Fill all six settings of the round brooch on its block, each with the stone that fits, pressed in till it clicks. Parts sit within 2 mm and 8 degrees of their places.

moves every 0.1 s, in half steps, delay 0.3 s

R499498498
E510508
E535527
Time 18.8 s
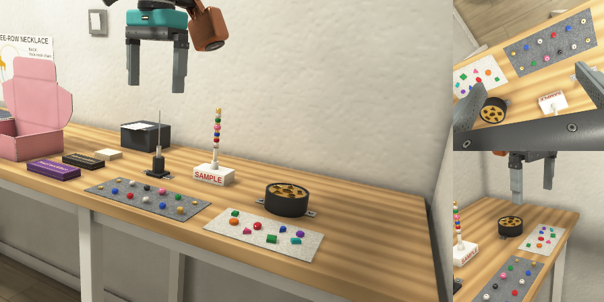C515 R469516411500600500421500561110

E567552
E592571
E598575
E581562
hold
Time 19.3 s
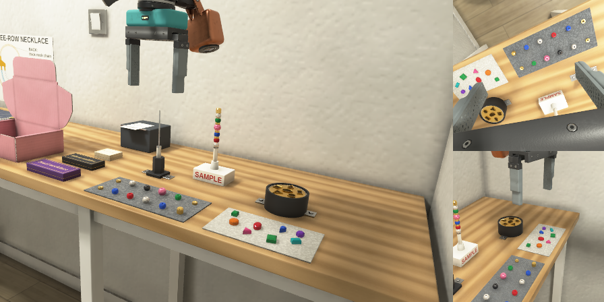C515 R469516411500600500421500561110

hold
hold
hold
hold
hold
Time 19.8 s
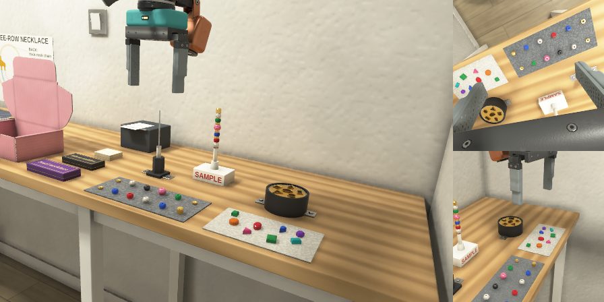C515 R469516411500600500421500561110

hold
R522508493503500498460
R549520487508500494460
R579536481514500489460
R598546477519500485460
R610550475522500483460
R614554474524500482476
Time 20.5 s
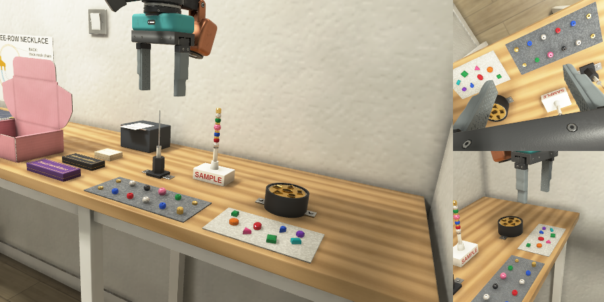C515 R474518410502600502421500561072

R614556474525500480500
R614558474524500479500
R613558473524500479500
R613562473526500478500
R612564474526500478500
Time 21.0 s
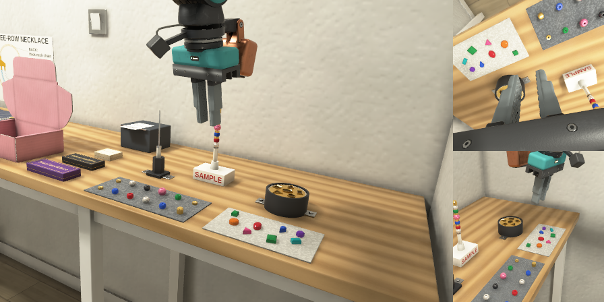C515 R497530405513597519421499561020

R609566474527500476500
R603570476527500476500
R598572477527500476500
R585572480526500478500
R572570482525500481500
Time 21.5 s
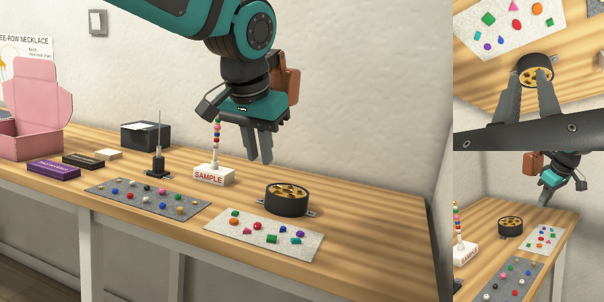C515 R524546399529588538421499561020

R555564486522500483500
R541556488518502484500
R527544492513502488500
R514534495510502490500
R506524495
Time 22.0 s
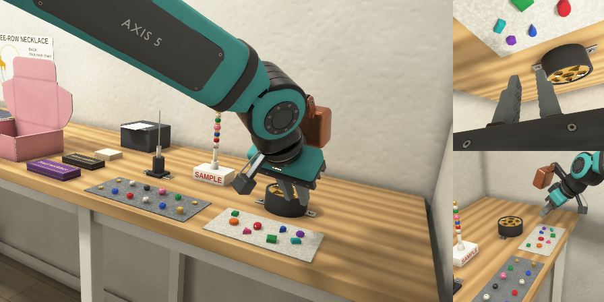C515 R539560396539575552421499561020

R502518496503500498500
R500512497
hold
hold
hold
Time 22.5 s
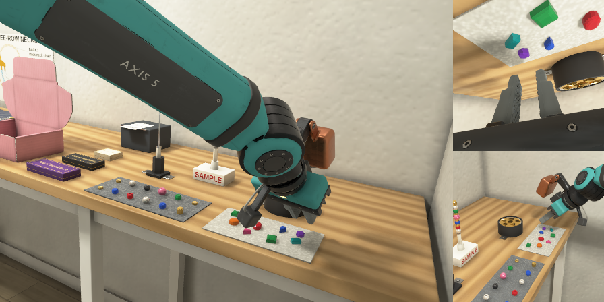C515 R541566395543571555421500561020

hold
hold
R497496500
R496494501
hold
R497496500
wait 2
R499508498
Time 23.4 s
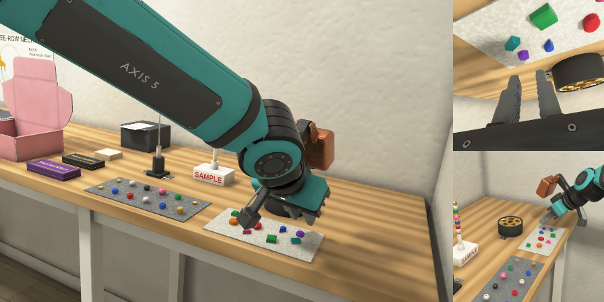C515 R541567395543571556421500561020

R499518498500502500500
R500524500
R498520501
R498516501
R499512498
R499508498
R499504498
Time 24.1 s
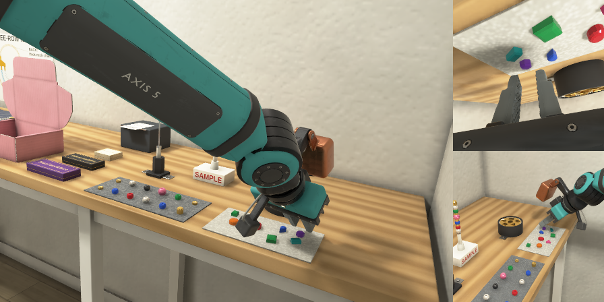C515 R541570395543571555421500562020

hold
hold
hold
R497498500500500500480
hold
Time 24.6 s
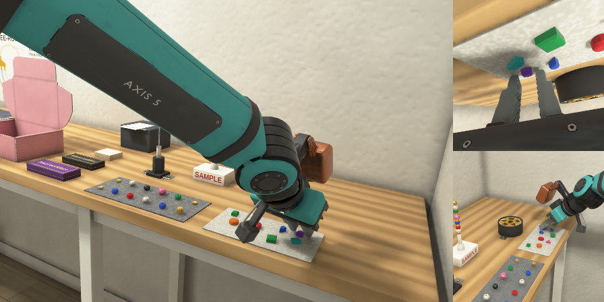C515 R541572395543571555421500562020

hold
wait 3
R499488498
R500476500
R498458507500496500500
R498444520500490500500
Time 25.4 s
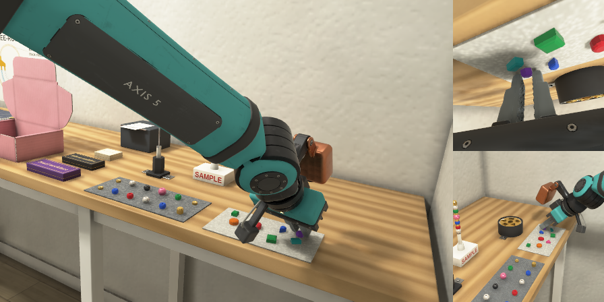C515 R541572395543572555421500562012

R496438546500480500500
R496442571500474500500
R495456587500472500500
R496470589502474499500
R495484577502478499500
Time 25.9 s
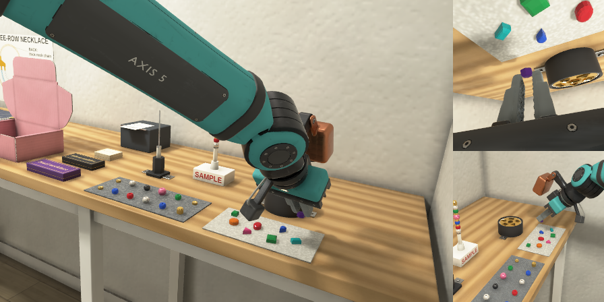C515 R541563400539572558417500556012

R495496566502480499500
R495506549502482499500
R496510535502484499500
R497512519
R497508510
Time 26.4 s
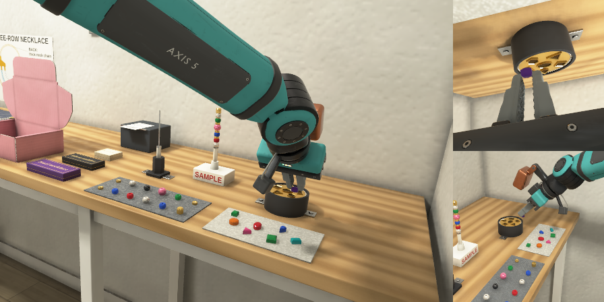C515 R540559418528572564408500540012

R497506503500498500500
R498502501
hold
hold
R497500499
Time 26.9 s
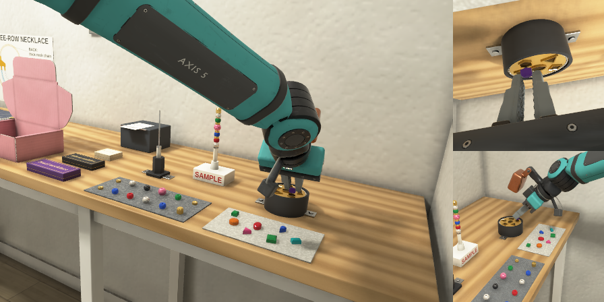C515 R540561421525571566406500535012

R497504499
R497506499
R497508499
R497512499
R497516499
R497518499
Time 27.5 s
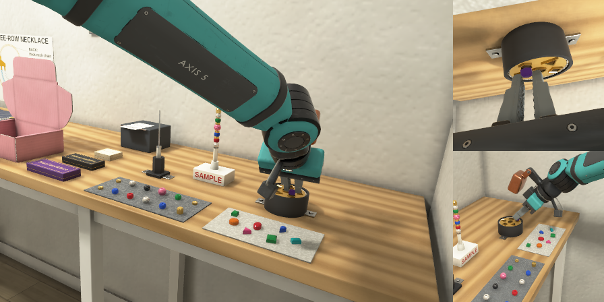C515 R540562421525571566406500535012

R500522500
R500514500
R498504501
R498496501
R498490501
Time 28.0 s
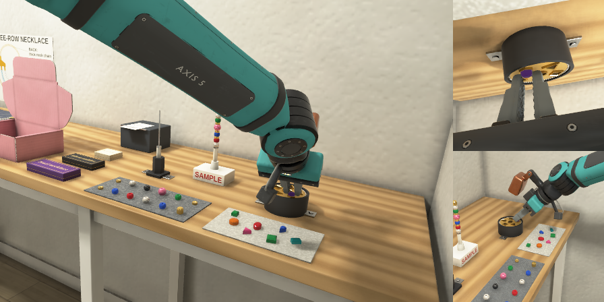C515 R540564421525570567406500535012

hold
hold
hold
hold
hold
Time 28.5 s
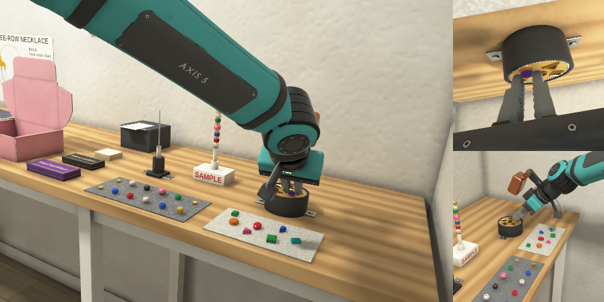C515 R540563421525571565406500535012

R499500498
R499504498
hold
R497502499500500500510
R497498499500500500504
R497496499
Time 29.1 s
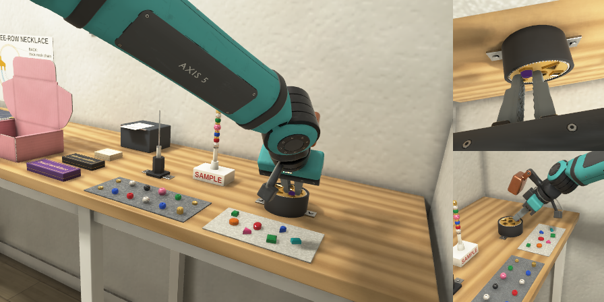C515 R540563421525571566406500535012

R498486501
R497476499500498500509
R497474497498490501500
R495478493494478502500
R493484487492466503500
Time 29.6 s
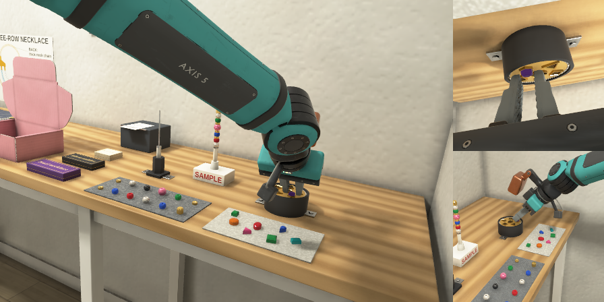C515 R540563421525571566406500535016

R491488480490458503500
R487492472490454501500
R486494468488452500500
R484500466488452501500
R484502465488452501500
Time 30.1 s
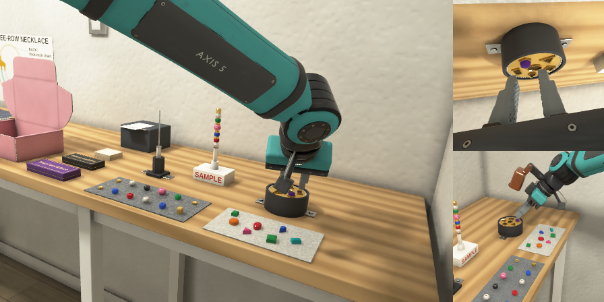C515 R539559418508575565401500512025

R483506464488452500500
R484508460488452499500
R482510461488452498500
R483514461488452497500
R483516461489452496500
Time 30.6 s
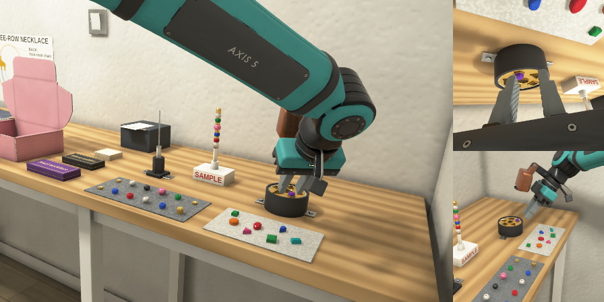C515 R536560410486581558403500477025

R484518464489452496500
R485522466491454496500
R486524471491458495500
R488524478492464494500
R491520483494468495500
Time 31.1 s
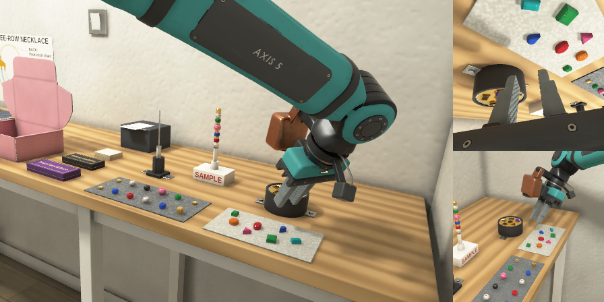C515 R533564402471585543417500444025

R492516488495476496500
R494512492497482497500
R496510496
R497510497
R499508499
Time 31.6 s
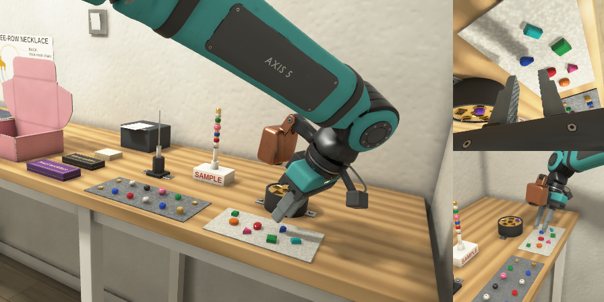C515 R531569399465588533431500427025

hold
hold
hold
R497504500
R497508500
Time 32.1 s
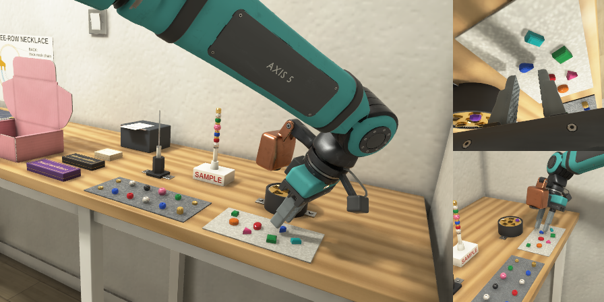C515 R531571398465588532433500426025

R497510500
R497508500
hold
R497502500
hold
R497498500500500500475
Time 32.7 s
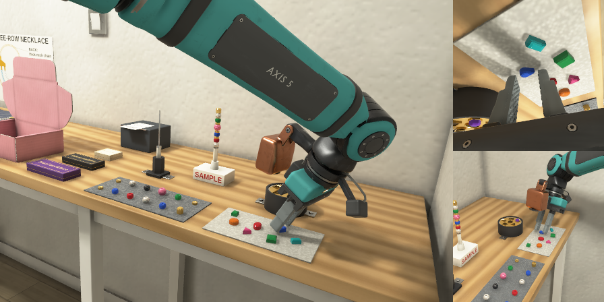C515 R531573398465588532433500426025

hold
hold
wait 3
R499488499
R497480500
R497472500499508499500
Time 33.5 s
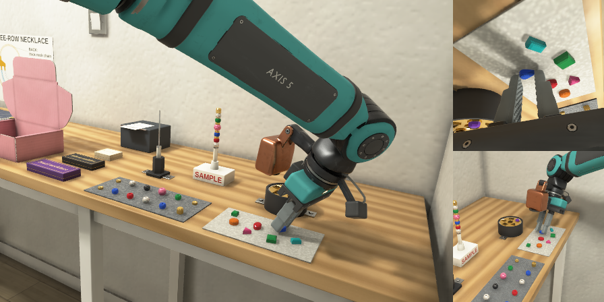C515 R531573398465588532433500426017

R500472503499518499500
R501472507500530500500
R501474510501540499500
R502474513501544499500
R504476514501546498500
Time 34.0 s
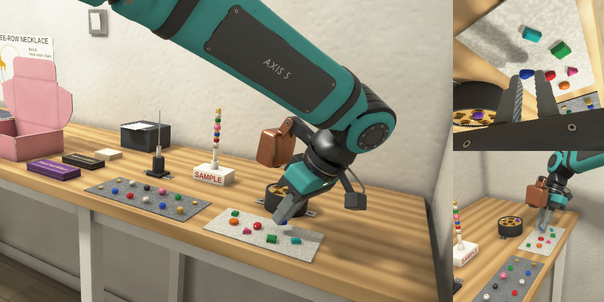C515 R531568399468588534426499432017

R506478516500546500500
R506480518500548500500
R504480518501548498500
R505482519501548498500
R506484521501546498500
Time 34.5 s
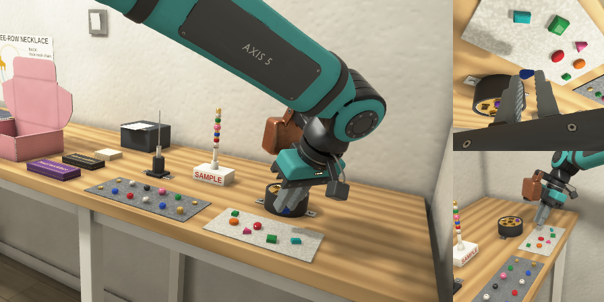C515 R533564402481588543408499461017

R507484522501546498500
R508486522500546500500
R508486521500546500500
R505486522500546500500
R506488522500546498500
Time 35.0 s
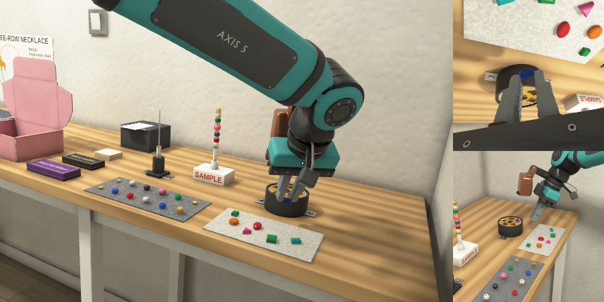C515 R534561406496588546400500492017

R506488524502548498500
R506490523502548498500
R507492523501548498500
R507492521500546500500
R507492523500546500500
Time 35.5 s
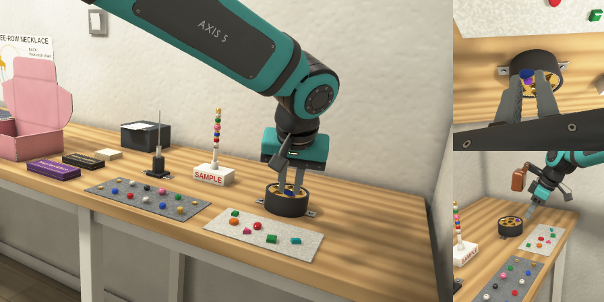C515 R536559412514588545405500530017

R506492522500546500500
R507494524499546498500
R507494522499546498500
R507494522500546500500
R507494520502548499500
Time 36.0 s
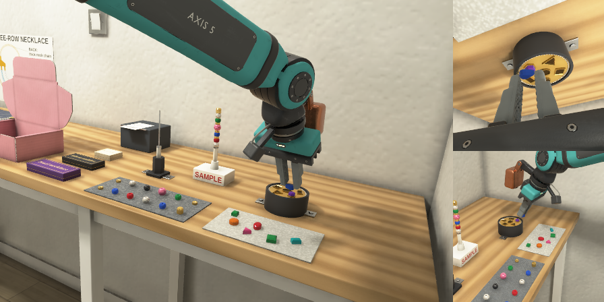C515 R538558416527588538419499558017

R507496521501548499500
R506496521501548498500
R506496522500546500500
R507498519500546500500
R506500519498546499500
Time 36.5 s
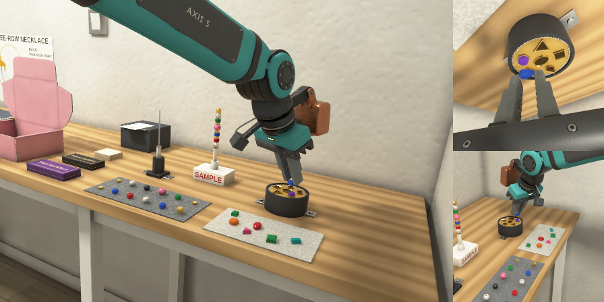C515 R540558421539588527444500583017

R505500518498548499500
R504500518500548500500
R505500518500548500500
R505500515500546500500
R504504515500546500500
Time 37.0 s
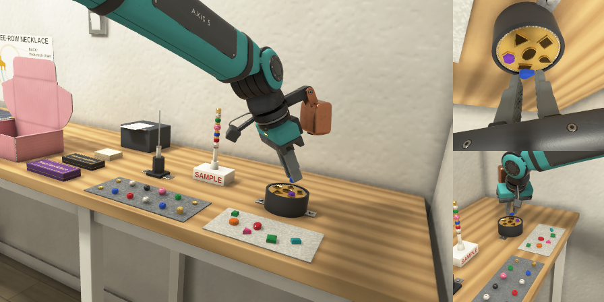C515 R541558425545588512475500597017

R503504512500546500500
R502506512500546500500
R501504512498544500500
R501506510498542498500
R501506506498538500500
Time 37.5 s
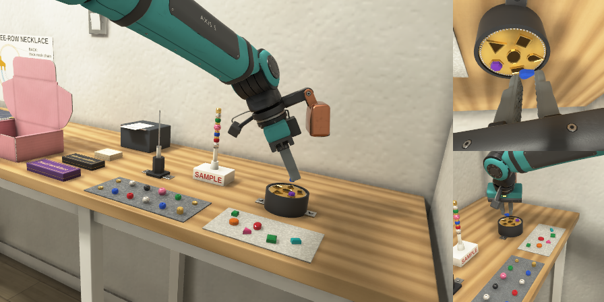C515 R543559429546588494514499599017

R501506502500532500500
R500504500500524500500
R498502501500516500500
R498502501500510500500
R498506501
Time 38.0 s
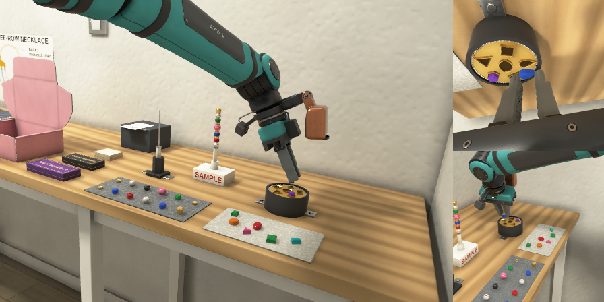C515 R543561431543588482540500592017

hold
hold
hold
hold
R502500499
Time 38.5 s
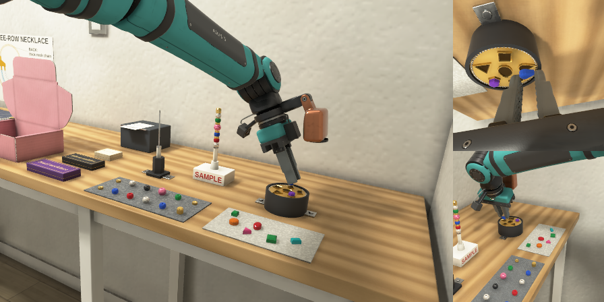C515 R543562431542588480544500590017

R502504499
R501506497
R499508498
R499510498
R499514498
R499518498
R499522498
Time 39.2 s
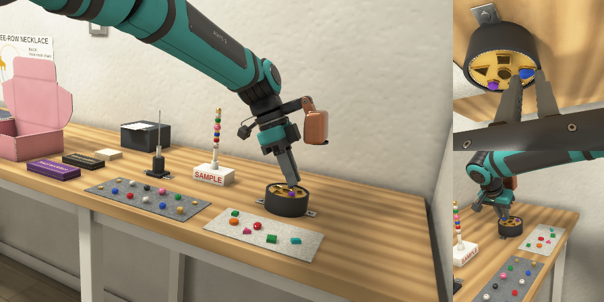C515 R543563431542588480544500590017

R499514498
R499504498
R499496498
R499492498
R499490498
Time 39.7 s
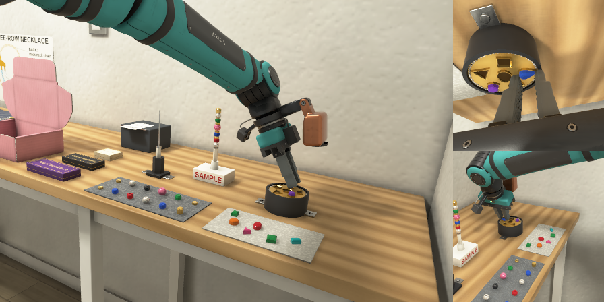C515 R543564431543588480544499590017

hold
hold
hold
hold
R499500498
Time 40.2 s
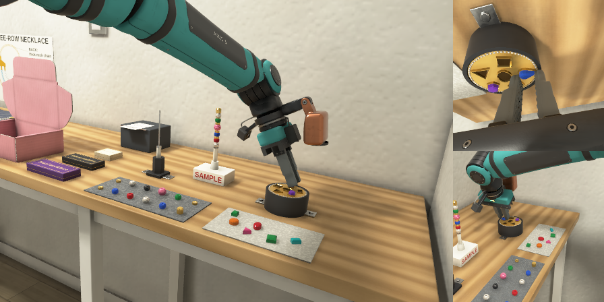C515 R543563431542588480544500590017

R499504498
hold
R499500498500500500510
R499498498500500500504
R499496498
R499486498
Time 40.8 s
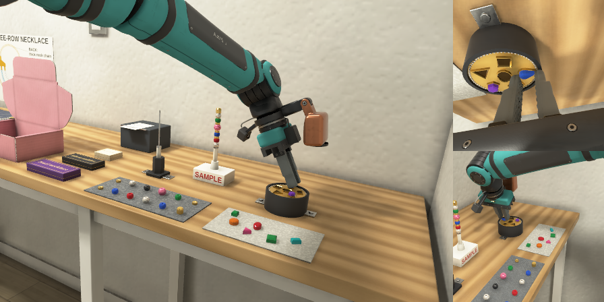C515 R543564431542588480544500590018

R496476497499498498507
R488468484497496495500
R475470463495494489500
R459476437492492484500
R446486417493492481500
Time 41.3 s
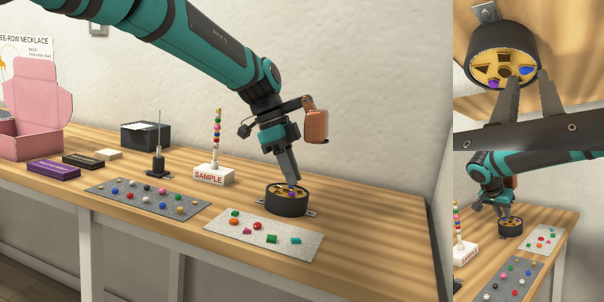C515 R543561430543588479543500590028

R440498404494492481500
R440508402492492482500
R444516408493492483500
R448524420494492485500
R458528435495494487500
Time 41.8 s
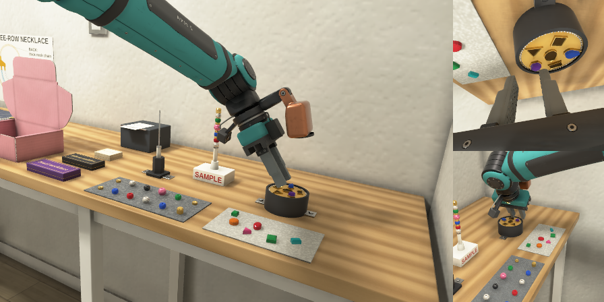C515 R532559414555580478537499593028

R465534447493494488500
R476534464495496491500
R485532476497496492500
R491524486
R495520491
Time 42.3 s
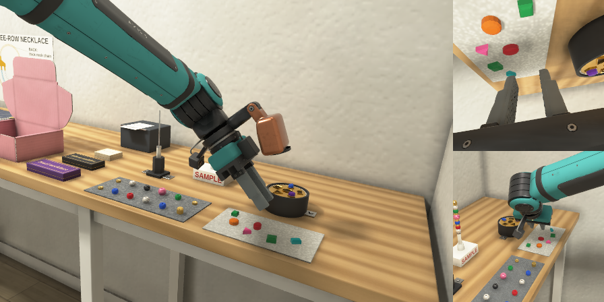C515 R524565401564574478533500594028

hold
hold
hold
hold
R498504501
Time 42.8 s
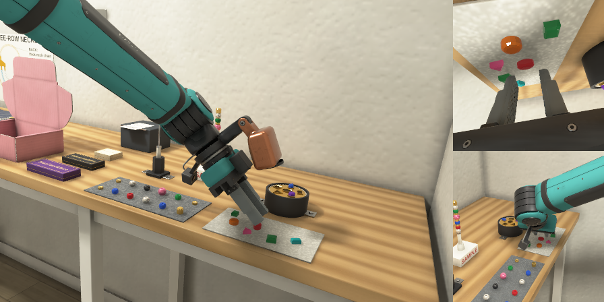C515 R523570398566572478532500595028

R498510501
R498512501
R499508498
R499504498
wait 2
R499498498500500500472
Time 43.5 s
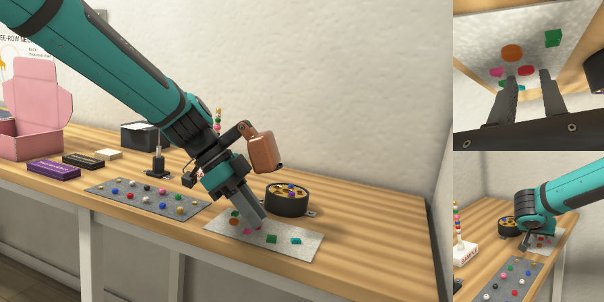C515 R523572398566572478532500595028

hold
hold
hold
hold
hold
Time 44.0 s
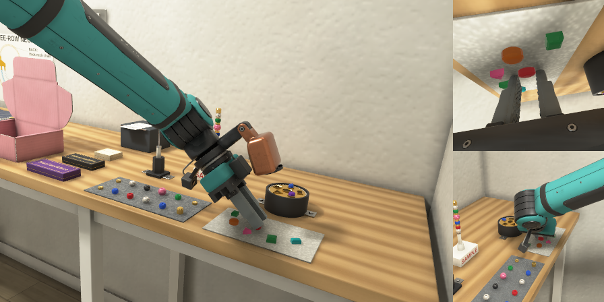C515 R523572398566572478532500595019

R497488499
R497478499
R501470502500492500500
R504466505500482500500
R508466510499470498500
R511464516499460498500
R514466523502456500500
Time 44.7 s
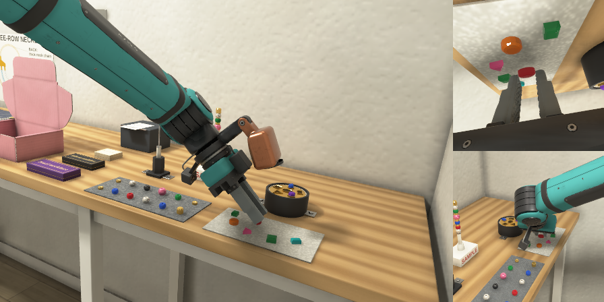C515 R523568399566572481528500596019

R517470527502454500500
R518474532502454500500
R519478535500454498500
R521480537502454500500
R523484536502454500500
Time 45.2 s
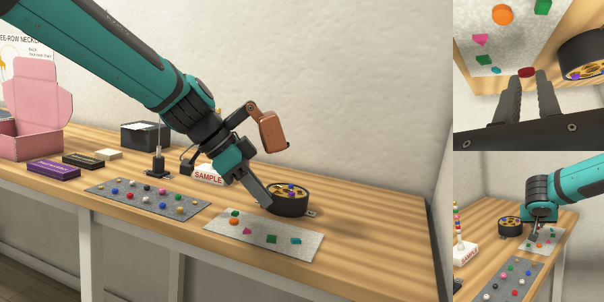C515 R525563403569572499501500600019

R522486536502454500500
R522488538500454500500
R522490538500454500500
R522492538502454501500
R522492537502454501500
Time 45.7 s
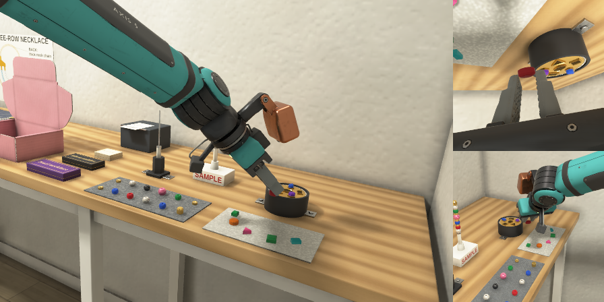C515 R530559411565572523467500594019

R522494535503454499500
R520496535501454498500
R519500532501454498500
R516502530500456500500
R513504527500460500500
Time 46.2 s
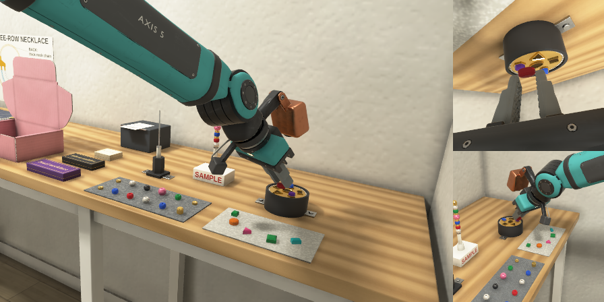C515 R536558420552572545435500576019

R509502522501464499500
R505504516502468499500
R503504510502474499500
R502504506502482499500
R502504503500488500500
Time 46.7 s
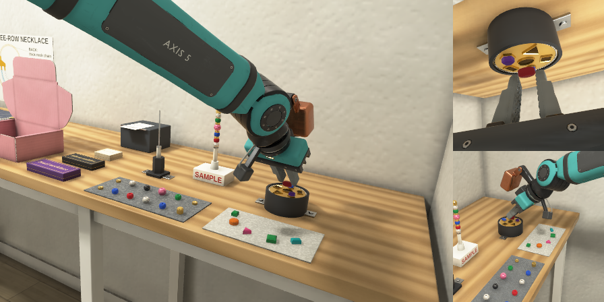C515 R539560426538572558416500554019

R499506503
hold
hold
hold
R499500498
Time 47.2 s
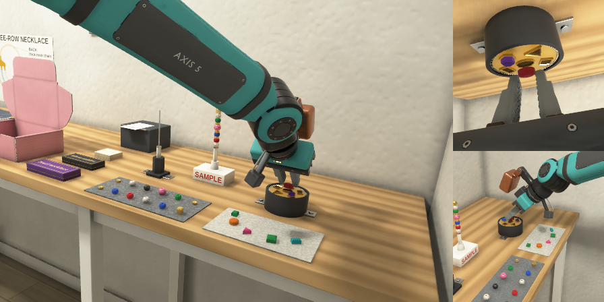C515 R539561427532572562411500546019

R500504500500502500500
R500506500
R500508500
R499510498
R497514499
R497518499
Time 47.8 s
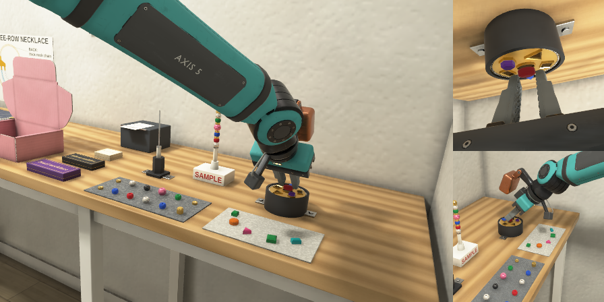C515 R539562427532572561412500547019

R497522499
R497514499
R497504499
R497496499
R497490499
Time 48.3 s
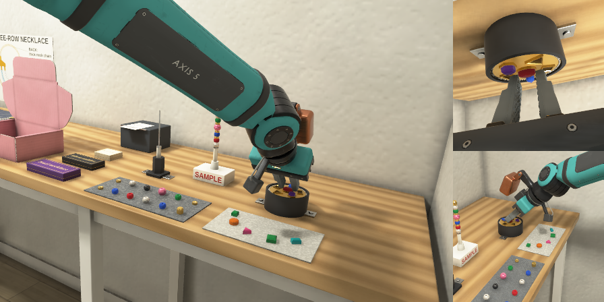C515 R539563427534571562412501547020

hold
hold
R499494498
hold
hold
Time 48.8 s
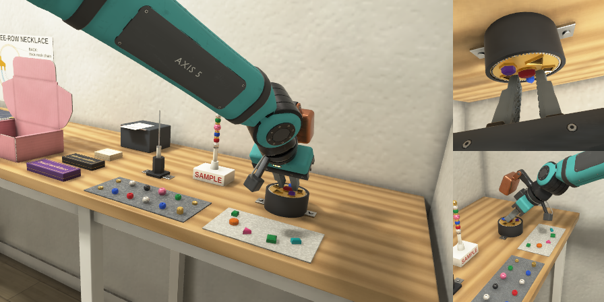C515 R539563427533572561412500547019

hold
R497500499
R497504499
hold
R500502500500500500510
R499498498500500500504
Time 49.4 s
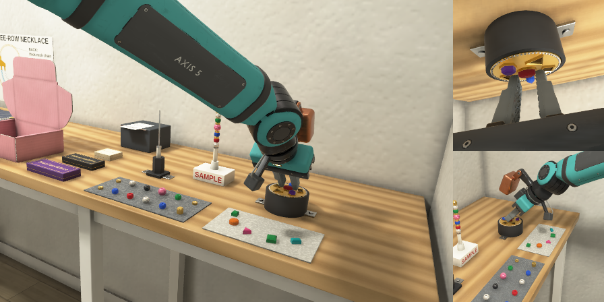C515 R539563427533572561412500547019

R497496499
R497486499
R496478497500500500497
R486474482500496500500
R473476462500492500500
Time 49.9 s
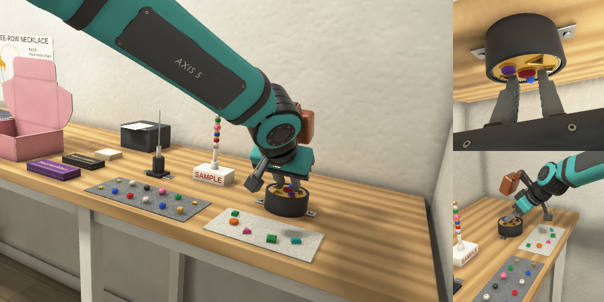C515 R539563427533572561412500547023

R455484436500488500500
R443494419500488500500
R436502409500488500500
R434510409500488500500
R440516413498488501500
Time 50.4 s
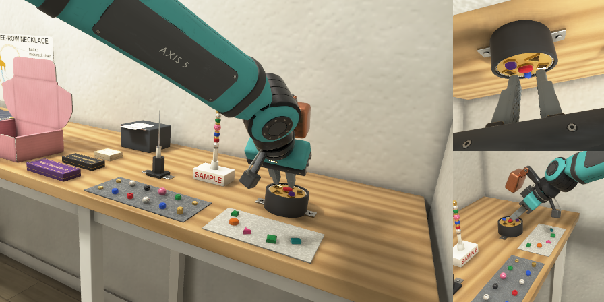C515 R533559418529572563409500542020

R446522423498490501500
R454526434498490501500
R460528447498492501500
R470530460498492501500
R479528471
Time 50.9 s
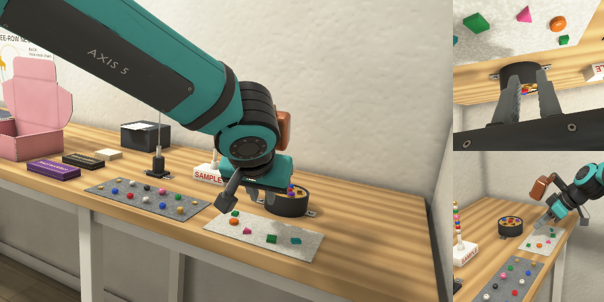C515 R521563401524572565406500534020

R488526483
R493518492500498500500
R497510497
hold
hold
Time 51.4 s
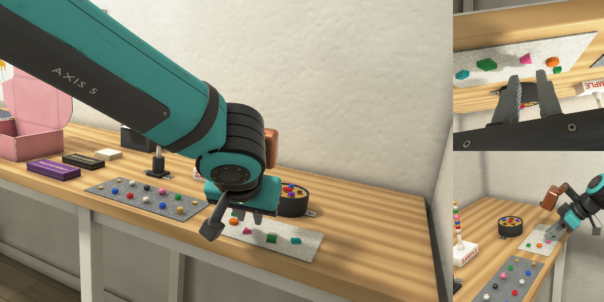C515 R517569395521572565405500531020

hold
R497504499
R497510499
R497512499
R499508498
R499504498
hold
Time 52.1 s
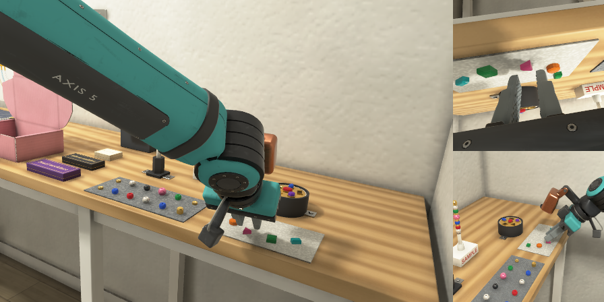C515 R517571395521572566405500530020

hold
hold
R498498501500500500480
hold
hold
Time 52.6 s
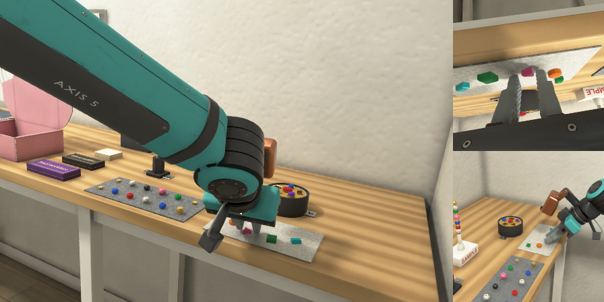C515 R517572394521572566405500530020

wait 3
R497488499
R500476500
R504460505500504500500
R510450518500508500500
R522444541500514500500
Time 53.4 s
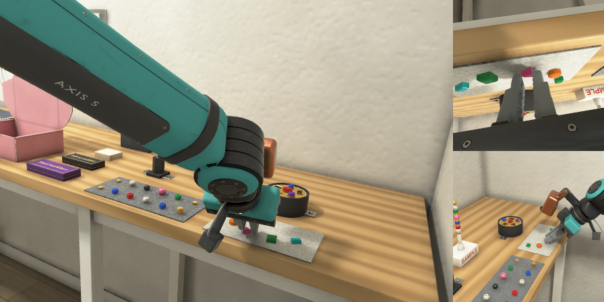C515 R517572395521573566405500530013

R535446564500518500500
R546456579500520500500
R549466584502520499500
R546478580502518499500
R541486573502516499500
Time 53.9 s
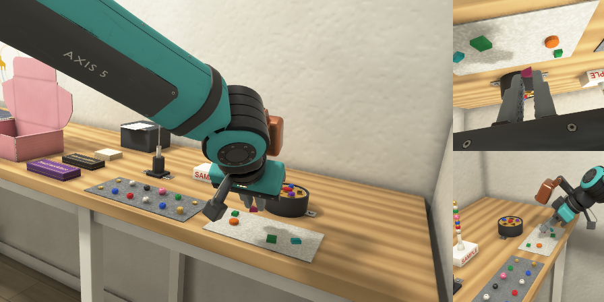C515 R520563400525573564407500537013

R536496562502516499500
R530502552502514499500
R523508540502512499500
R516510530501510497500
R509510518
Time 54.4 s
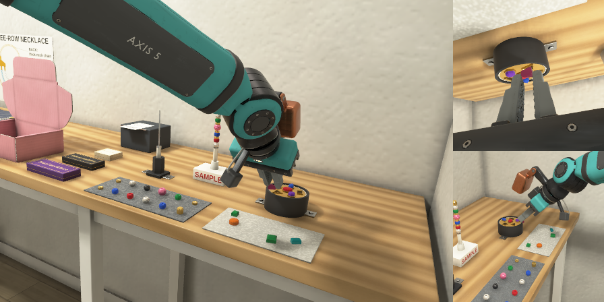C515 R531559418534573559414499550013

R503508508500504500500
R501504502500502500500
hold
hold
R497498499
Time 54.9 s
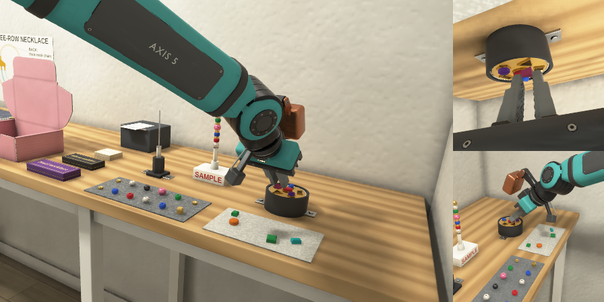C515 R534561424538572558416500555013

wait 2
R499500498
R500504500
R500506500
R500508500
R499512498
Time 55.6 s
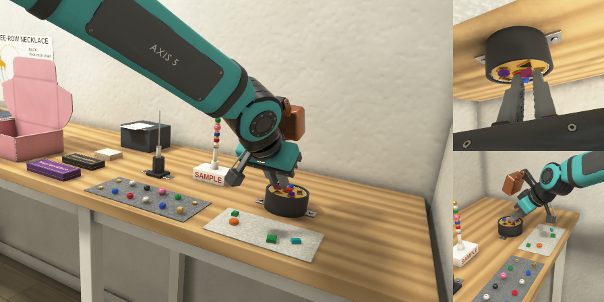C515 R534561424538572557417500555013

R499516498
R499518498
R499520498
R499512498
R499504498
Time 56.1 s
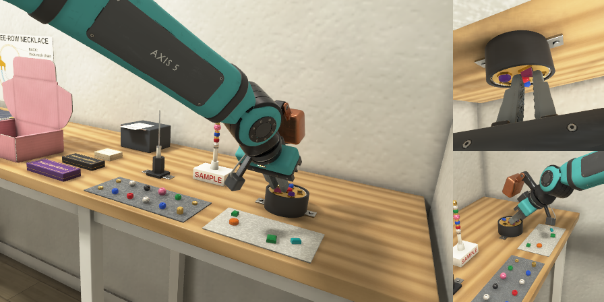C515 R534563424538572558417500555013

R497496499
R497490499
hold
R499490498
hold
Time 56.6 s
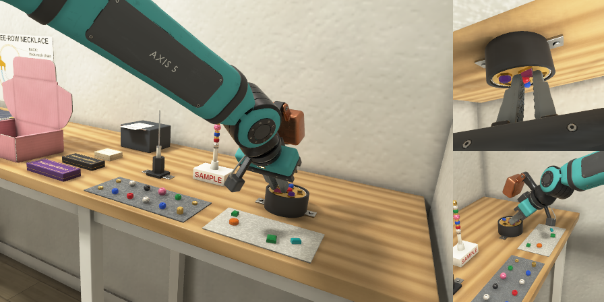C515 R534563424538572558417500555013

hold
hold
R497500499
R497504499
hold
R499502498500500500510
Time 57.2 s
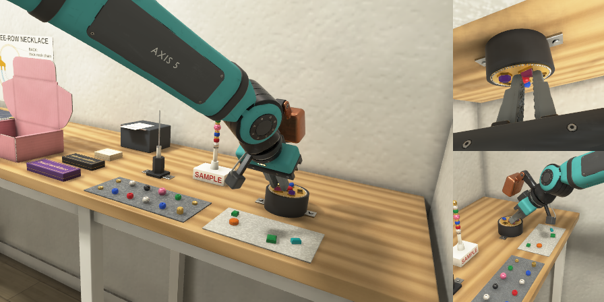C515 R534562424538573557417500555013

R499498498500500500504
hold
hold
R500496500
R500486500
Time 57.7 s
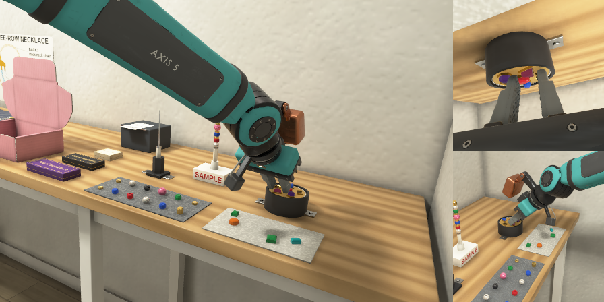C515 R534563424538573557417500555016

R496476498
R482470491497496502500
R463474481493492504503
R441486469492488506500
R425500460490486506500
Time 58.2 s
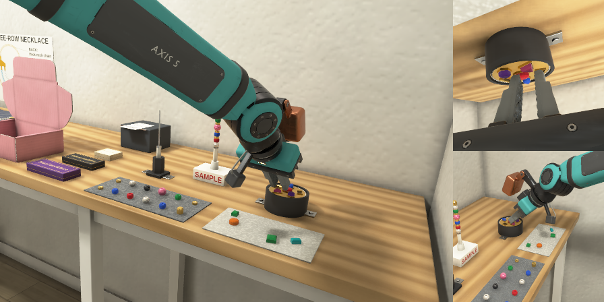C515 R534561424538573557417500555017

R420514458490486506500
R424524461491486505500
R439532468491488505500
R450536474493490504500
R466534481495492503500
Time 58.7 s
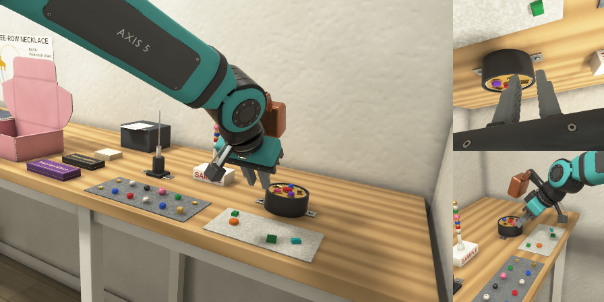C515 R519561416529578555412500547020

R476532487495494503500
R488524493
R494518496
R497510499
hold
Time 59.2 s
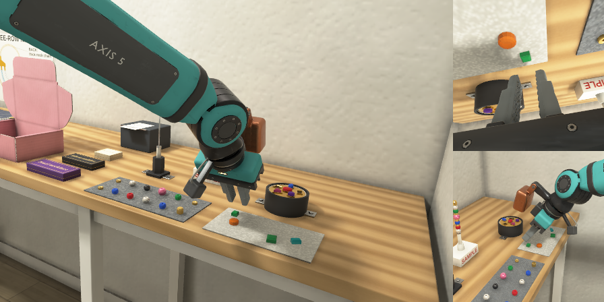C515 R512569412525581553409500542020

hold
hold
R499502498
R499508498
R499512498
R497510499
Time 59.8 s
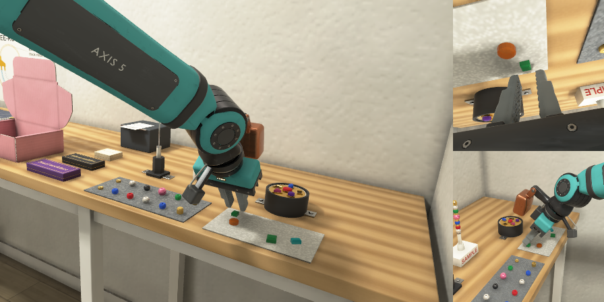C515 R512570412524581553409500542020

hold
hold
R499500498
R499500498500500500481
hold
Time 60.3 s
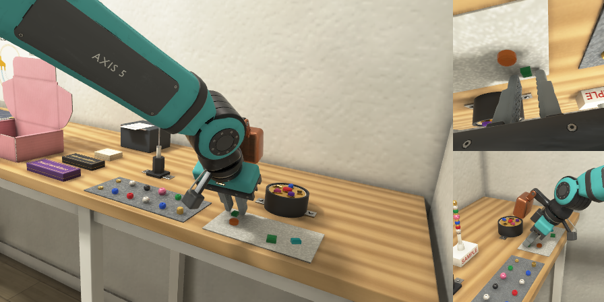C515 R511572412524581553409500542020

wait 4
R499488498
R500478500
R501466502500492500500
R502460505502480499500
R509458511502468499500
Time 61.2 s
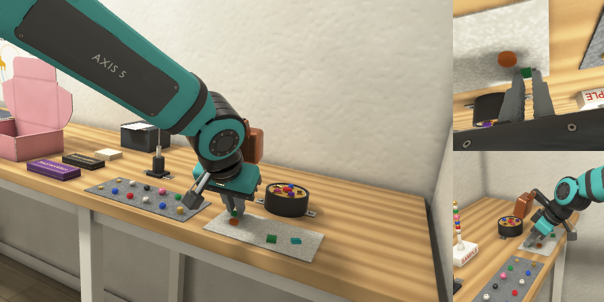C515 R511573412524581553409500542011

R517460515500460500500
R523464524500454500500
R526470526501452502500
R530474528500452502500
R532478530500452502500
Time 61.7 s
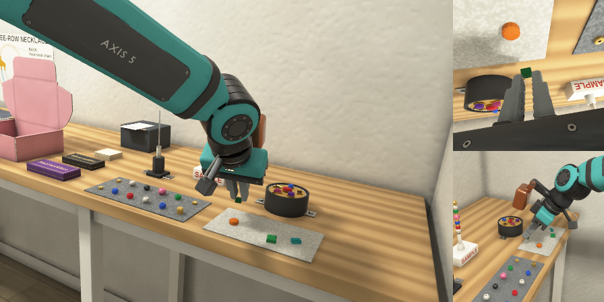C515 R513564414514581557403500524011

R534482532500452500500
R534484532502452500500
R534488531502454500500
R534490530500454500500
R534494530500452500500
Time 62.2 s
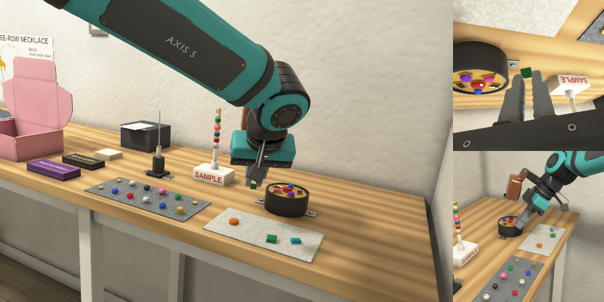C515 R520560420495581558400500492011

R532498531500452500500
R528502528499454502500
R525504523500458500500
R520506518500462500500
R515506514502468501500
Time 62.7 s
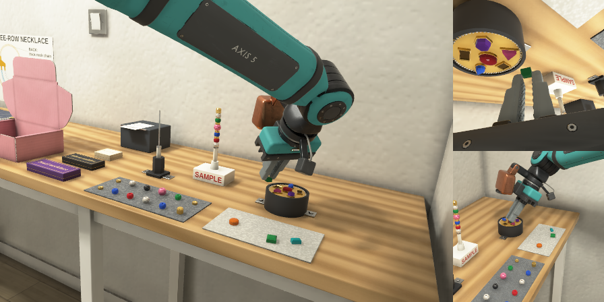C515 R528559428473581552411500454011

R509506509502474501500
R503506505500482500500
R502504501500488500500
R499506501
hold
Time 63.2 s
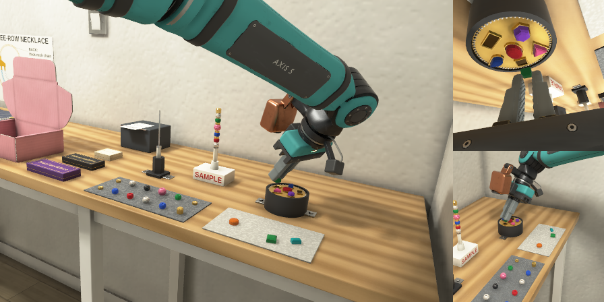C515 R532560431461581544426500433011

hold
hold
R499500499
R499504501
R499508501
R499508501
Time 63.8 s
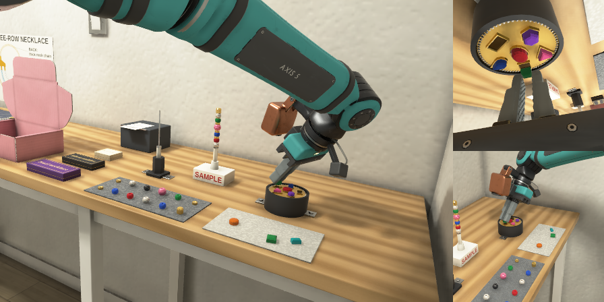C515 R532562431459581542428500430011

R499512499
R499514499
R497518497
R497522500499498499500
R497514500
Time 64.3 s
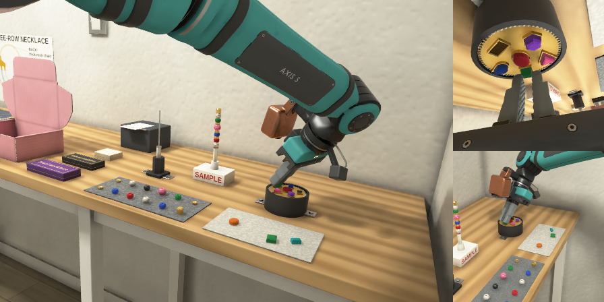C515 R532563432459581542428500431011

R497504500
R497496500497500500500
R497490500
hold
hold
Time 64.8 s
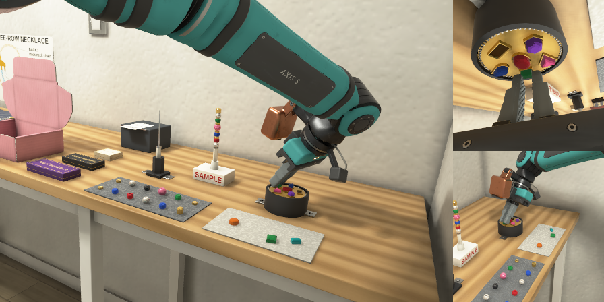C515 R532564431459581542429500430011

hold
hold
R499500499
R499502499
hold
R497500500500500500510
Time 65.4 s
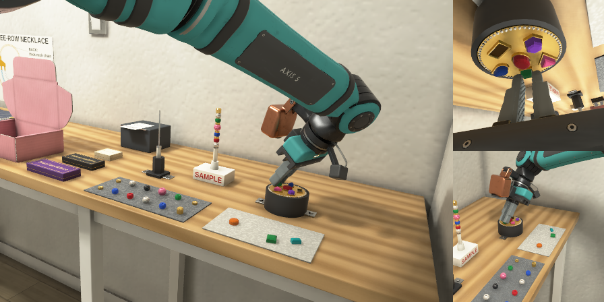C515 R532563431459581542428500430011

R497498500500500500504
hold
R499488499
R499478496500502500513
R500474486501510501500
R500476472503520503500
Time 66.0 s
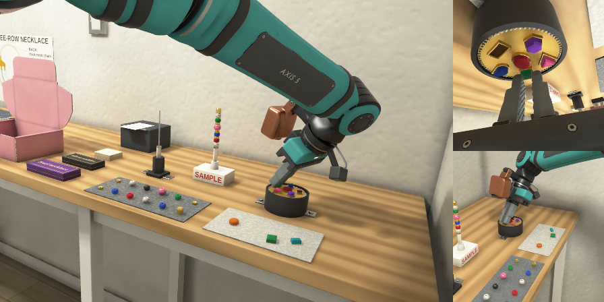C515 R532564431459581542428500430011

R504484443506532503500
R506490417507538504500
R507498395509542505500
R508504385508544506500
R509510386507542504500
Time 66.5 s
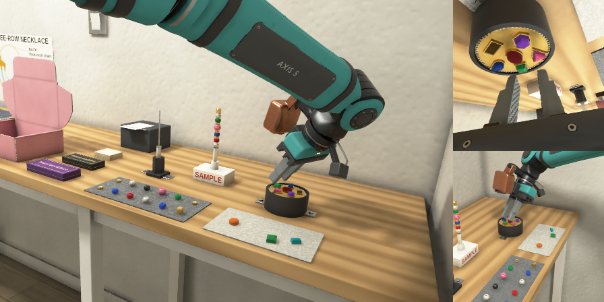C515 R533560426463579549420500440024

R510514392508540502500
R508520405506534501500
R503524418506532500500
R502526435504528501500
R501526451504524501500
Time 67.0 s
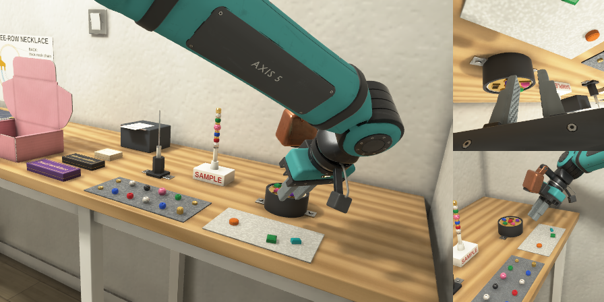C515 R535562402478574563406500467024

R501524467504518501500
R502520480502514500500
R500516490
R499512496
R498506498
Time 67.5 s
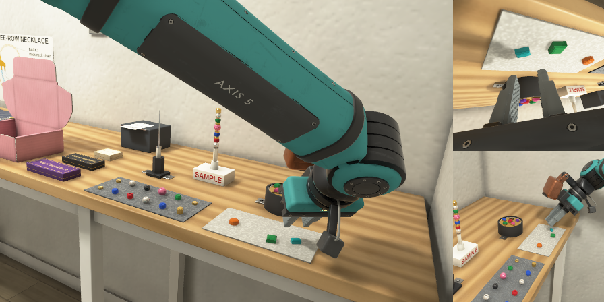C515 R537567390489571569401499485024

hold
hold
R496498500
hold
hold
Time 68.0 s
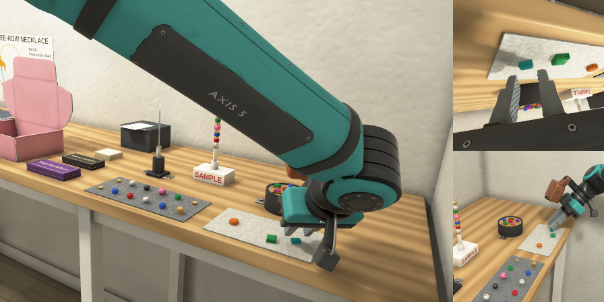C515 R537570389491572569401499487024

hold
R498504500
R498508500
R498510500
R498508500
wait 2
R498498500
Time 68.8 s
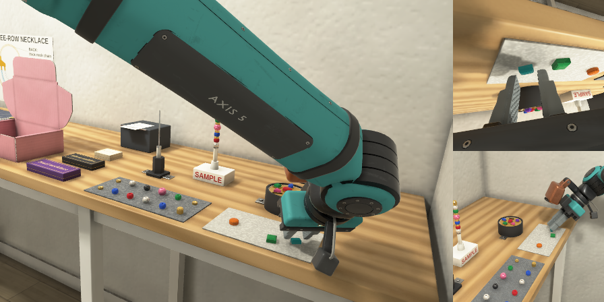C515 R537572389491572569401499487024

R498498500500500498476
hold
hold
hold
hold
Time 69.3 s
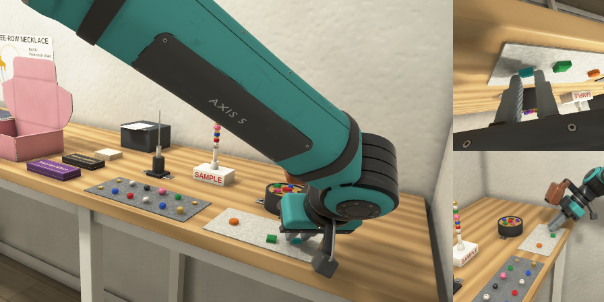C515 R537572389491572569401500487016

hold
R498488500
R498478500500502500500
R498470502500510500500
R500468504500520500500
R501470510500530500500
R503470514500538500500
R505472520502544500500
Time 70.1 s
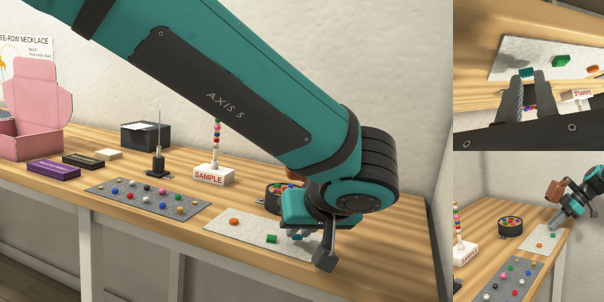C515 R537569389493572569400500490016

R507472524502546498500
R507476529500546498500
R507478531500546498500
R508482533500548498500
R508482533499548498500
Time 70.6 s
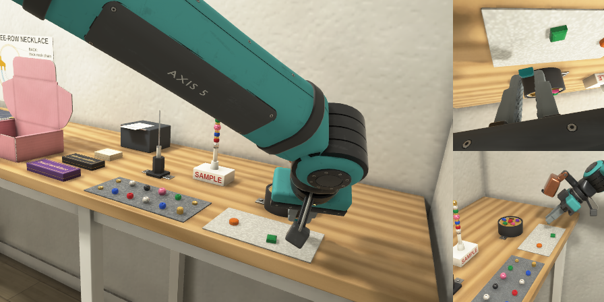C515 R538564393513571569402499520016

R507484534499548498500
R508486536500546500500
R506488535502544499500
R506488534502542499500
R507490532502540499500
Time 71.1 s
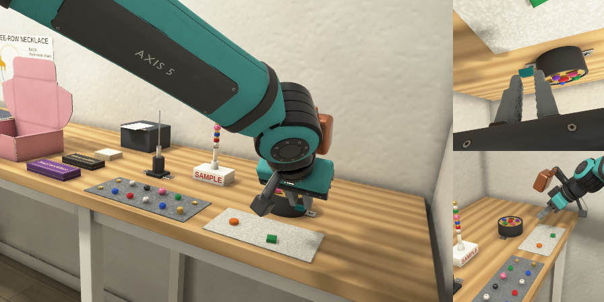C515 R540561400536572559415500552016

R506490532500538500500
R508492531500538500500
R507492531500538500500
R507492532501540498500
R506494532501542498500
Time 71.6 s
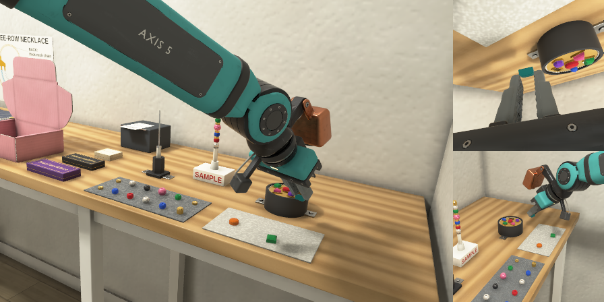C515 R542559408552572546434500575016

R509494534499546497500
R509498533498548499500
R509496533501548498500
R507500531500546500500
R506500529501546498500
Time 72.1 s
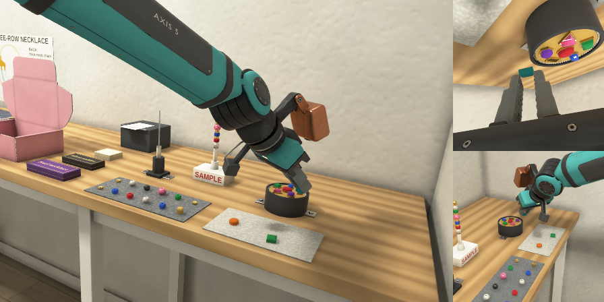C515 R544558415564572528460500592016

R506502526500544498500
R504504523500542498500
R502504516500538500500
R502506510498532500500
R500504506498526500500
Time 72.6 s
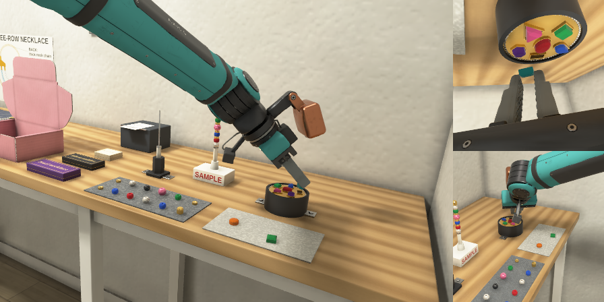C515 R546559422570571505493500600016

R500504504500518500500
R500504502500512500500
R500504500
hold
hold
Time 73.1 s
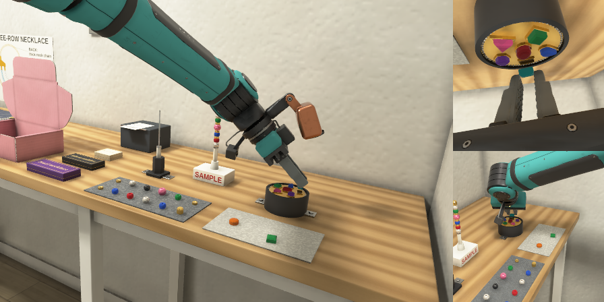C515 R546560424569571490514500599016

hold
R500502500
R500506500
R500508500
R500508500
R500510498
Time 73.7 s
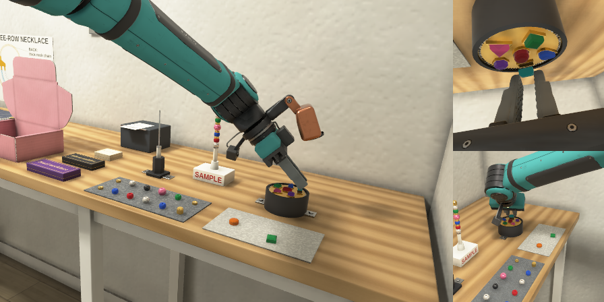C515 R546561424569571489516500599016

R500514498
R498518498
R498522498
R500514498
R500504498
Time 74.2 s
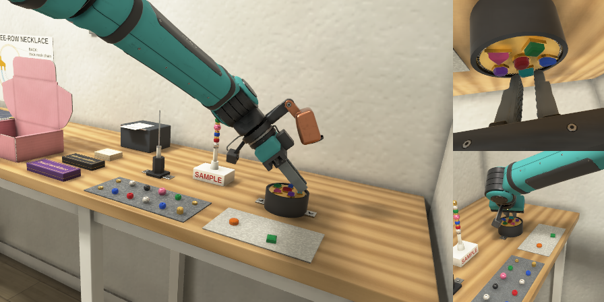C515 R546563424570571489516500599016

R500496498
R500490498
R500488498
hold
hold
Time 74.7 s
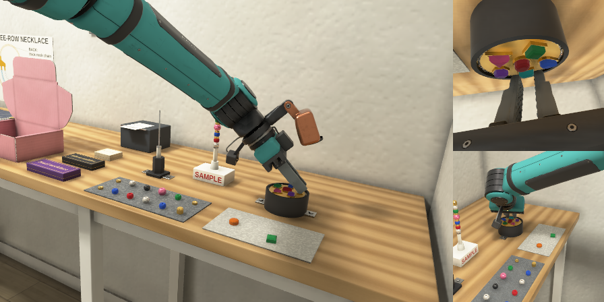C515 R546564424570571489516500599016

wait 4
R500496498
hold
hold
hold
R498502498
R498506498
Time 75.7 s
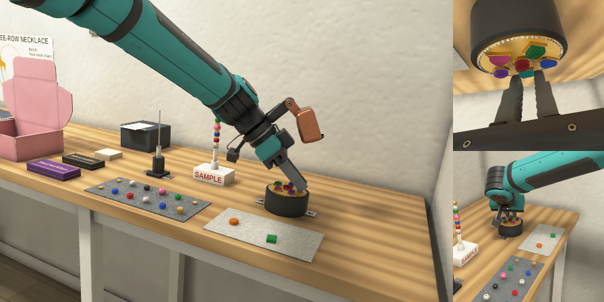C515 R546562424569571489516500599016

hold
R500502498500502500510
R500498498500502500504
R500496498
R500486498
R498474498500500500525
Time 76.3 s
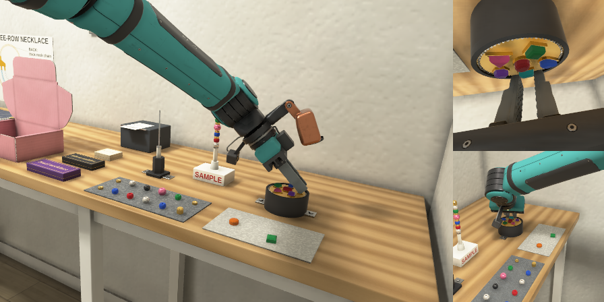C515 R546563424569571489516500599024

R490460500
R478450502
R464450504
R456454505
R457466507
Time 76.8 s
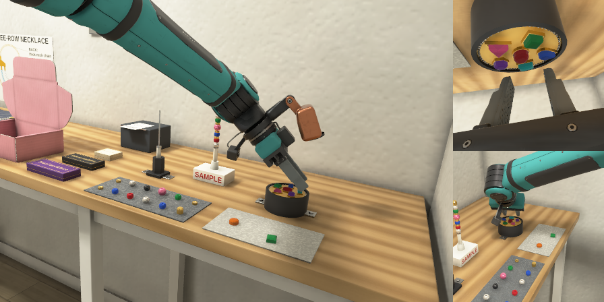C515 R546560424569571488517500599045

R461474507
R470484505
R478490502
hold
R494496499
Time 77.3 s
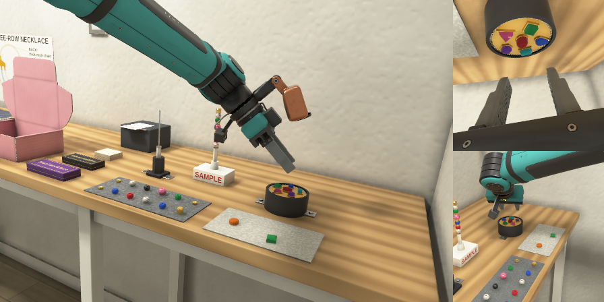C515 R537551426569571488517500599045

hold
hold
hold
hold
hold
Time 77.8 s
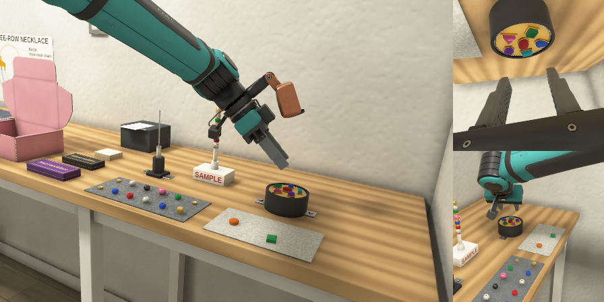C515 R535551426569571488517500599045

hold
hold
hold
hold
hold
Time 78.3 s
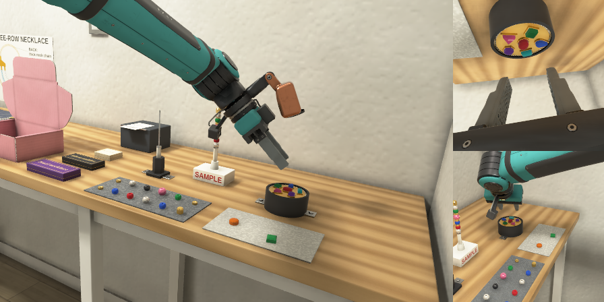C515 R535551426569571488517500599045

done
